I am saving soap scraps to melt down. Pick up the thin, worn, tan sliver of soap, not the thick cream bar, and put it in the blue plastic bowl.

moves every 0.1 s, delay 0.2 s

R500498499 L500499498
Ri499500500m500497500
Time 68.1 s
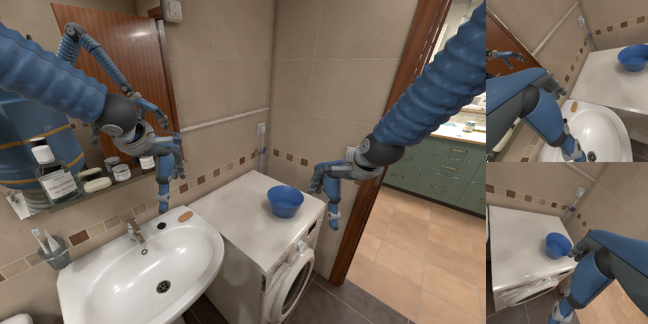C527 R571611387500600500497500600154t526483696i537667699m507668700r478668694e581456290 L441592384500600500502500400154t527517696i537333698m507332700r478331694e387459279

Ri496500500m500469498r500484502
R500499498i493500499m501430477r500434490
Ri491500499m503414440r502406454
Rm503438433r504420417
Rm503474452r504463426
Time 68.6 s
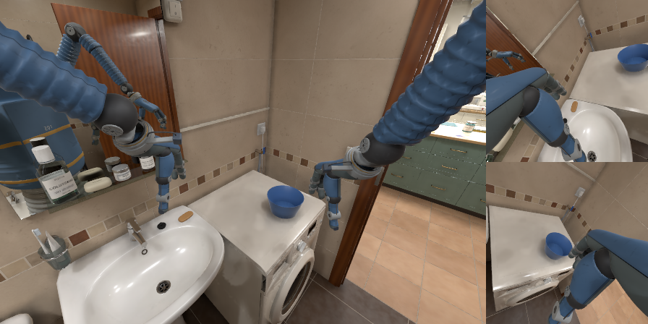C527 R571611387500600500498500600131t526483696i532666698m507613687r478622691e580456290 L441592384500600500502500400154t527517696i537333698m507332700r478331694e387459279

Rm501494481
Rm500498490r500501488
Rm500500493
hold
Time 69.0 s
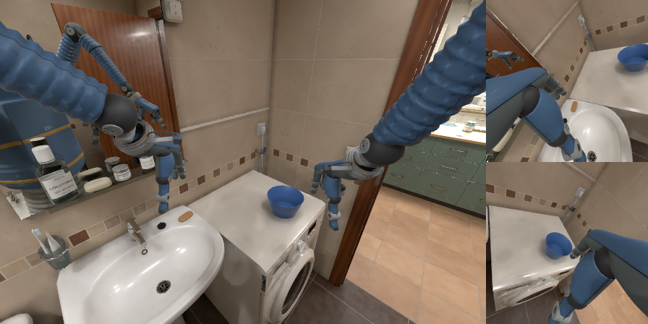C527 R571611387500600500498500600110t526482696i527667697m510570625r482564607e580456290 L441592384500600500502500400154t527517696i537333698m507332700r478331694e387459279

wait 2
R500501499 L500501498
R500505499e500511506 L500505498e501511507
R500512499e500518506 L500512499e501517507
R501518498e499524505 L500518499e501524506
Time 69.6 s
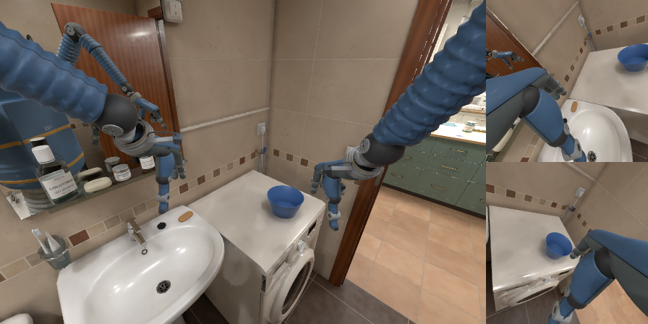C527 R571611387500600500498500600110t526482696i527667697m511570620r481565606e580456290 L441592384500600500502500400154t527517696i537333698m507332700r478331694e387459279

R500522499e499527506 L500522499e501527507
R500526499e500530508 L500526498e502529508
R500528499e500531509 L500528498e502529509
R500527498e500530509 L500527498e503529509
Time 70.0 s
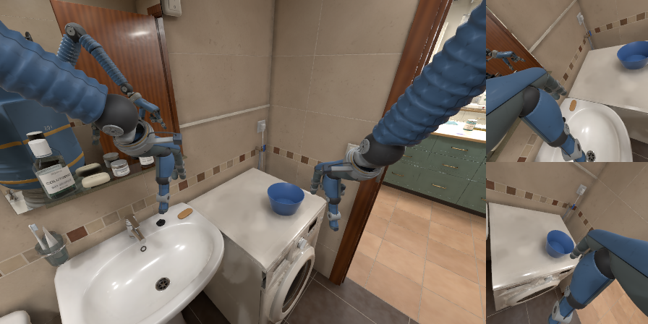C527 R571612387500600500497500600110t526482696i527667697m511570620r481565606e581457291 L441592384500600500502500400154t527517696i537333698m507332700r478331694e387460279

R500523498e499528506 L501523499e502527507
R500521498e499527505 L501522498e501527506
R501521499e499528505 L500522498e501528506
R501523499e500529506 L500523498e501528507
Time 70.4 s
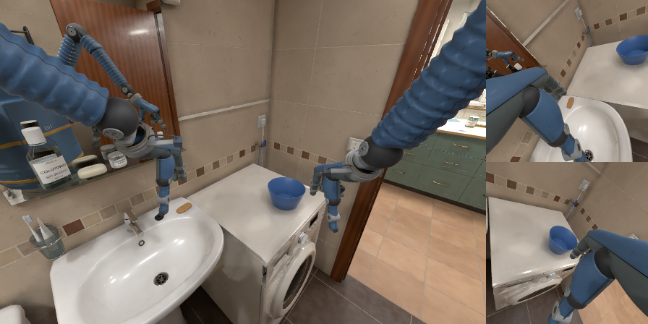C527 R570613386500600500498500600110t526482696i527667697m511570620r481565606e581458291 L441594384500600500502500400154t527517696i537333698m507332700r478331694e388460280

R500522499e500528506 L500522499e501528506
R500523499e499528506 L500523499e501528507
R500522499e499528505 L500522499e501528506
R500523499e499529506 L500523498e501528506
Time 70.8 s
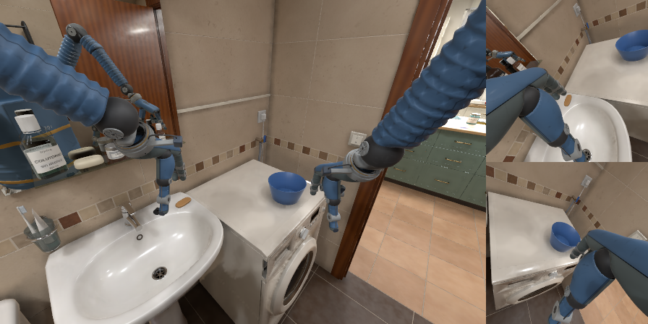C527 R571613387500600500498500600110t526482696i527667697m511570620r481565606e581458292 L441594384500600500502500400154t527517696i537333698m507332700r478331694e388460280

R500523499e499528506 L500523499e501528506
R500523499e499528506 L500523499e501528507
R500523499e499528506 L500523499e501528507
R500522499e499528505 L500522498e501528506
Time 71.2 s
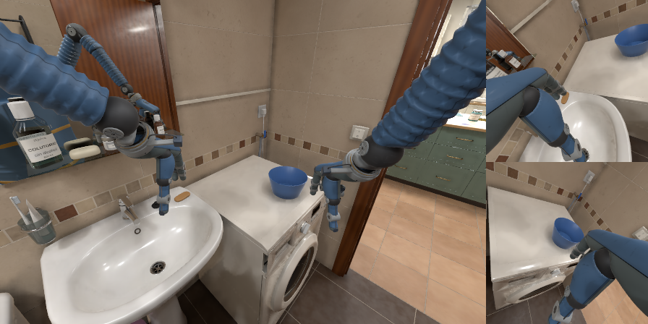C527 R571613387500600500497500600110t526482696i527667697m511570620r481565606e581458292 L441594385500600500502500400154t527517696i537333698m507332700r478331694e388460280

R500522498e499528505 L500523498e501528506
R500522498e499528505 L500523498e501528506
R500523498e500528506 L500523499e501528507
R500523499e500528506 L501522499e501527506
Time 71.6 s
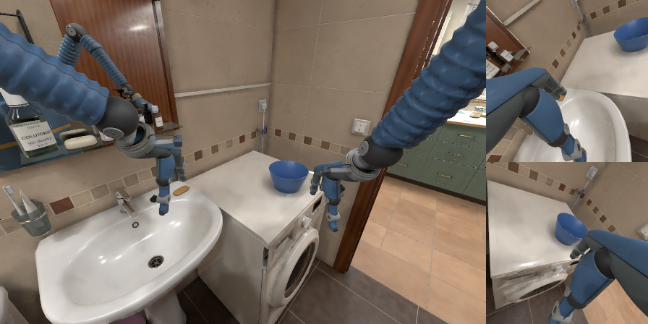C527 R571613387500600500498500600110t526482696i527667697m511570620r481565606e581458292 L441594385500600500502500400154t527517696i537333698m507332700r478331694e388460280

R500522499e499528505 L501522499e501527506
R500518499e499526502 L500519499e500527504
R500513499e498522501 L500514499e499524502
R500507499e499516502 L500507499e499517503
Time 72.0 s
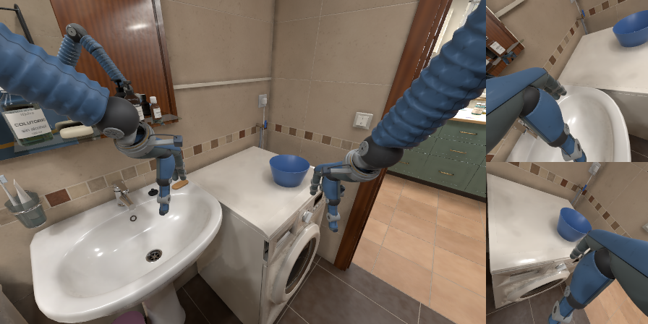C527 R571613387500600500498500600110t526482696i527667697m511570620r481565606e581457292 L441594385500600500502500400154t527517696i537333698m507332700r478331694e388459280

Re499509505 L500502498
hold
hold
hold
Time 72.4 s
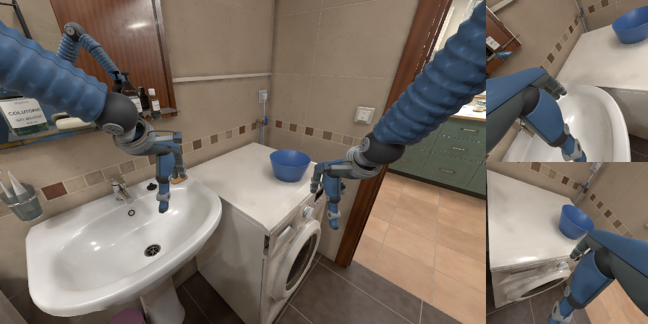C527 R571611387500600500498500600110t526482696i527667697m511570620r481565606e581455290 L441592385500600500502500400154t527517696i537333698m507332700r478331694e387459279

hold
L500499499
hold
hold
hold
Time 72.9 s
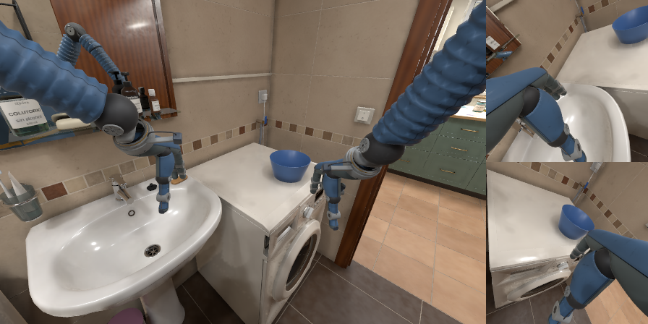C527 R571611387500600500498500600110t526482696i527667697m511570620r481565606e581456291 L441592385500600500502500400154t527517696i537333698m507332700r478331694e387459279

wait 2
R487496507497500500500t500503501i500489502 L499499498
R473492515493500499500t500511502i500481502 L498499496
R457488524492497497500t500512501i500483501 L495499494
R448486527494494495500t500511500i500487500 L492499491
R443487527498491493500t500511500i500487500 L489499488
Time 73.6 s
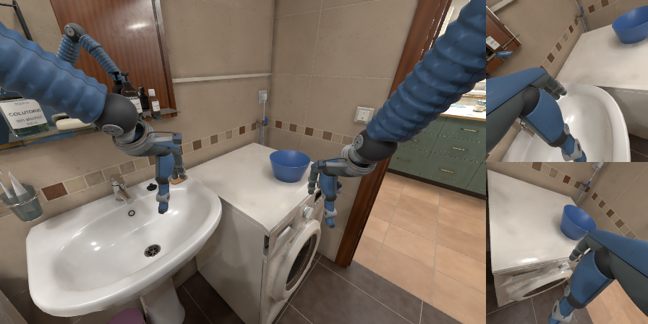C527 R566611389500600496498504600101t527486697i527655700m511570620r481565606e576456292 L440592384500600500502500400154t527517696i537333698m507332700r478331694e387459279

R442487526500489492500t500512500i500487500 L488499486
R441488525503487491500t500513500i500487500 L486498484
R442490524504487492500t500512500i500487500 L486499482
R442492523506487492500t500512500i500488495 L485499481
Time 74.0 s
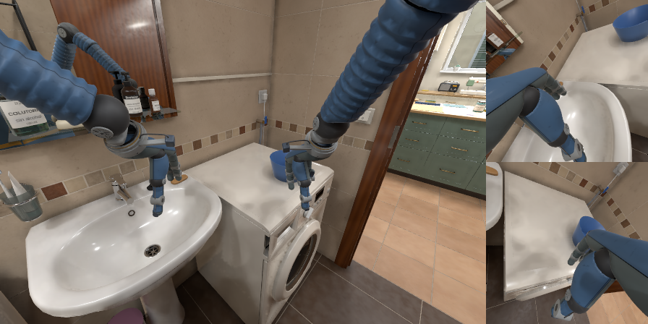C527 R548606399509599489488512599076t527502698i527637700m511570620r481565606e555460295 L437592381500600500502500400154t527517696i537333698m507332700r478331694e385458275

R443492523507487492500t500511500i501488489 L483499479e483503489
R443494522508486493500t500511500i503489481 L482499478e481504487
R443494521509486494500t500510497i501496491 L481499478
R449495519509487495500t501510492i502498492e471520504 L483499479
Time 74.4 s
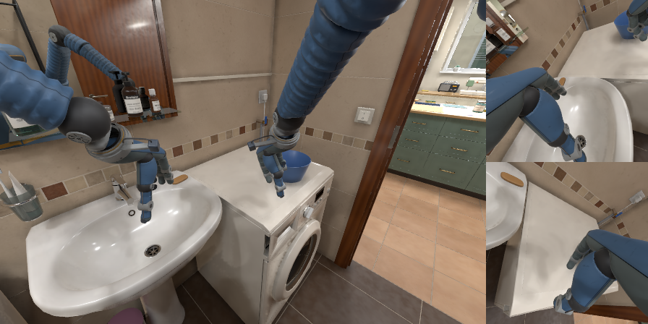C527 R527603409522597496473510596052t527517698i527620694m511570620r481565606e536466296 L431592374500600501502501400154t527517696i537333698m507332700r478331694e379458269

R454496517509489495500t502510485e483517508 L485498481
R458497515508489496500t502510487i500499500e494515513 L486499481
R457498515508489496500t500509499i500495498m500500497r500500498e499515516 L486499482
R456498515508488496500t500500501i500499499m500500499r500499500e499517517 L485500482
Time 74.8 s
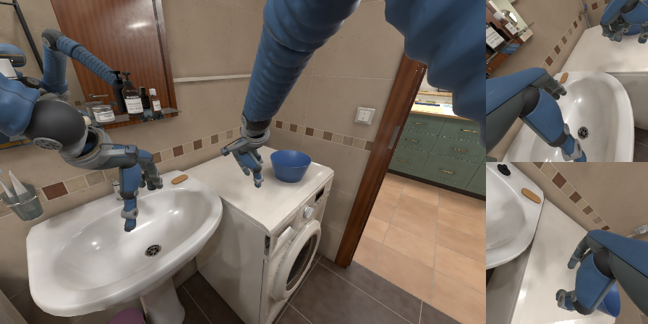C527 R506602418531595510458505590033t529533687i530613680m511570620r481565606e525473297 L424592366501600501502501400154t527517696i537333698m507332700r478331694e371458260

R454500515509488496500t500500495i500501500r500500501e499519519 L483499481
R451500515509487496500t500501496i500499500m500500499r500500499e499522520 L482499479
R453500514508487497500t500500494i500501500m500500501r500500501e499523521 L484498481
R460500512507489498500t500501500i501497498m500500499r500500499e499522519 L488499484e485508490
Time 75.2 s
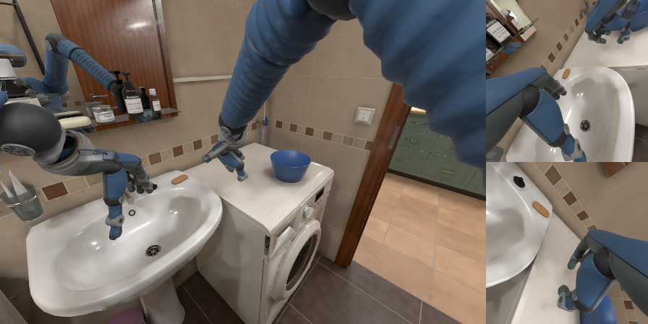C527 R491602424535591521447501584029t529537685i530612680m511570619r481564606e524477300 L419592361501600501502501400154t527517696i537333698m507332700r478331694e367459254

R469500510506490498500t501499498i500502500m500500502r500500501e499519517 L491499488e472520494
R472501509506491499500t501499498m500500501e499519516 L492499489e454538496
R469502509506490498500e499522517 L491499489e442554495
R463502510506489498500e498527520 L489499487e440563494
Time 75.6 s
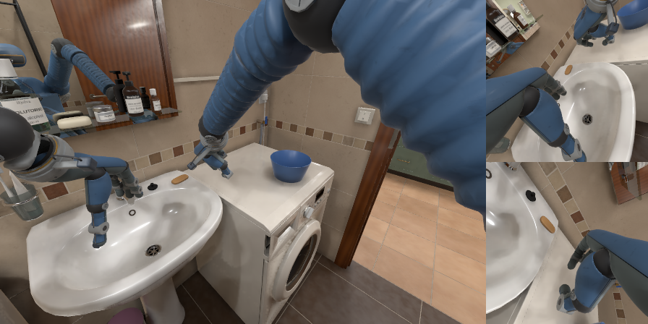C527 R474602430536587535434497575028t529537680i530612680m511570619r481565606e523484306 L413592354500600501502501400154t527517696i537333698m507332700r478331694e355466246

R458504511507488496500e498533522 L489499486e446566493
R453504514507487496500e497540525 L489499485e452566492
R448506515508485495500e496548528 L489499486e460564493
R445506516508484495500e496555529 L490499488e469556495
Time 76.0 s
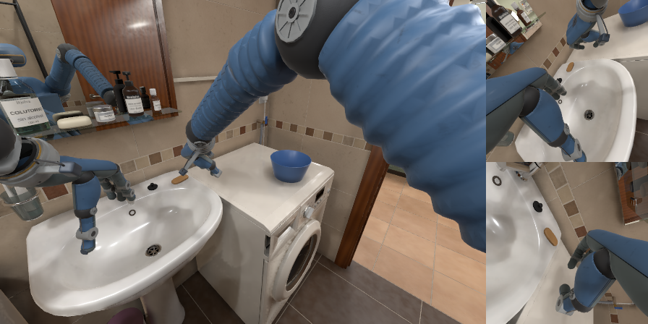C527 R459603435535582545424496565029t530537678i530613680m511570620r481565606e523494313 L409592350500600501503501400154t527517696i537333698m507332700r478331694e334490241

R446508515508485495500e495562528 L492499489e479546497
R454507513507487496500e494563523 L495499492e485532499
R464505511506489497500e495558518 L497498495e492521501
R480502507e497541512 L499498497
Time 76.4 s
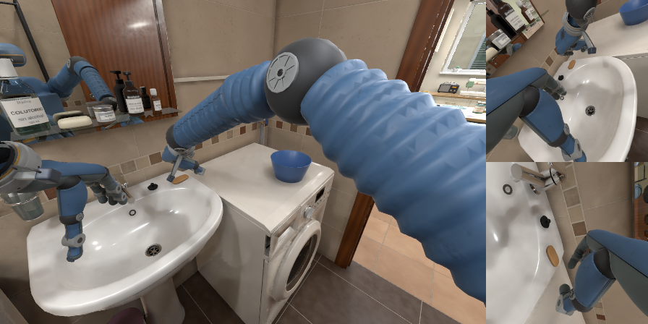C527 R441606441533576556415498552029t530537678i530613680m511570620r481565606e522508320 L405592346501600501502501400154t527517696i537333698m507332700r478331694e326506238

hold
hold
hold
R502499498 L501499499
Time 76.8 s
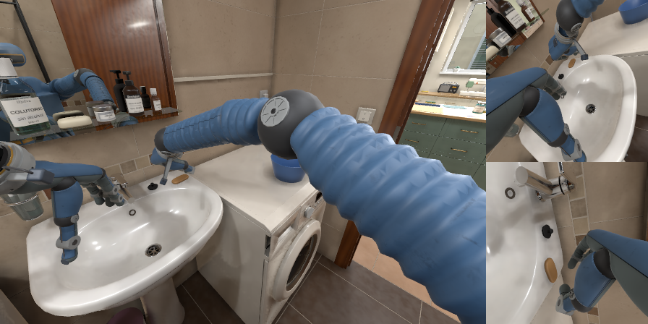C527 R431607444531572562410499545029t530537678i530613680m511570620r481565606e521520324 L404592345500600500502500400154t527517696i537333698m507332700r478331694e324511238

hold
hold
L502497498
hold
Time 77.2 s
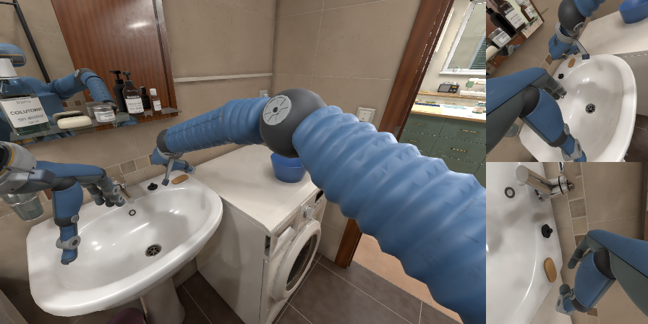C527 R430607445529572563410498544029t530537678i530613680m511570620r481565606e521520324 L404592345500600500502500400154t527517696i537333698m507332700r478331694e324511238

hold
hold
L501498499
hold
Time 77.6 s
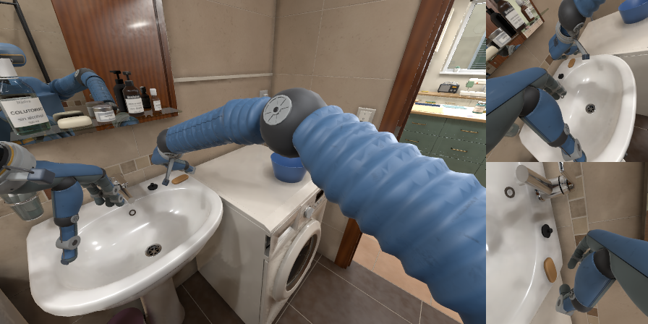C527 R431607445529572563410498544029t530537678i530613680m511570620r481565606e522520324 L404592345500600500502500400154t527517696i537333698m507332700r478331694e324511238

hold
R496505500e495529505
R491513503e493548508
R489522504499501501500e493564509
R492526505e491566506
R498526504500501501500e492557502
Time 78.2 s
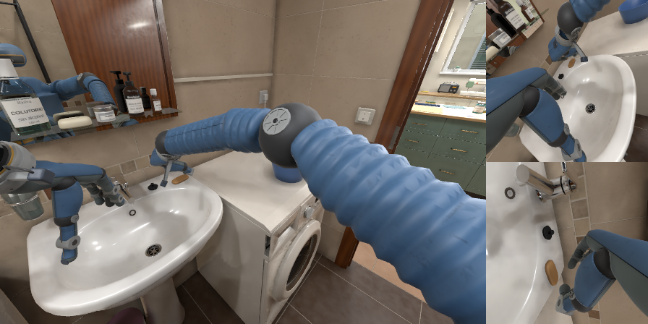C527 R427612446529573562410499544029t530537678i530613680m511570620r481565606e521531327 L404592345500600500502500400154t527517696i537333698m507332700r478331694e324511238

R502524501e492543500
R504519499e495530499
R503514497e494523499
R502507497e492517497
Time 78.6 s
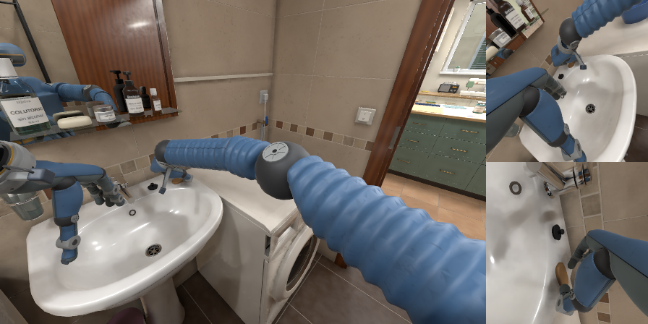C527 R426620447530573561411499545029t530537678i530613680m511570620r481565606e520543328 L405592345500600500502500400154t527517696i537333698m507332700r478331694e324510238

Rt501500501e492516496
R502505498
hold
Rt503499501
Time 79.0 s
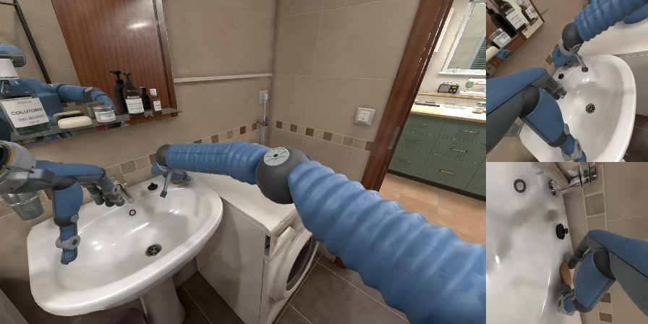C527 R426622448530573562411498545028t528537677i530613680m511570620r481565606e521546329 L404592345500600500502500400154t527517696i537333698m507332700r478331694e324511238

Rt503504499
Rt502505499
hold
hold
Rt502506500
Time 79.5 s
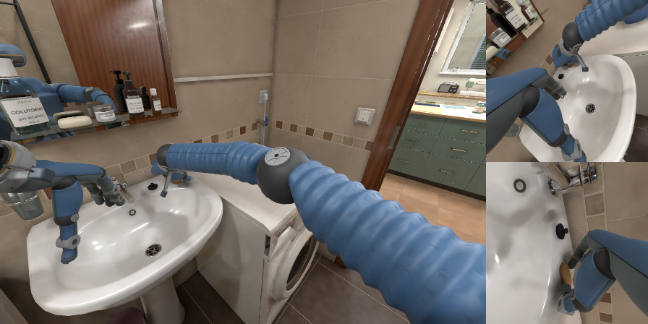C527 R426622448529573562411498545025t528540676i530613679m511570620r481565606e521546329 L404591345500600500502500400154t527517696i537333698m507332700r478331694e324510238

Rt502508500
hold
Rt501503500
hold
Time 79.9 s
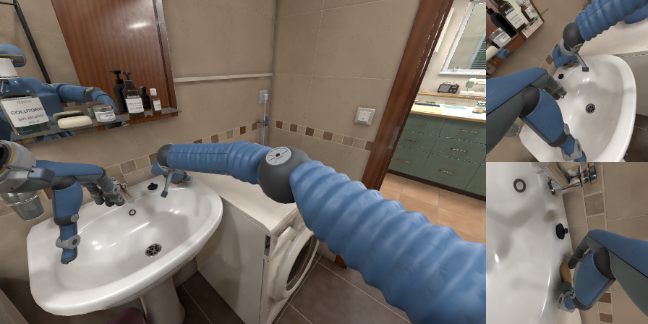C527 R426622448529573562411497545020t528545676i530613679m511570620r481565606e522546329 L404591345500600500502500400154t527517696i537333698m507332700r478331694e324511238

hold
Rt501496500i500499500
Rt501498499i500497499m500500497r500500498
R503504496499501499500t501499499m500499495r500500495
R508502494494504502500m500499495
R515501492489507505500t501501500i500497499m500500495r500500495
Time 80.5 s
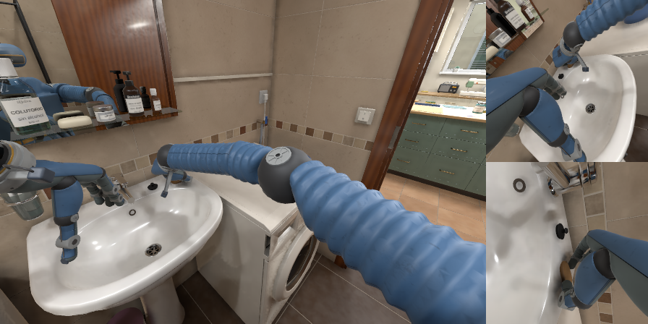C527 R426622448529573562411497545019t528546675i530612678m511570618r481565605e522547329 L404592345500600500502500400154t527517696i537333698m507332700r478331694e324510238

R520501491486509507500i501496499m500500495r500500495
R522501492485510508500m500500495
R520501492485510509500m500500495r500501496
R518501493484509510500m501500495r500501496
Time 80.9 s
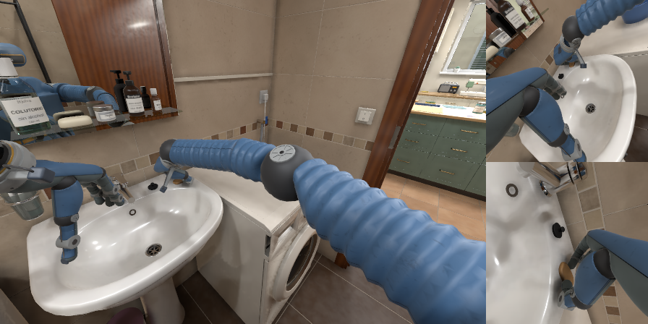C527 R430622446528580552414497551017t529547674i531610677m511570612r481565599e524545330 L405591345500600500502500400154t527517696i537333698m507332700r478331694e324510238

R518502493485508511500m500501496
R518502494485508511500m500501497r500502497
R518502493485508511500t500501500
R518502494485508512500m500501499
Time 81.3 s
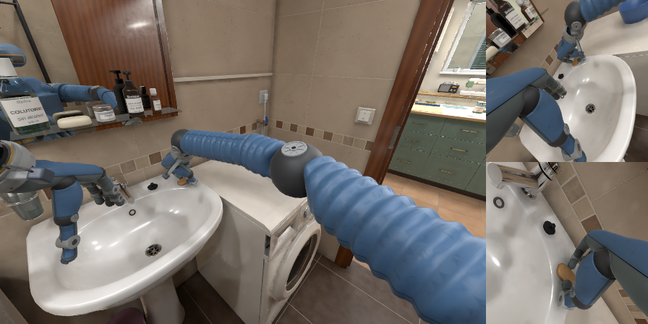C527 R435623443520593531422496562017t529547675i531610677m511570605r481566594e531545333 L404591345500600500502500400154t527517696i537333698m507332700r478331694e324511238

R517503494485507512500
R518503494486507513500
R517503494486506513500i500498500
R517503494486506513500
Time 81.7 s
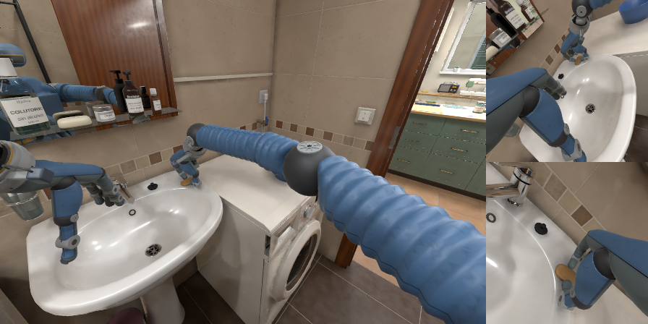C527 R440623441507599512428497570018t529547675i531610677m511571604r481568593e538547336 L404591345500600500502500400154t527517696i537333698m507332700r478331694e324511238

R515503494486506514500
R514503494487506513500e508522501
R511502495491504509500e502519499
Re493511497
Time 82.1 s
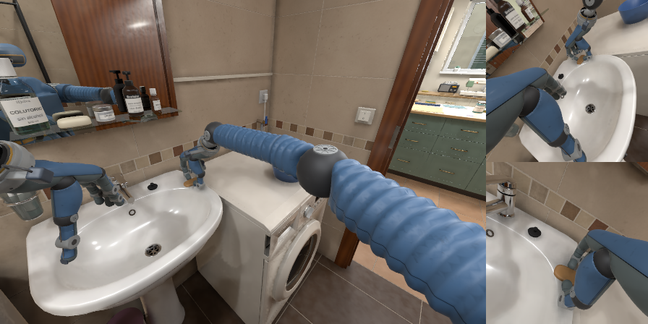C527 R443624440492600497434497575017t529547675i531610677m511571604r481568593e544550338 L404591345500600500502500400154t527517696i537333698m507332700r478331694e323511237

R503497495
R501492496
R501485496
R501477497
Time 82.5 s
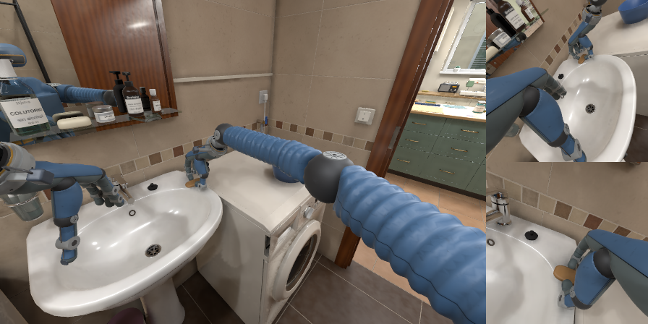C527 R445624438484598490437498577018t529547675i531610677m511571604r481568593e548553338 L404592345500600500502500400154t527517696i537333698m507332700r478331694e323511237

R502469497
R502466497i500499500m500500501r500500501
R502474497t501500500m500499503r500499502
R502487497m500499504r500499503
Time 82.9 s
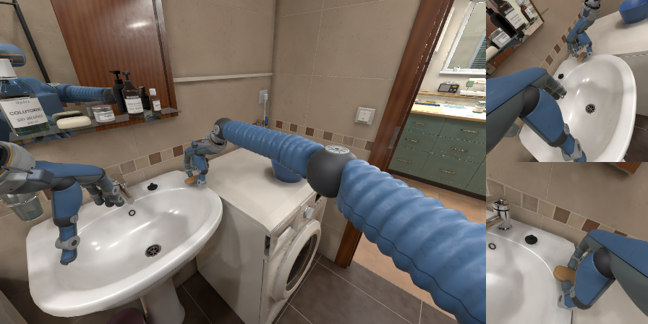C527 R445616438484598490437498577018t529547675i531609678m511571604r481568593e549548338 L404592344500600500502500400154t527517696i537333698m507332700r478331694e323511237

Rm500499504r500499503
hold
Rt499502501i500496501m500500512r500498511
Rm500500511
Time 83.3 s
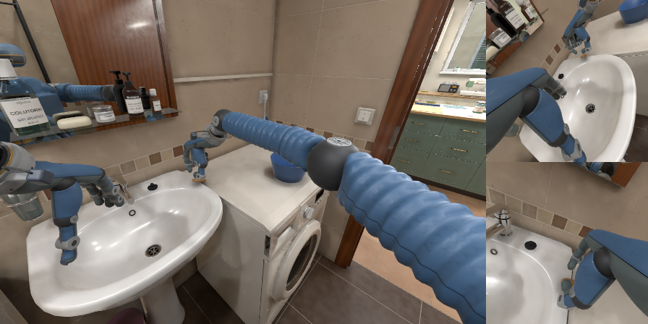C527 R445612438484598490437498577016t530547675i531609678m511570608r481567596e548546338 L404592344500600500502500400154t527517696i537333698m507332700r478331694e323511237

Ri500496501
R502497496t500502500i501495500
R503496495i501495500
Rt500498500i501494500
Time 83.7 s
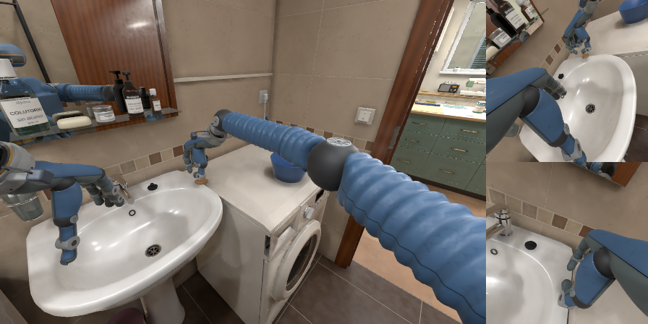C527 R445612438484598490437498577013t529549676i531605679m511570619r481565606e549546338 L404592344500600500502500400154t527517696i537333698m507332700r478331694e323511237

Rt500496500i500495500
Ri500495500
R502498497i500495500
Ri501495500
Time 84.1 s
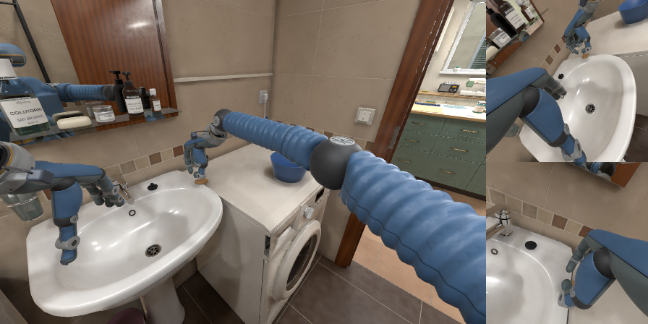C527 R445611438484598490437498577011t529547676i532598679m511570619r481565606e550546339 L404592344500600500502500400154t527517696i537333698m507332700r478331694e323511237

Ri501494500
Ri501494500
Ri500494500
Ri500494500
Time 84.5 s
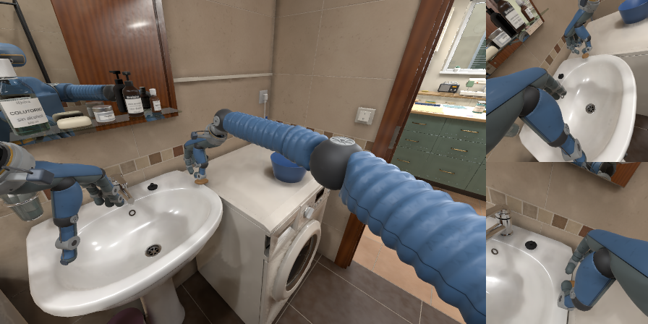C527 R445611438484598490437498577009t529546676i533592679m511570619r481565606e550546339 L404592344500600500502500400154t527517696i537333698m507332700r478331694e323511237

Rt500505500i500498499
Rt501508499i501497498m500500496r500500496
Rt500508500i500498500m500500501r500500501
Rt500507500m500500501r500500501
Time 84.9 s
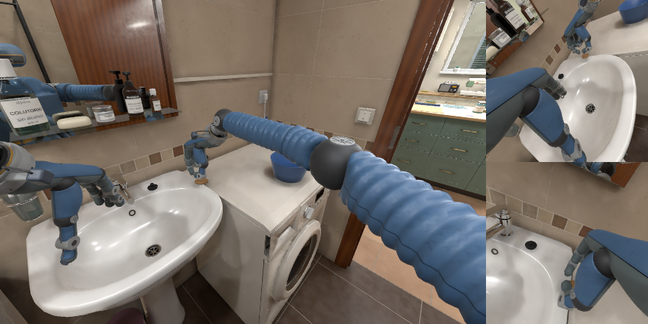C527 R445611438484598490437498577006t529547676i533586679m511570619r481565606e550546339 L404592344500600500502500400154t527517696i537333698m507332700r478331694e323511237

Rt500506501i500500501
R503497497t500501500i499511500
R509493496500499498500t500490500i499512498
R515489496500499495500t500482502i498519500
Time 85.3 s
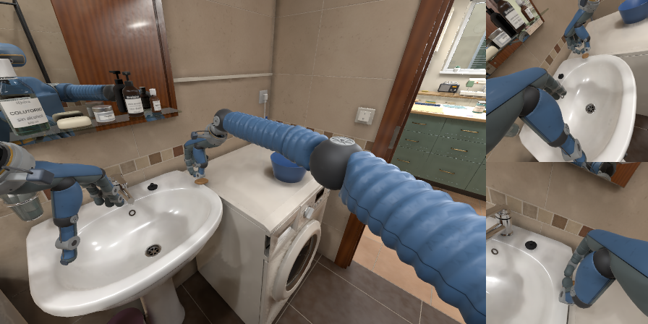C527 R445611438484598490437498577000t530556676i533585679m511570619r481565606e550546339 L404592344500600500502500400154t527517696i537333698m507332700r478331694e323511237

R520487495500498494500t498480509i494527515
R522489495500498493500t497477520i494528522
R523492495500498493500t499475518i496530517
R523494495500498493500t499471511i499526506
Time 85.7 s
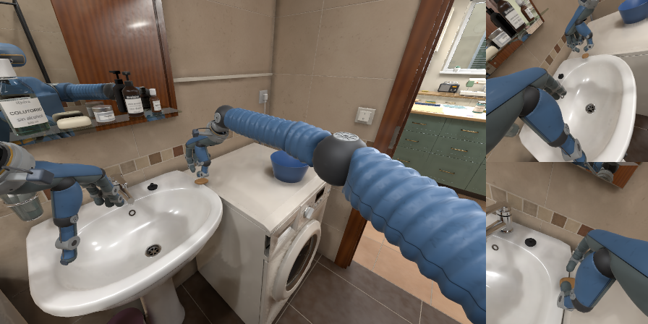C527 R449609437489599490436501577022t529541679i531607683m511570620r481565606e552543339 L404592344500600500502500400154t527517696i537333698m507332700r478331694e323511237

R523495495500497494500t499471503i500521501
R523496495500497494500t501472501i500526499
R524499495500498493500t502478499i500523498
R523500495500498493500t500486498e495503500
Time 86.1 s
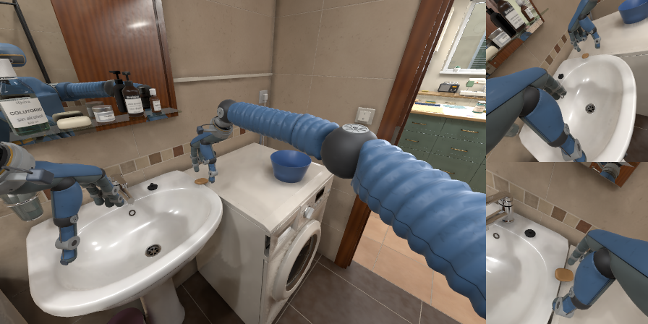C527 R459607436498600490433506574081t527502698i526647700m511570620r481565606e557538339 L404592344500600500502500400154t527517696i537333698m507332700r478331694e323511237

R522501495499498493500t498493498
R520502495499498494500t498497499
R513501496
R506499497
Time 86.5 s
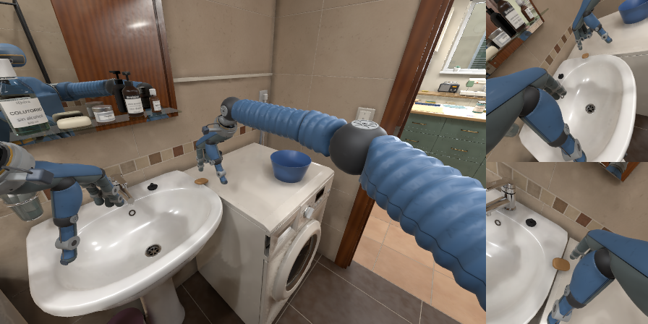C527 R467608435507599490432512573108t527483697i526665698m511570620r481565606e560537340 L404592345500600500502500400154t527517696i537333698m507332700r478331694e323511237

hold
hold
hold
hold
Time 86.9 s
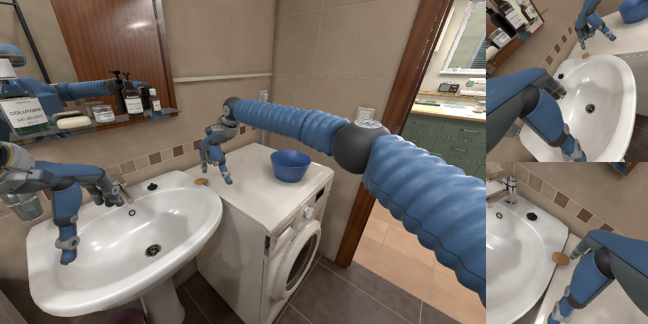C527 R469608434509599490432514572109t527483696i526665698m511570620r481565606e561537340 L404592345500600500502500400154t527517696i537333698m507332700r478331694e323511237

R501498499
hold
hold
R501499498
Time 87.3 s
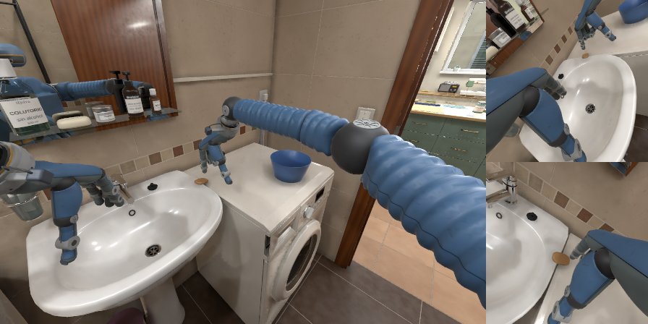C527 R469608435509599490432514572109t527483696i526665698m511570620r481565606e560537340 L404592344500600500502500400154t527517696i537333698m507332700r478331694e323511237

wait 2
R502499498
R502506497
R501514497
R501519497
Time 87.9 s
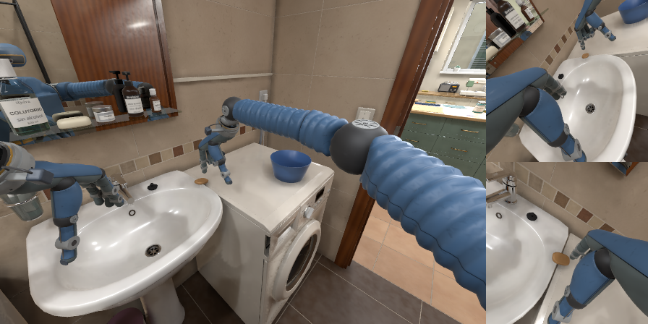C527 R469609435509599490432514572109t527483696i526665698m511570620r481565606e560537340 L404592344500600500502500400154t527517696i537333698m507332700r478331694e323511237

R500518497
R501515497
R502511498
R507505501
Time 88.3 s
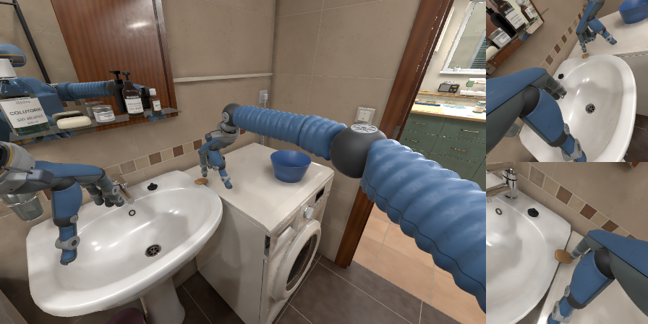C527 R469615434509599490432514572109t527483696i526665698m511570620r481565606e561540340 L404592345500600500502500400154t527517696i537333698m507332700r478331694e323511237

R513503502
R519503505i501502499
R524503506i501503499e501510501
R528502504500501499500e510509500
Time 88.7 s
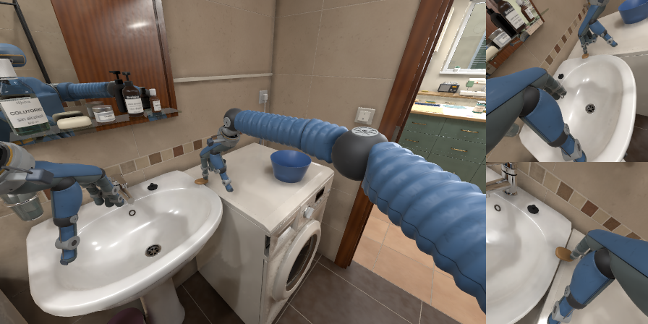C527 R471618435509599490432513572109t527483696i526665698m511570620r481565606e562541340 L404592345500600500502500400154t527517696i537333698m507332700r478331694e323511237

R530501499500502500500i500505499
R529500492500504500500
R528498486500506500500i500501500
R525498481499507500500
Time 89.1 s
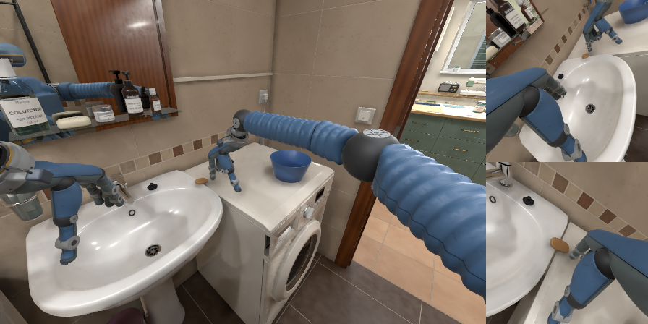C527 R481620437509599490433513573110t527482696i527667698m511570620r481565606e574541341 L404592344500600500502500400154t527517696i537333698m507332700r478331694e323512237

R523498477499508500500e530494497
R522499476499508500500e527495497
R521498475499508500500e526495496
R521498476498507499500
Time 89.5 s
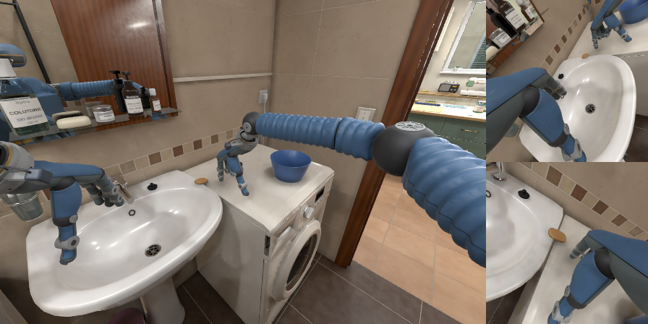C527 R490620430508599490441512580110t527482696i527667698m511570620r481565606e589537339 L404592344500600500502500400154t527517696i537333698m507332700r478331694e323512237

R521499476498507499500
R521499477498507499500
R520498478498507500500
R518498481498506500500e514499496
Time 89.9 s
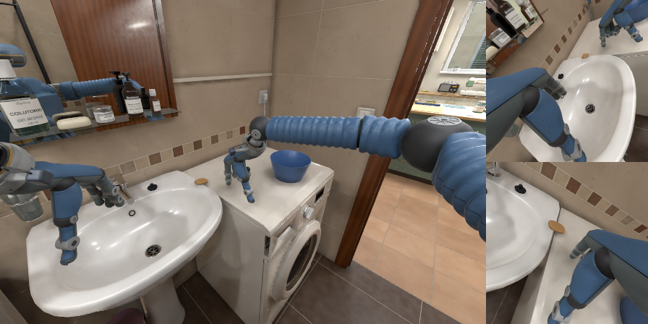C527 R497620421507599490449512585110t527482696i527667698m511570620r481565606e600533336 L404592345500600500502500400154t527517696i537333698m507332700r478331694e323512237

R514496485498505499500
R509489490
R504482495
R501483498
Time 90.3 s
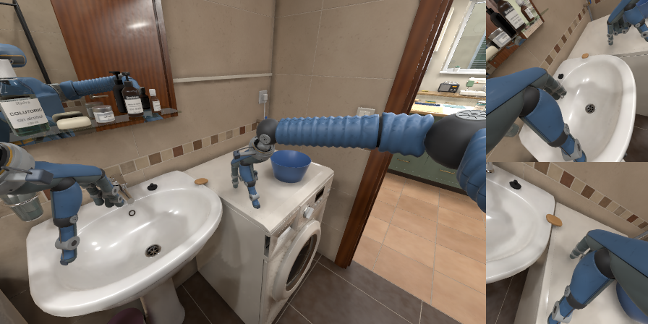C527 R503620415506599489456512589110t527482696i527667698m511570620r481565606e606530334 L404592345500600500502500400154t527517696i537333698m507332700r478331694e322512237

R500490500
hold
hold
hold
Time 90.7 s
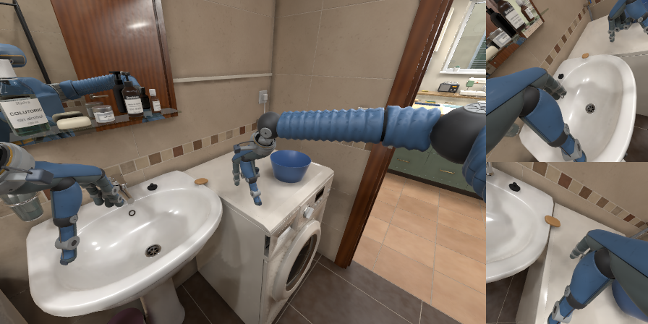C527 R503615414506599488456514589110t527482696i527667698m511570620r481565606e606528334 L404592345500600500502500400154t527517696i537333698m507332700r478331694e323512237

R501498498
hold
hold
hold
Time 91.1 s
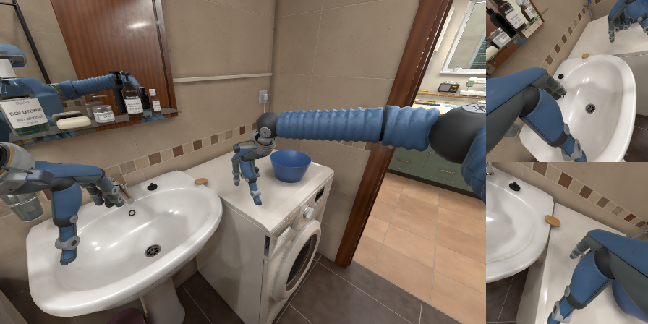C527 R503615414507599487456514589110t527482696i527667698m511570620r481565606e606528334 L404592345500600500502500400154t527517696i537333698m507332700r478331694e323512237

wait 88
R493493503500498501500
R483488508500495501500e479506507
R473483513500493500500e467507510
R467483516501492500500e460507511
R462485518501491500500e452506511
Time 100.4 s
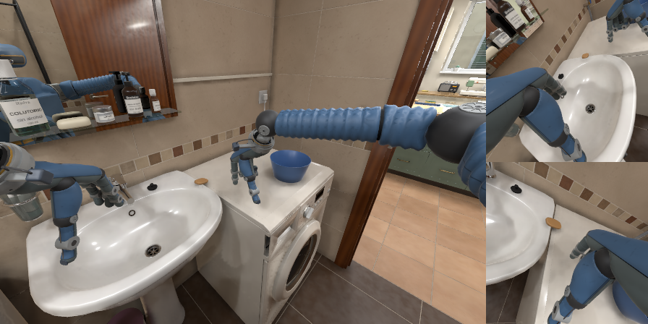C527 R499613416506599487452514587110t527482696i527667698m511570620r481565606e600529336 L404592345500600500502500400154t527517696i537333698m507332700r478331694e322512237

R459488520502491500500e448511510
R458493521502490500500
R458497521502491501500
R460502520502492501500
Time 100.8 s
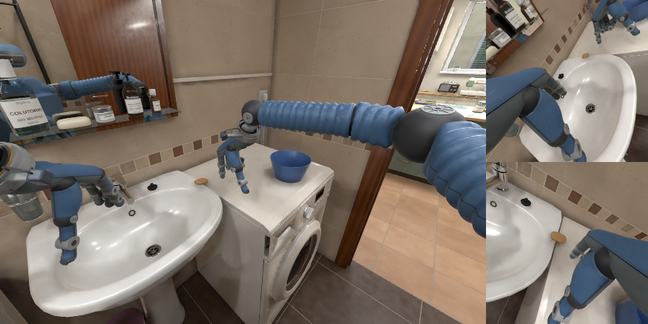C527 R485608424509599487442515580110t527482696i527667698m511570620r481565606e582531339 L404592345500600500502500400154t527517696i537333698m507332700r478331694e323511237

R463507518503495501500
R474515513503497501500
R486520507
R496522502e489521501
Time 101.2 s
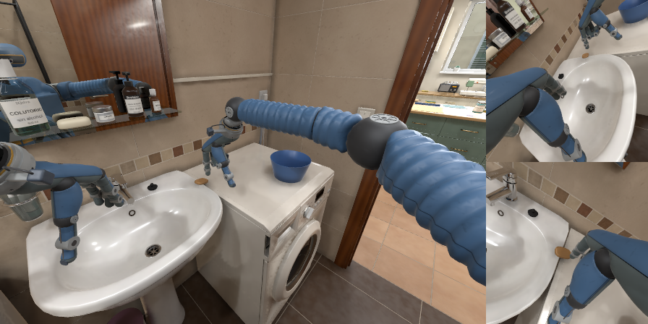C527 R470610431510599487435516574110t527482696i527667698m511570620r481565606e562536340 L404592344500600500502500400154t527517696i537333698m507332700r478331694e323511237

R501517500
R502510499
Ri500499500
hold
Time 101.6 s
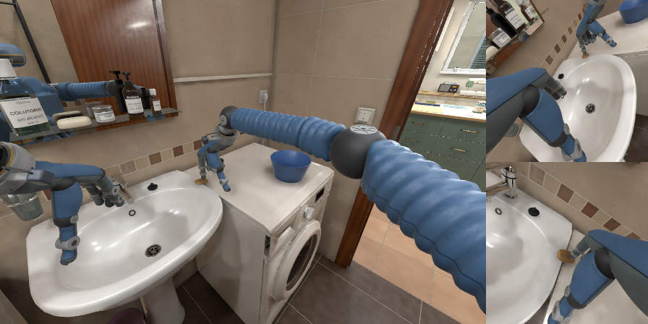C527 R468617433509599489434514574110t527482696i527667697m511570620r481565606e562540340 L404592344500600500502500400154t527517696i537333698m507332700r478331694e323511237

hold
hold
hold
hold
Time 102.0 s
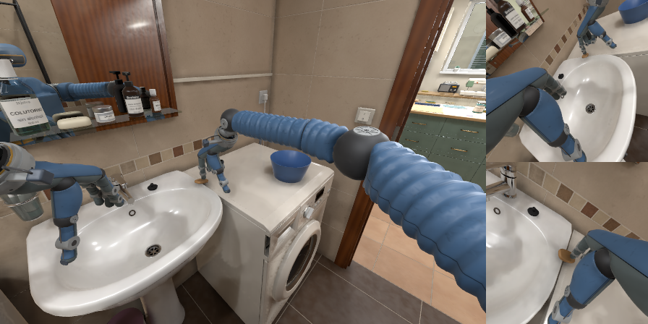C527 R468617433508599491434512574110t527482696i526667697m511570620r481565606e563541340 L404592345500600500502500400154t527517696i537333698m507332700r478331694e323511237

hold
R505502500
R509503503
R513504506i501498501
R517504508i501495501
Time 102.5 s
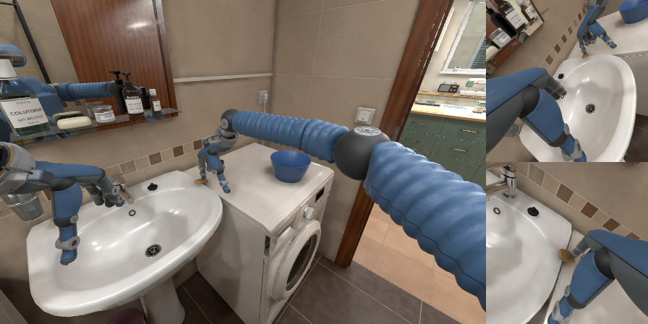C527 R468618434508599491434512574111t527482696i527668697m511570620r481565606e563541341 L404592345500600500502500400154t527517696i537333698m507332700r478331694e323511238

R520504509i501493502
R523504508499501499500i500493502
R525504502499503499500i500494502
R526502495500505500500i500501500
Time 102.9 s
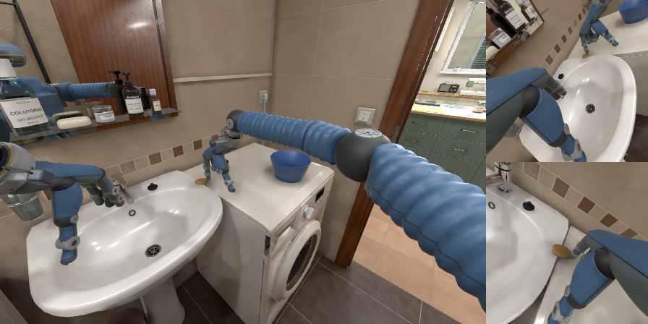C527 R475620437509599490434513574108t527482696i527662699m511570620r481565606e565542341 L404592345500600500502500400154t527517696i537333698m507332700r478331694e323511237

R525499486500506500500i500506499e528497501
R524498480500507500500e531496500
R522498477500508500500i500504499e529494499
R522499477499508499500e526494497
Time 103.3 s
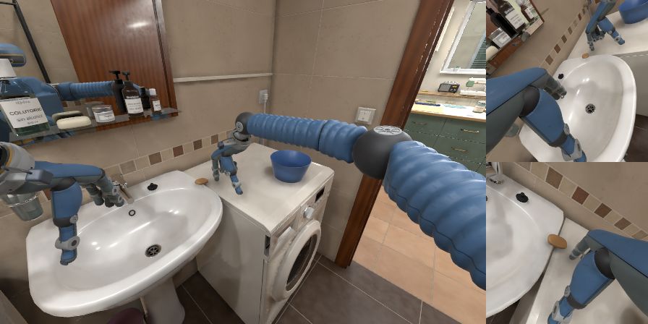C527 R482621435508599490439513578109t527482696i527665698m511570620r481565606e574540341 L404592344500600500502500400154t527517696i537333698m507332700r478331694e323512237

R521498477498508500500
R521498477498507500500
R521499477498507500500
R520498478498507499500
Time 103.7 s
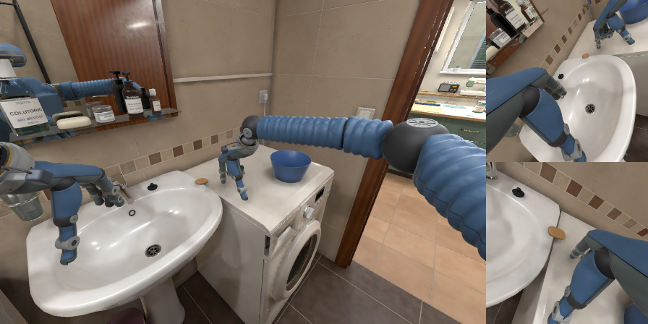C527 R490621427506599490448512584110t527482696i527667698m511570620r481565606e588536339 L404592345500600500502500400154t527517696i537333698m507332700r478331694e323512237

R519498480498507499500
R517498482498506499500e513498496
R515499485499505499500e509501498
R512498487499504499500
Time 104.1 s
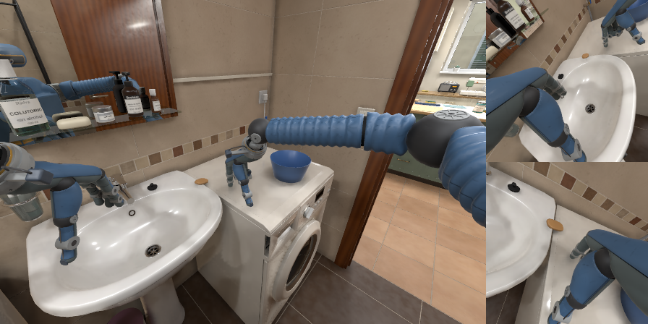C527 R496621419505599489456512589110t527482696i527667698m511570620r481565606e598531337 L404592345500600500502500400154t527517696i537333698m507332700r478331694e323512237

R508496492498503499500
R504491496
R501484499499500500500
R500478499
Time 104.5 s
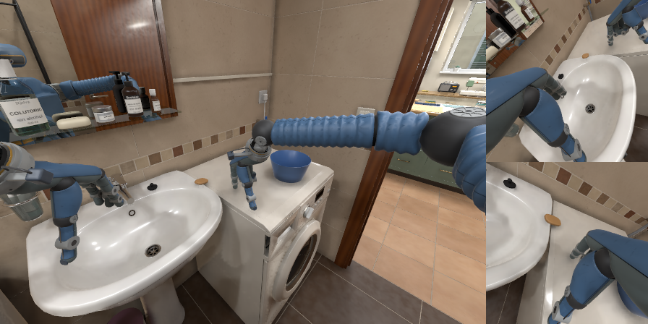C527 R500620415505599488461513591110t527482696i527667698m511570620r481565606e603530335 L404592345500600500502500400154t527517696i537333698m507332700r478331694e322512237

R501481499
hold
hold
hold
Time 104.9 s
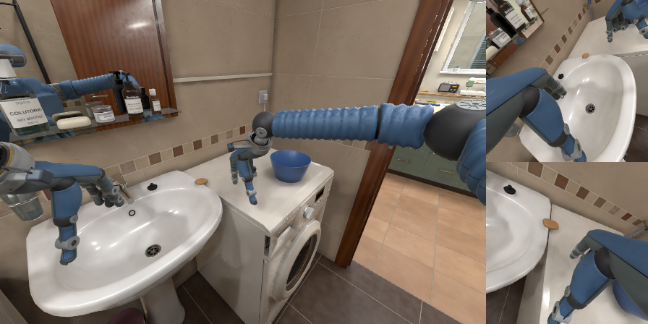C527 R500614415505599488460513591110t527482696i527667698m511570620r481565606e603526335 L404592345500600500502500400154t527517696i537333698m507332700r478331694e323512237

hold
R491494497500498500500e489505504
R481490496500496500500e481504506
R470486496500493500500e473502507
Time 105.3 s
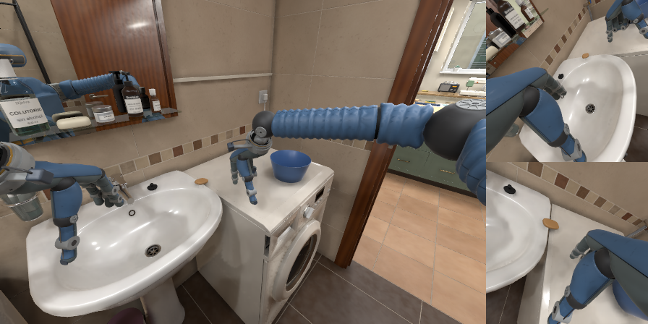C527 R500614415505599488460513591110t527482696i527667698m511570620r481565606e602527335 L404592345500600500502500400154t527517696i537333698m507332700r478331694e323512237

R465485497501492500500e469500507
R459486496501491500500e465502507
R457489495501490500500e463505507
R455493494501490501500e460509508
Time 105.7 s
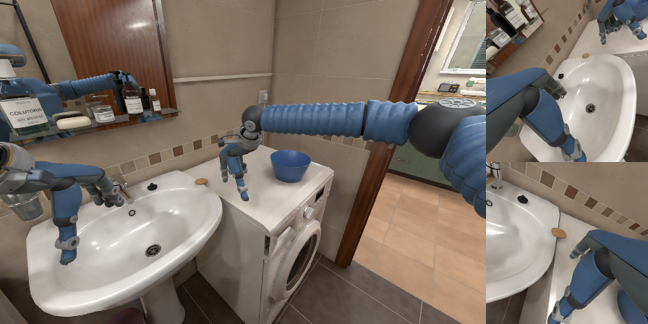C527 R489610414507599488452514587110t527482696i527667698m511570620r481565606e596526336 L404592345500600500502500400154t527517696i537333698m507332700r478331694e323512237

R455497495502490501500e462511506
R456501496502491501500e460512505
R457505498502492501500e459514504
R463509500e462516503
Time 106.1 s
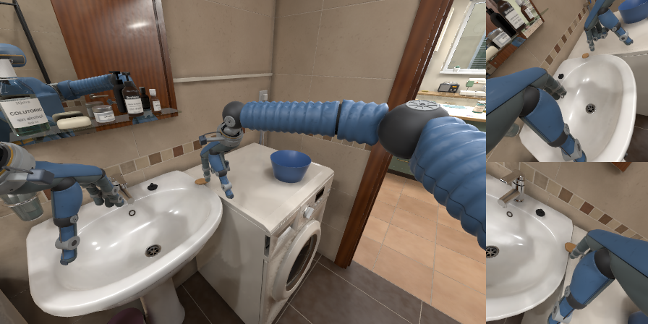C527 R472608413508599489442514580110t527482696i527667698m511570620r481565606e583527339 L404592345500600500502500400154t527517696i537333698m507332700r478331694e323511237

R471514502
R481516504
R489514505
R498508507
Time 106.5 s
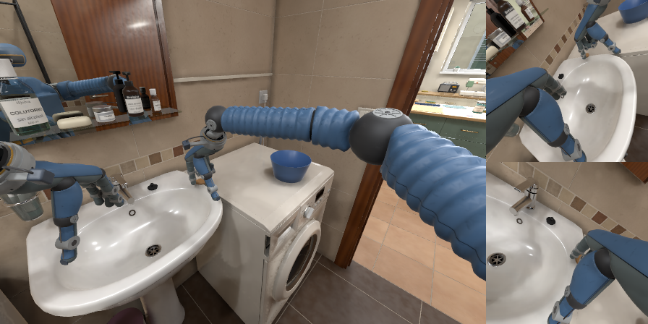C527 R458613414509599490437514576110t527482696i527667698m511570620r481565606e567532340 L404592345500600500502500400154t527517696i537333698m507332700r478331694e323511237

R506503510
R511498513
R514498516
R514498517500500501500
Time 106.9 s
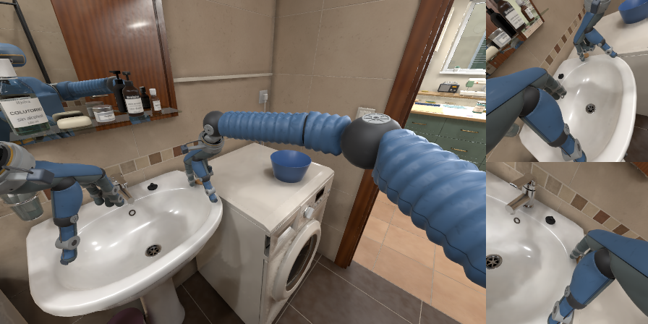C527 R458616417509599490437513577110t527482696i527667698m511570620r481565606e565534340 L404592345500600500502500400154t527517696i537333698m507332700r478331694e323511237

R514499517
R514499516
R514501516e493513500
R513503515e492514500
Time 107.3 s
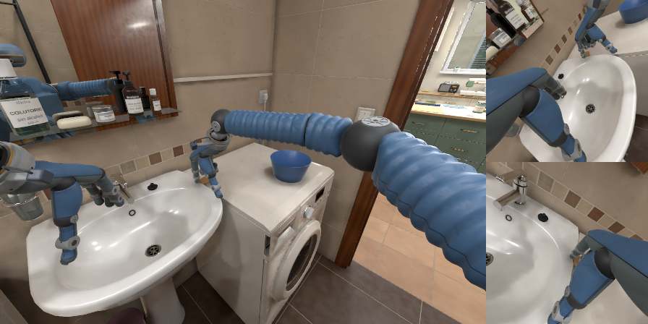C527 R463616424508599490437513576110t527482696i527667698m511570620r481565606e566536340 L404592345500600500502500400154t527517696i537333698m507332700r478331694e323511237

R512505513e489513501
R508495512e487507499
R503483510e483502498
R498475511
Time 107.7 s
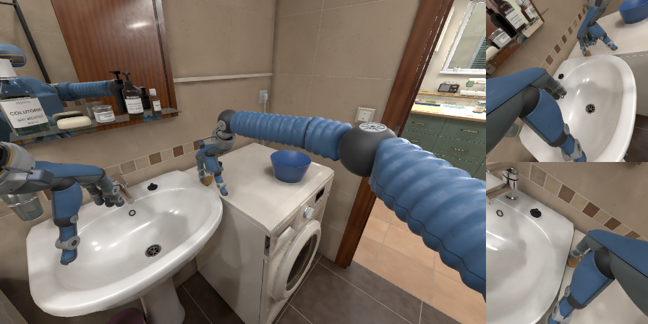C527 R467617430508599490437513576110t527482696i527667698m511570620r481565606e565539340 L404592345500600500502500400154t527517696i537333698m507332700r478331694e323511237

R496475511
R497484508
R499491503
hold
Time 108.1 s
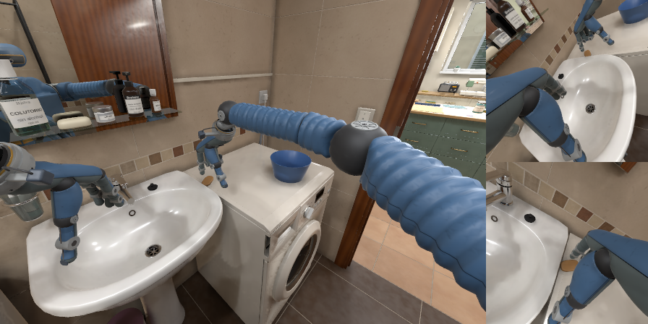C527 R465609434508599490437513576110t527482696i527667698m511570620r481565606e558537339 L404592344500600500502500400154t527517696i537333698m507332700r478331694e323511237

R502498498
hold
hold
Ri501500500m499500506r500500501
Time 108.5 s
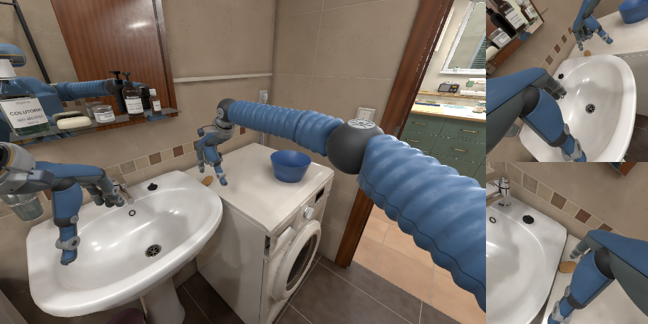C527 R465609435508599490437513577110t527482696i527667698m511570620r481565606e558537339 L404592344500600500502500400154t527517696i537333698m507332700r478331694e323511237

Ri504500500m498507533r500497520
Ri508501501m497542567r498517560
Ri508501500m497581569r497561583
Rm498585543r497599563
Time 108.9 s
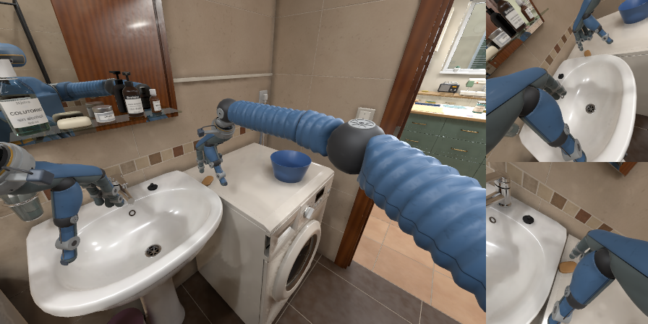C527 R466609435508599490437513577114t527482696i531667698m509578657r481562632e558537339 L404592344500600500502500400154t527517696i537333698m507332700r478331694e323511237

Rm499548512r499586525
Rm500523500
Ri501500501m500510499r500516497
hold
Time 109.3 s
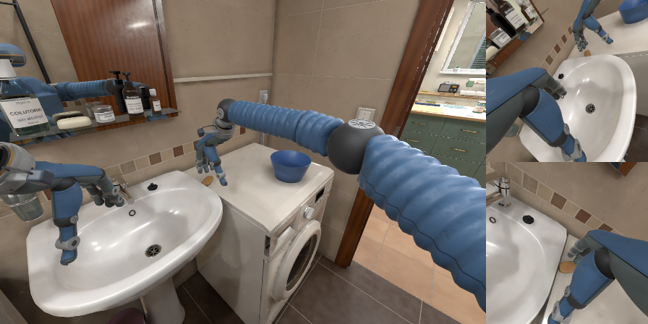C527 R465609435508599490437512577154t527482696i537667698m507659700r478664695e558537339 L404592344500600500502500400154t527517696i537333698m507332700r478331694e323511237

R501499499
R499502506502501501500
R497506514503502502500
R495513520504503503500
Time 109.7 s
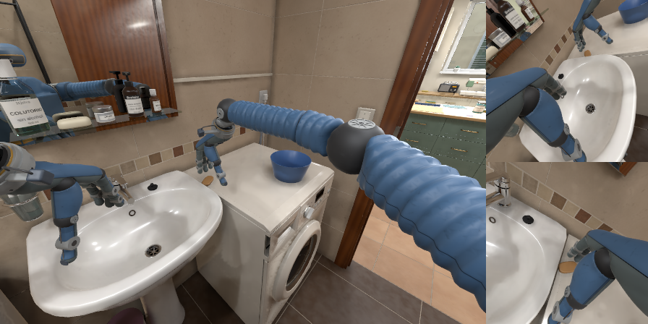C527 R465610436508599491437512577154t527482696i537667698m507667699r478668694e557537339 L404592345500600500502500400154t527517696i537333698m507332700r478331694e323511237

R495518521505503504500
R497523514
R499524507
R500520501
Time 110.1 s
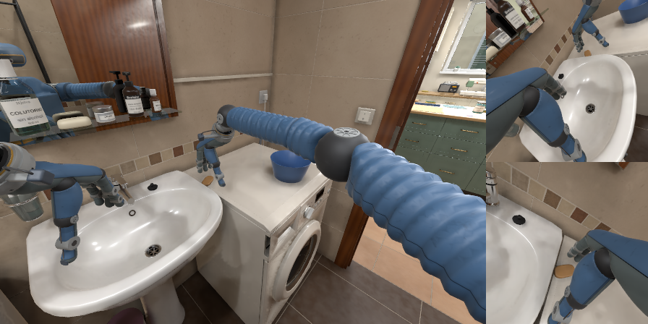C527 R463616443504600494439507579154t527482696i537667698m507667699r478669694e551542339 L404592344500600500502500400154t527517696i537333698m507332700r478331694e323511237

R501516498
R505507495
R511502492e513507502
R518501488500499500500
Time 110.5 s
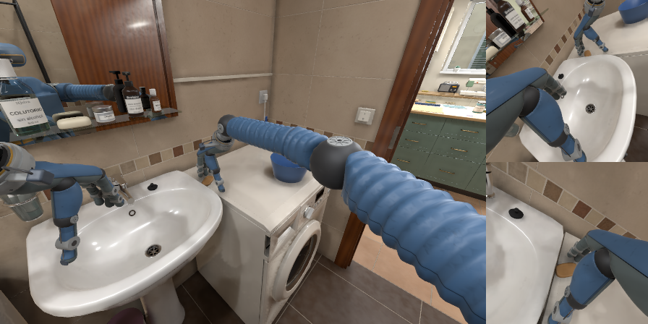C527 R463623444503600496439505579154t527482696i537667698m507668699r478669694e552545339 L404592344500600500502500400154t527517696i537333698m507332700r478331694e323511237

R524500486499497500500m500499501
R528500485499496500500
R530500484498495500500
R530499484498495500500
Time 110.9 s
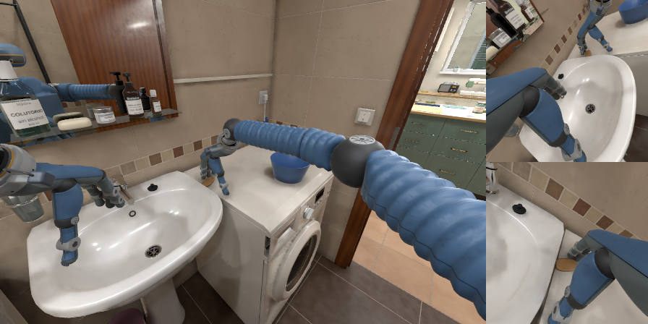C527 R468624441503600498438504578154t527482696i537667698m507670699r478669694e562546340 L404593344500600500502500400154t527517696i537333698m507332700r478331694e323512237

R530499484498494499500m501497501
R530499484498495499500e525505499
R530499484497495499500m500497500e522508499
R530499485497495499500
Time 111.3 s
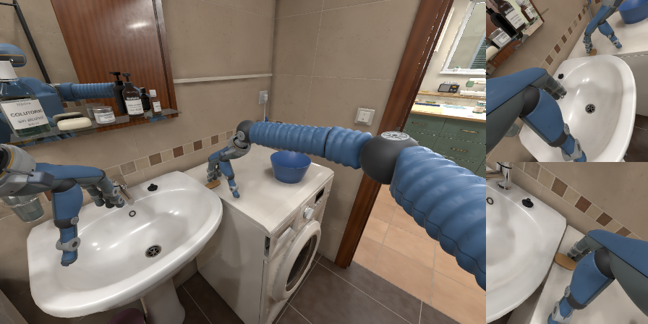C527 R478624436503600499432503574154t527482696i537667698m507669700r478669694e579544341 L404593345500600500502500400154t527517696i537333698m507332700r478331694e323512237

R528499486497495499500
R524500487
R518499489
R510494493
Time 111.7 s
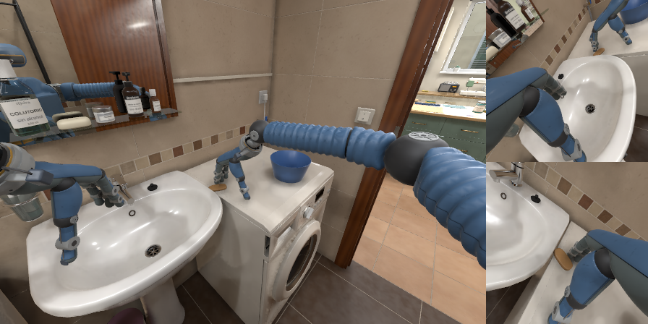C527 R488623431503600498428503569154t527482696i537667698m507667700r478669694e591543339 L404592345500600500502500400154t527517696i537333698m507332700r478331694e323512237

R504487498
R500477500m500501500e488496502
R499471500e488494502
R500477499
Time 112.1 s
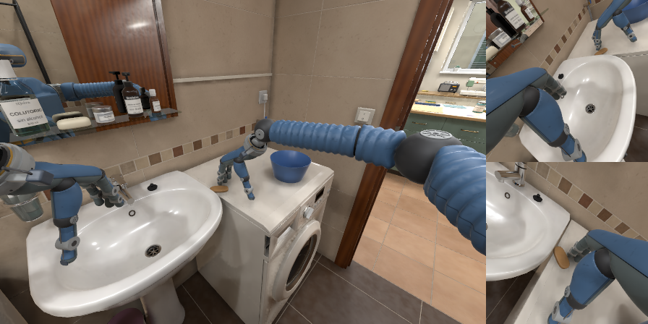C527 R491621429503600497428504569154t527482696i537667698m507666700r478669694e596542338 L404592345500600500502500400154t527517696i537333698m507332700r478331694e322512237

hold
hold
hold
hold
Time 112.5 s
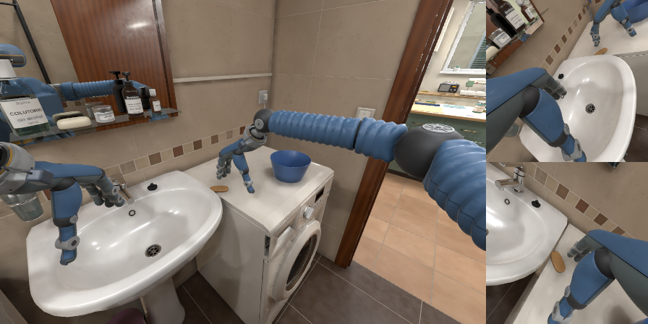C527 R491614429504600497428505569154t527482696i537667698m507667700r478669694e595539338 L404592345500600500502500400154t527517696i537333698m507332700r478331694e323512237

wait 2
R493499502501501501500
R485500506503502502500
R476501510504503503500
R472501511505504504500
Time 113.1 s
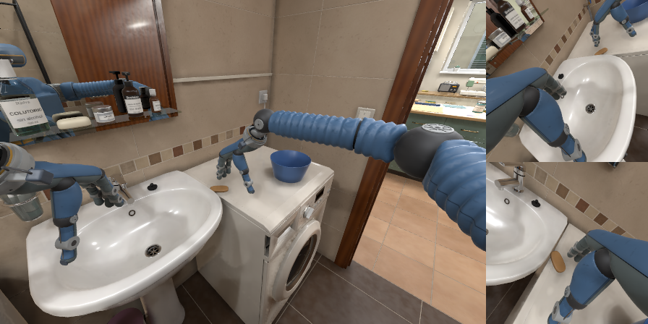C527 R490614429503600497428505569154t527482696i537667698m507667700r478669694e594539338 L404592345500600500502500400154t527517696i537333698m507332700r478331694e323512237

R470501512505505505500e473511505
R470502512505505505500
R471504512506505505500
R473506512506504504500
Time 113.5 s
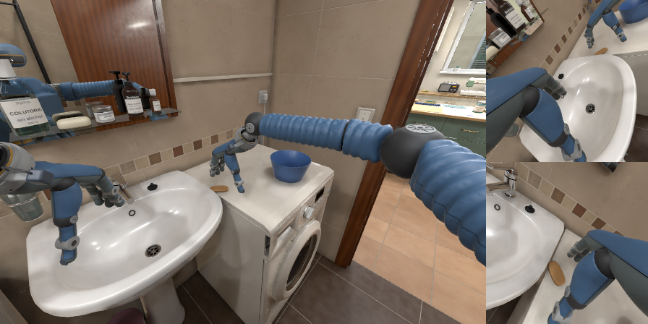C527 R479615435498600501432498573154t527482696i537667698m507667700r478669694e585541340 L404592345500600500502500400154t527517696i537333698m507332700r478331694e323511237

R478509510505503503500
R482511509504502503500
R487511506
R491510505
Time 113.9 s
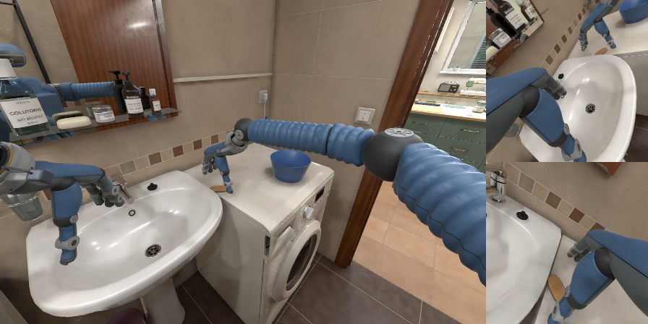C527 R470618439495600506436492576154t527482696i537667698m507667700r478669694e579542341 L404592345500600500502500400154t527517696i537333698m507332700r478331694e323511237

R497506506
R501501509
R504498512e485514500
R506498514
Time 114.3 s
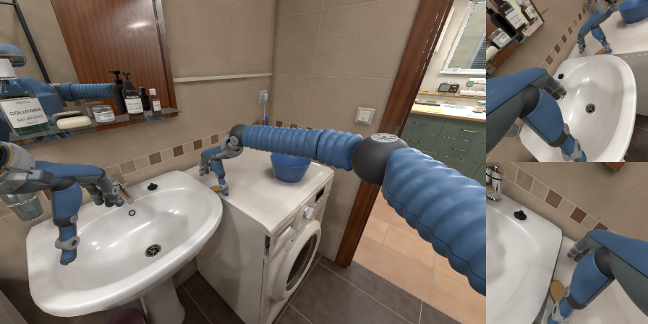C527 R466622442494600508436490577154t527482696i537667698m507667700r478669694e574545341 L404592344500600500502500400154t527517696i537333698m507332700r478331694e323511237

R505499514
R505499515
R505498514
R505497511
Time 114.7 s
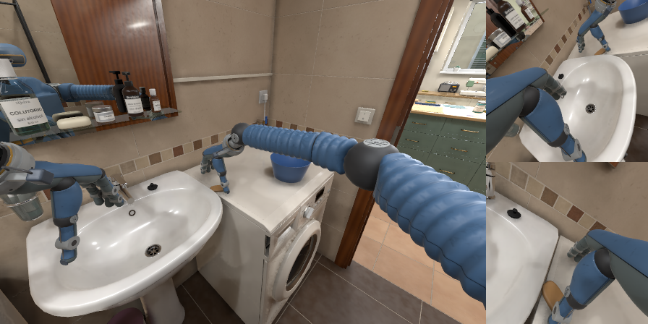C527 R467622448493599507436490576154t527482696i537667698m507667700r478669694e570548341 L404592344500600500502500400154t527517696i537333698m507332700r478331694e323511237

R504493505t500501500
R505488500
R506477494
R507471491
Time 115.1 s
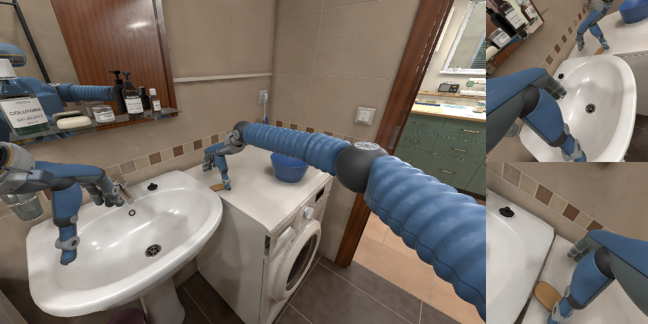C527 R468622452493599507436490576154t527482696i537667698m507667700r478669694e566549341 L404592344500600500502500400154t527517696i537333698m507332700r478331694e323511237

R505475492
R503487494
hold
hold
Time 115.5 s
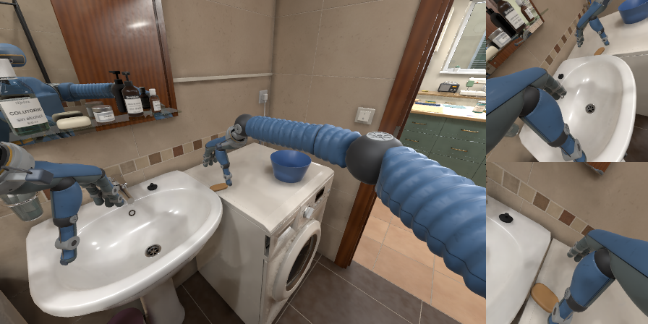C527 R470614451493599509437488577154t527483696i537667698m507667700r478669694e571543341 L404592344500600500502500400154t527517696i537333698m507332700r478331694e323511237

hold
hold
hold
hold
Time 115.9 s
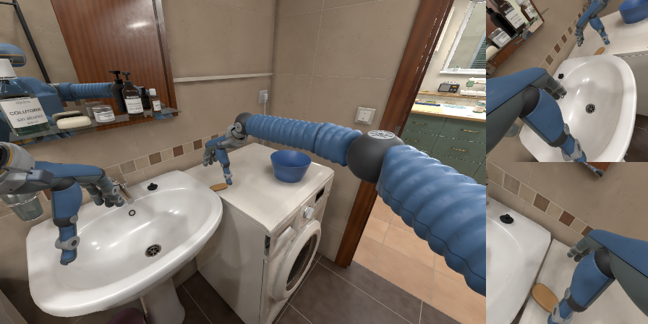C527 R470613450493599508437489577154t527483696i537667698m507667700r478669694e571543341 L404592344500600500502500400154t527517696i537333698m507332700r478331694e323511237

hold
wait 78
Ri498500500m500487500r500496501
Ri494500499m500453490r500461500
Ri491500499m502417458r501414474
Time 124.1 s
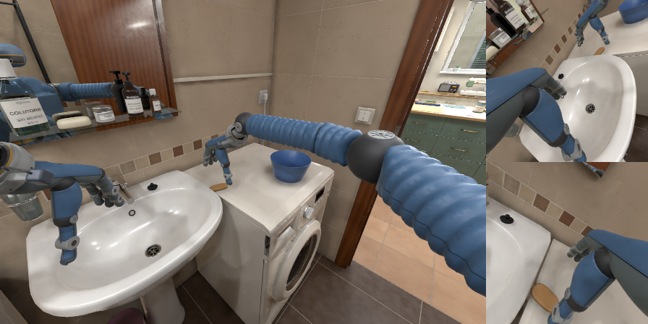C527 R470613450493599508437489577154t527483696i537667698m507667700r478669694e571543341 L404592344500600500502500400154t527517696i537333698m507332700r478331694e323511237

Ri492500499m503424432r503408433
Ri496500500m500455435r503441423
Ri496501499m501486468r503481446
Ri499500500m501496489
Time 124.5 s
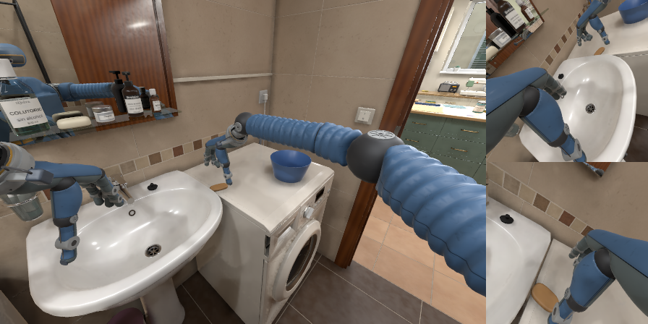C527 R470613450493599508437489577113t527483696i529667698m509577645r480571647e571543341 L404592344500600500502500400154t527517696i537333698m507332700r478331694e323511237

Rm501499494r501499490
Rr500501494
hold
hold
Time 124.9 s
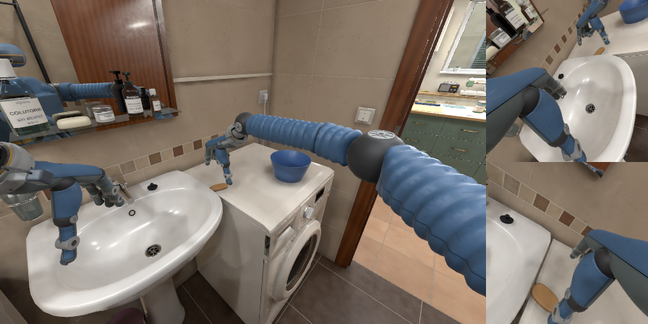C527 R470613450493599508437489577110t527483696i527668697m510570622r482564609e571543341 L404592344500600500502500400154t527517696i537333698m507332700r478331694e323511237

R503497493498503501500t500515502i500492502e496506500
R505496488497505502500t500519502i500488502
R507495484496506503500
R507496483496506503500t499512500i499487500
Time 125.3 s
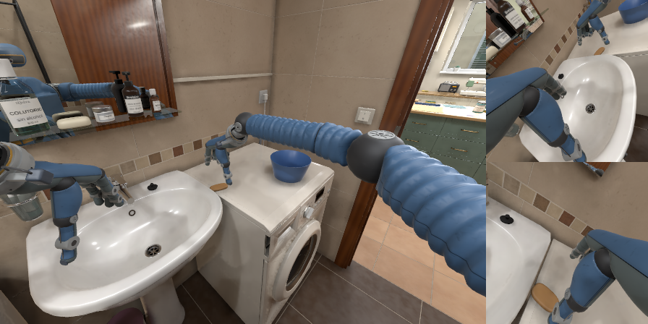C527 R470613449493599507438490578099t527491698i527662699m510570620r482565607e573543341 L404592344500600500502500400154t527517696i537333698m507332700r478331694e323511237

R506497483495506503500t499512500i499487500
R506498483495506503500t500513500i500487500
R506499483495506503500t500512500i500488500
R506499483495506503500t500510500i500487500
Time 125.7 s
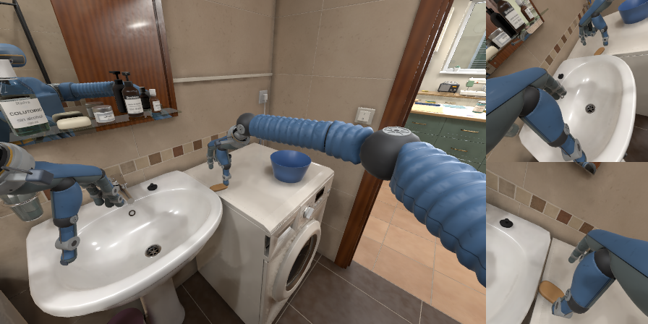C527 R472613443489599503445491583072t526509698i526645700m510570620r482565607e580540340 L404592344500600500502500400154t527517696i537333698m507332700r478331694e323512237

R507501483494506503500t500508500i500487500e506505500
R506501484494505503500t500508499i500488498
R507501484495505503500t501508495i501488491
R506502485495505503500t501509490i502488485
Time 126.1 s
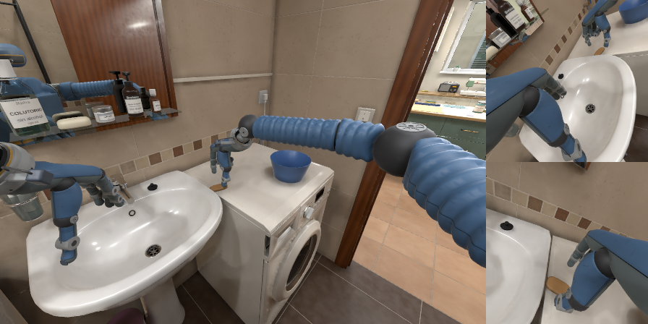C527 R473613438485599499452493587054t526520698i526631700m510570620r482565607e585539340 L404592345500600500502500400154t527517696i537333698m507332700r478331694e323512237

R505501489t502508486i501495491
Ri502497491
Rt500500498i501498493
Rt500503495i501497494
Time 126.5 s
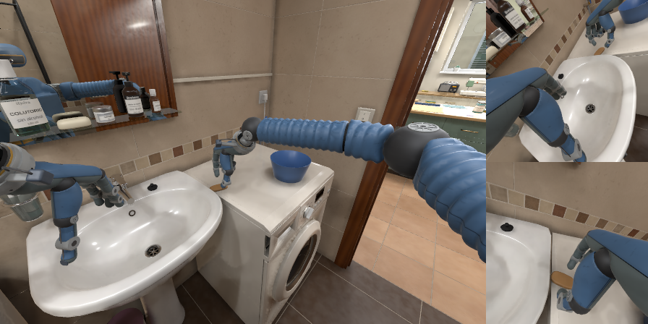C527 R475614433481598495458496591034t528533686i529616687m510570620r482565607e590538339 L404592345500600500502500400154t527517696i537333698m507332700r478331694e323512237

Rt501504496i500500502r500500499
R501499499t501502495i500499500
R498505503t500500502i500498499
R496513508500501500500t500501503i501496497m500500497r500500497
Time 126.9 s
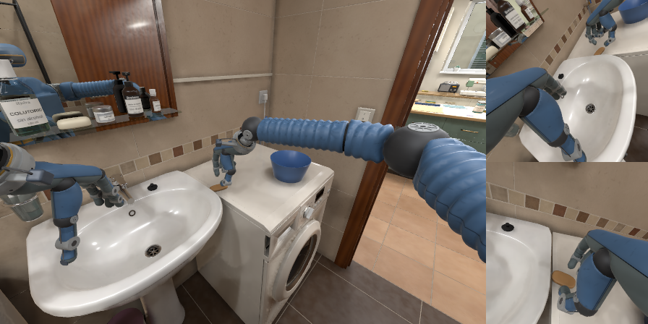C527 R475614433481598494458497591029t529537680i530614682m510570620r482565606e589538339 L404592345500600500502500400154t527517696i537333698m507332700r478331694e323512237

R494521511t500500499i500501500m500499500r500500501
R495525511t501501496i500502500m500500501e478525504
R497525507
R500523503t500500498
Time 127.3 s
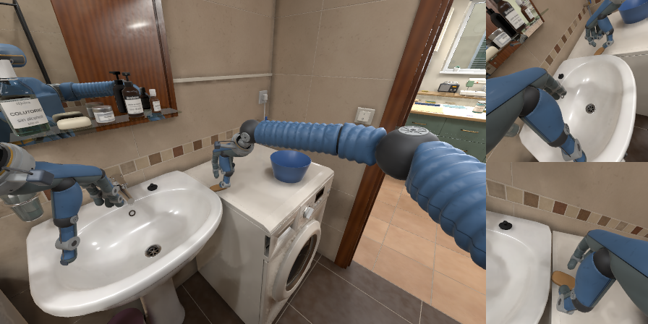C527 R473620436482598493458498591028t529537681i530612680m511570619r482565606e583543340 L404592345500600500502500400154t527517696i537333698m507332700r478331694e323511237

R501518500
R501513498
R500507498
hold
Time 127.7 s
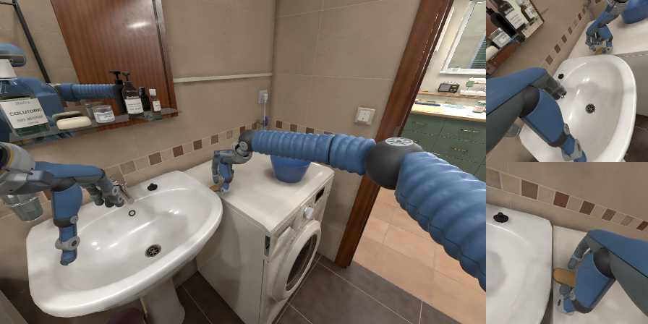C527 R472628438482598494458498591029t529537678i530613680m510570620r482565607e582547340 L404592344500600500502500400154t527517696i537333698m507332700r478331694e323511237

hold
R501503499t501505499i501495498
hold
hold
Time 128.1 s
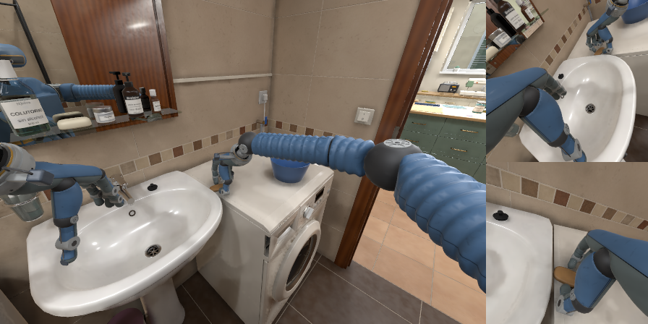C527 R472629438482598494459498591029t529537677i530613680m510570620r482565607e582548341 L404592345500600500502500400154t527517696i537333698m507332700r478331694e323512238

Rt500503500i501495500
R501501498t499507500i500495500
Ri500495500
Rt500501501i500499500
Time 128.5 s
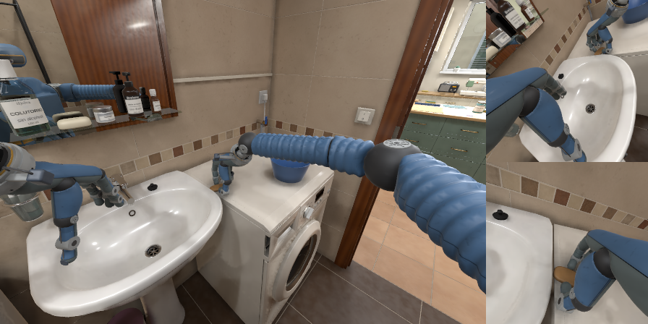C527 R472630438482598494459498591021t530542675i531608678m510570620r482565607e582548341 L404592345500600500502500400154t527517696i537333698m507332700r478331694e323512237

Rt500501500i500497499m500500497r500500497
Rt501502499m500499495r500500495
Rt500503499i500496498m500499495
R502498498m500500495r500500495
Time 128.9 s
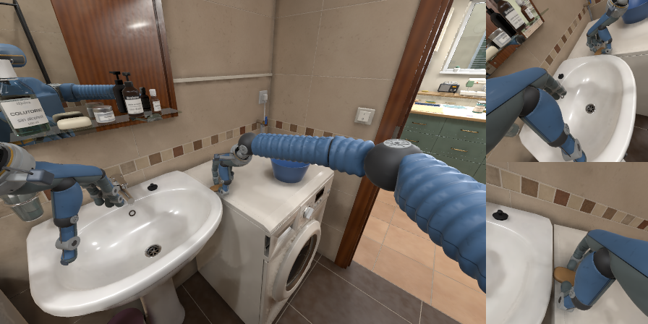C527 R472630438481598494459497591018t530544675i531606678m511570617r482565604e582548341 L404592345500600500502500400154t527517696i537333698m507332700r478331694e323511237

R502494499t500503500m500500495r500500495
R503489500m500500495
R503485501m500500495r500501496
R505481502m500500495r500501496
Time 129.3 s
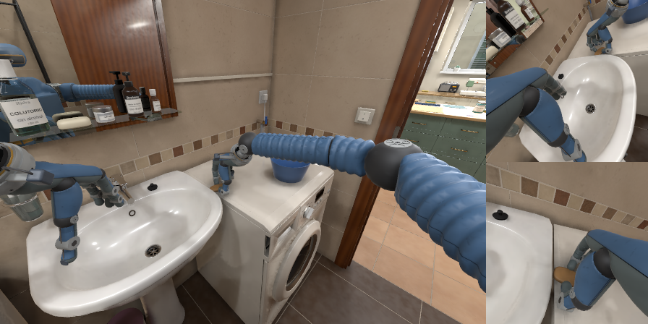C527 R472629438481598494459498591018t529544676i531605678m511570611r482565598e582547340 L404592345500600500502500400154t527517696i537333698m507332700r478331694e323511237

R507478502t500502499i500499500m500501497r500502497e495498501
R509473503m500501500r500501500e498497500
R511470504m500500502r500500502
R510474503m500500503
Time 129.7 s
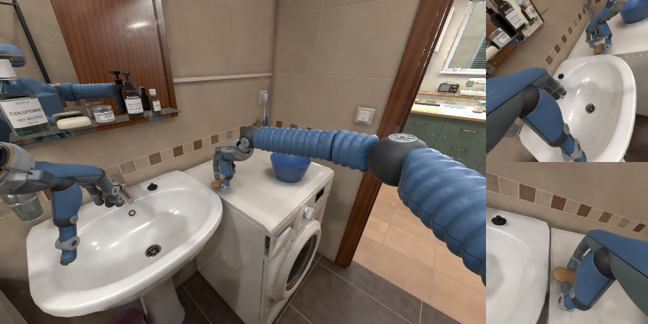C527 R474621439481598494459497591019t529544676i531606678m511571606r482567595e584544340 L404592344500600500502500400154t527517696i537333698m507332700r478331694e323511237

hold
R502495499
hold
hold
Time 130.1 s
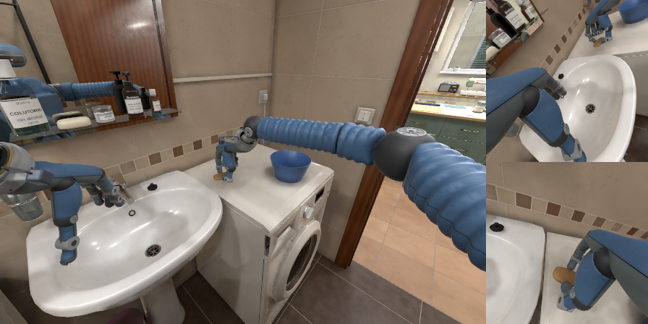C527 R477615440481598494459497591019t529544676i531606678m511570609r482566596e585541340 L404592345500600500502500400154t527517696i537333698m507332700r478331694e323512237

hold
R513490502501500500500
R526483507502500499500
R540476513503500499500e517497497
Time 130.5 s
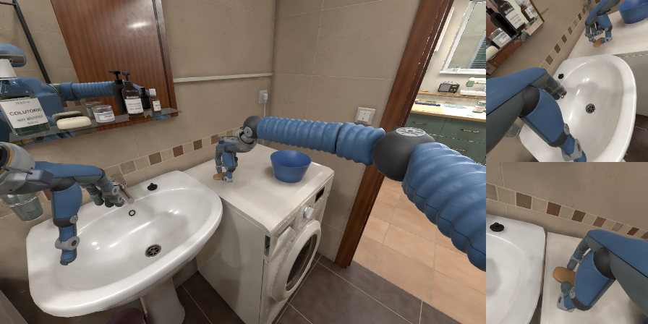C527 R477615440482598494458497591019t529544676i531606678m511571609r482566597e585541340 L404592344500600500502500400154t527517696i537333698m507332700r478331694e323512237

R547475515503500500500e522499496
R551477516503501500500e523501496
R552478517504501500500e521499497
R552481517504501499500i500498499r500500501e519500496
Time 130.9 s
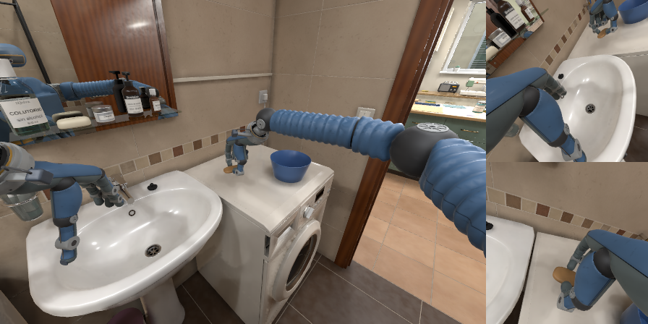C527 R493607446482598499459493591019t529544676i531606678m511571609r482566597e596538338 L404592344500600500502500400154t527517696i537333698m507332700r478331694e323512237

R552483517504501499500t500503499i500497499m500500499r499500500e519501495
R553485517503501499500m500500498r500500499e516504496
R554488517503500499500t501504499m500500497r500501497e515506496
R556491518503500499500m500501497r500501497e514508496
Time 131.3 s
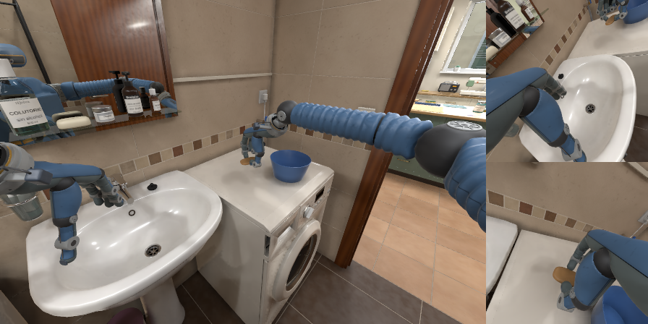C527 R512600453483599504460489591019t529544676i531606678m511571608r481566597e606537335 L404592345500600500502500400154t527517696i537333698m507332700r478331694e322512237

R555493518504501499500m500501497e513509497
R555494518504501499500r500501498
R555497518504501499500
R555498518504501499500
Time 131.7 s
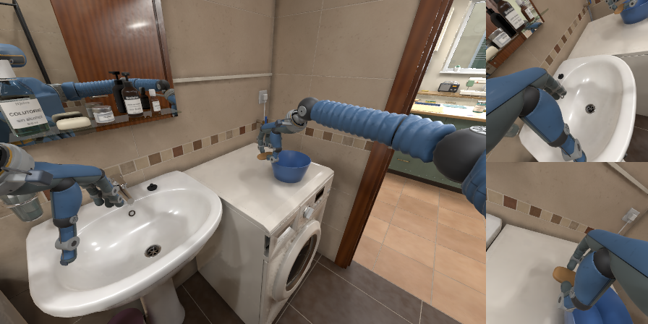C527 R530598460484598508460486590019t530544676i531606678m511572605r481567594e612539333 L404592345500600500502500400154t527517696i537333698m507332700r478331694e322512237

R554499517504501499500e506512498
R547500515504501499500e503513499
R539501512503501499500
R523500507
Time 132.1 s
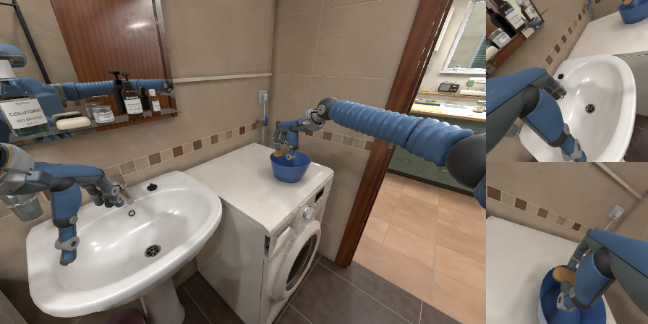C527 R549598467485598513460482590019t530544676i531606678m511572604r482568592e617541331 L403592344500600500502500400154t527517696i537333698m507332700r478331694e322512237

R510499502
hold
R500498498501501499500t500503499
Rt500502499i500498500m500499502r500499502
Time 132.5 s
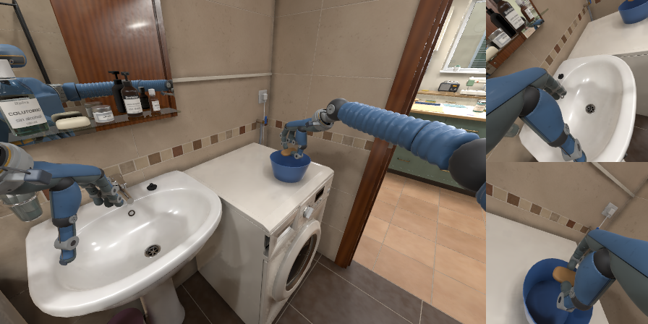C527 R557599470486598514460481590019t530544676i531606678m511572604r482568592e619542330 L403592344500600500502500400154t527517696i537333698m507332700r478331694e322512237

Rm500499503r500499503
R501501498m500499504r500499504
R501510498r500499503
R501522498
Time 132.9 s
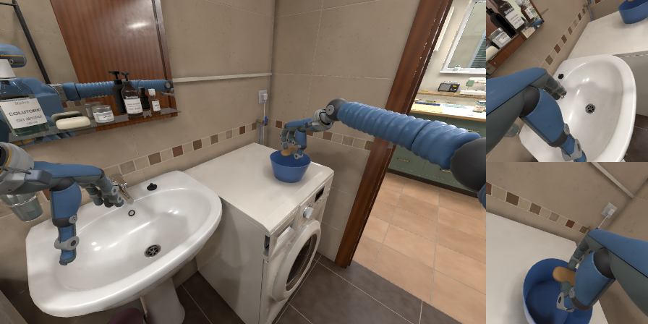C527 R557598470486598515461481590019t530544676i531606679m511571607r482567595e619542330 L403592344500600500502500400154t527517696i537333698m507332700r478331694e322512237

R501532497
R501537498e494524504
R501536497e494525503
R501535497
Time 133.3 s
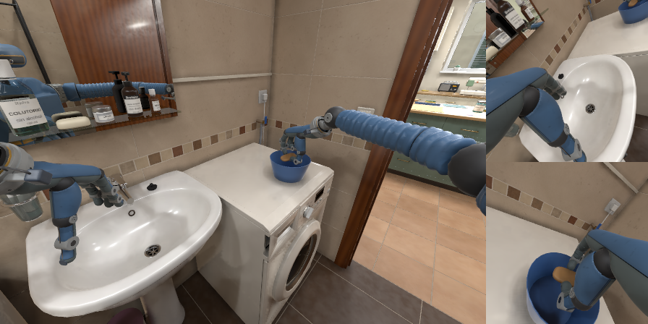C527 R557609470487598515461481590019t530544676i531606679m511570609r482566597e620546330 L403592344500600500502500400154t527517696i537333698m507332700r478331694e322512237

R501529497
R501525498
R501520498
R501515498
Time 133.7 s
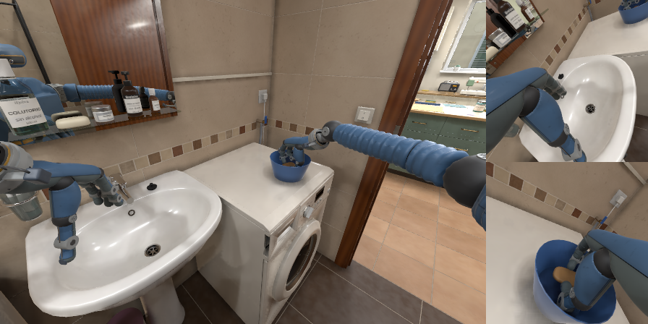C527 R557620470486598515461481590019t530544676i531606679m511570609r482566597e620552330 L403591344500600500502500400154t527517696i537333698m507332700r478331694e322512236

R501507498
hold
hold
Ri500499500m500500501
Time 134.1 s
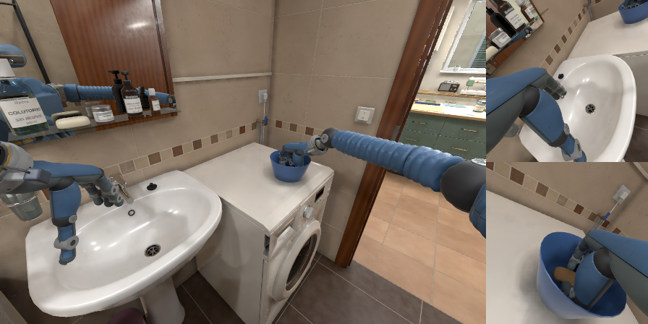C527 R557626470486598515461481590019t530544676i531606679m511570609r482566597e620554330 L403591344500600500502500400154t527517696i537333698m507332700r478331694e322512237

Rt500501500
Rt500499500i500501500m500500499
Rt500497500i500502500m500500499
Rt500496500i500504499
Rt500495500i499505500m500500504r500499503
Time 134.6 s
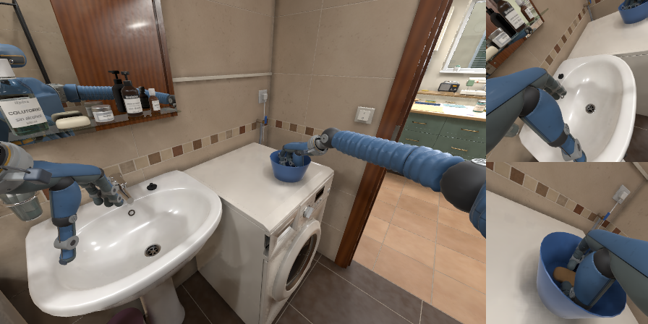C527 R557626470486598515461481590019t530543676i531607679m511570609r482566597e620554330 L403592344500600500502500400154t527517696i537333698m507332700r478331694e322512237

Ri499504500m500500507r500499506
Ri499504500m500500508r500499507
Ri500505500m500500506r500499505
Rt500496501m500500504r500500503
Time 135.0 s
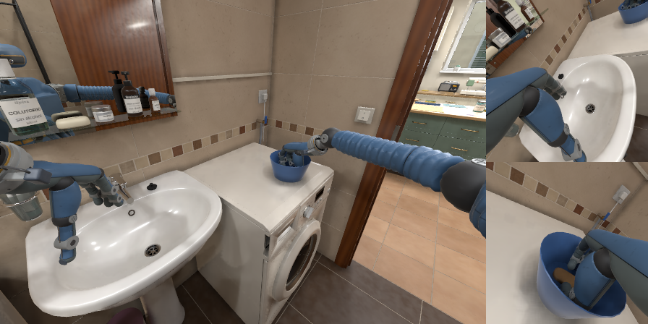C527 R557626470486598515461481590023t530541676i531609679m511570612r482565600e620554330 L403592344500600500502500400154t527517696i537333698m507332700r478331694e322512237

Ri499505500r500500502
Rt499495501i499505500
Rm500500501
Rt499495500
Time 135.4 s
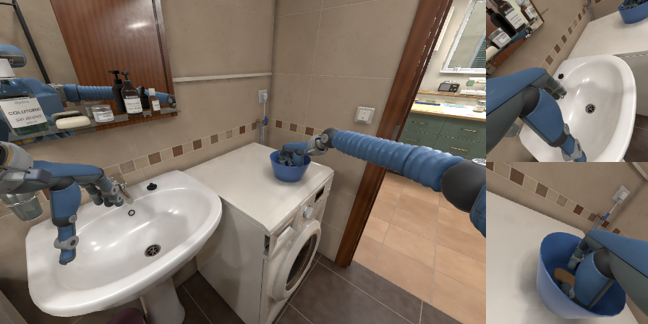C527 R557625470486598515461480590024t530540676i530610678m511570619r482565605e620554330 L403592345500600500502500400154t527517696i537333698m507332700r478331694e322512237

Rt499494500i499504500
hold
R501498498
R501489498
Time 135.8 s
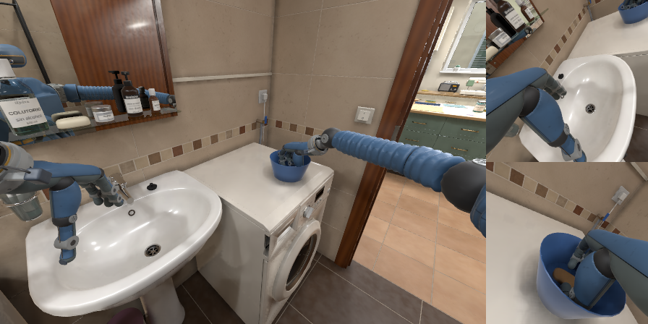C527 R557625470486598516461480590025t530540676i530611678m511570619r482565606e620554330 L403592345500600500502500400154t527517696i537333698m507332700r478331694e322512237

R501477498t499494500i499505500e492497503
R501460498t500494500
R501447498t501499500
R501442498t501503500i501497500
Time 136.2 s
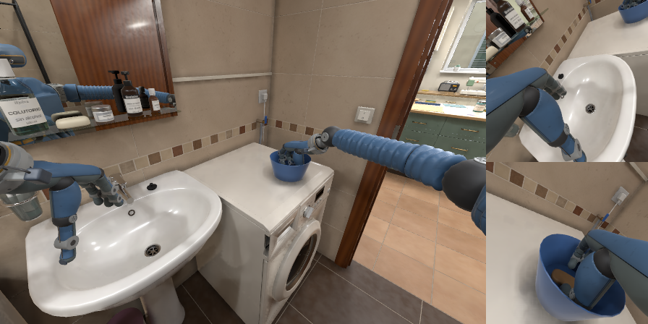C527 R557621470486598516461480590032t529535676i530615678m511570619r482565606e621552329 L403592344500600500502500400154t527517696i537333698m507332700r478331694e322512237

R500440497t500504500
R500441491i500496500e496476500
R501444482t500502500i500498500e505478496
R503455468e521482487
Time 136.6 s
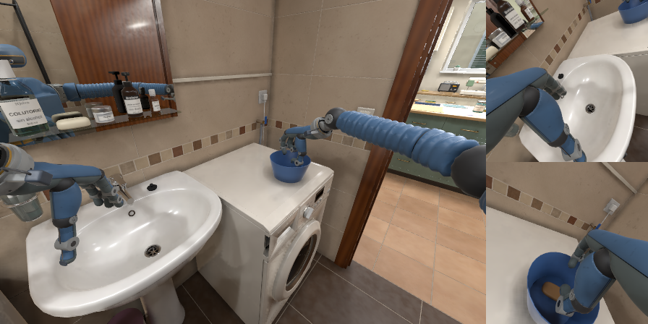C527 R557603470486598516461480590029t530536676i530614678m511570619r482565606e621544329 L403592344500600500502500400154t527517696i537333698m507332700r478331694e322512237

R504465456e532484480
R505475448e537487475
R505481447e535491474
R504486454e526495480
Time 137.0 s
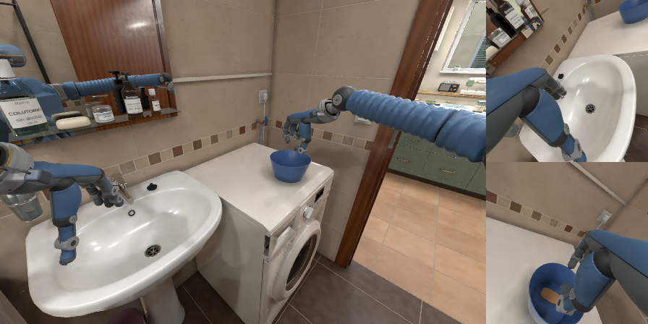C527 R558584458487598517461480590027t529538676i530612678m511570620r482565606e635533320 L403592344500600500502500400154t527517696i537333698m507332700r478331694e322512237

R503489464
R502494478
hold
R501501497
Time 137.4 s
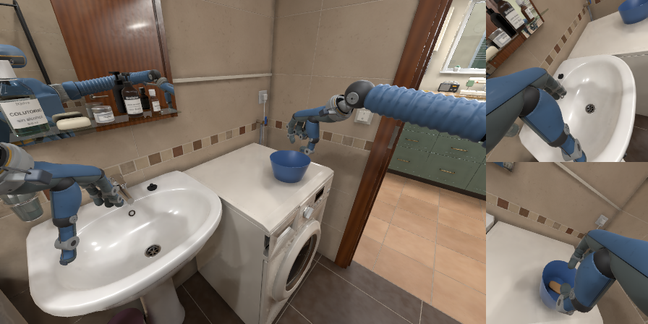C527 R559579443487598518461478590027t529538676i530612678m511570620r482565606e644531313 L403592345500600500502500400154t527517696i537333698m507332700r478331694e322512237

hold
hold
hold
hold
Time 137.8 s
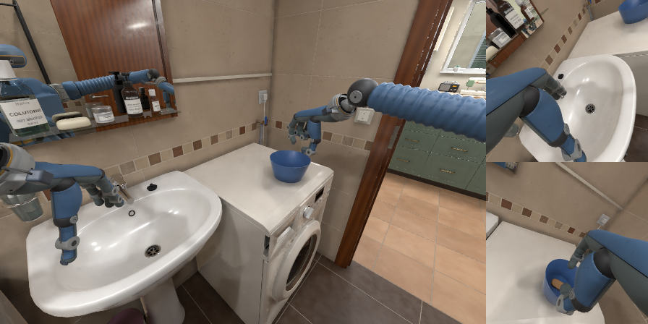C527 R559580441487598515461481590027t529538676i530612678m511570620r482565606e644531313 L403592345500600500502500400154t527517696i537333698m507332700r478331694e322512237

hold
hold
hold
hold
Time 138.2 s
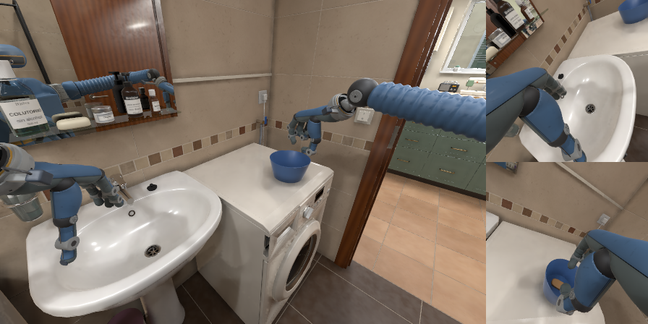C527 R559580441486598515461481590027t529538676i530612678m511570620r482565606e644531313 L403592345500600500502500400154t527517696i537333698m507332700r478331694e322512237

hold
hold
hold
hold
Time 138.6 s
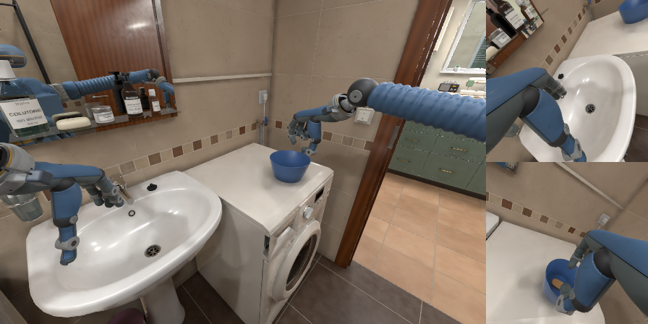C527 R559580441486598515461481590027t529538676i530612678m511570620r482565606e644531313 L403592345500600500502500400154t527517696i537333698m507332700r478331694e322512237

done
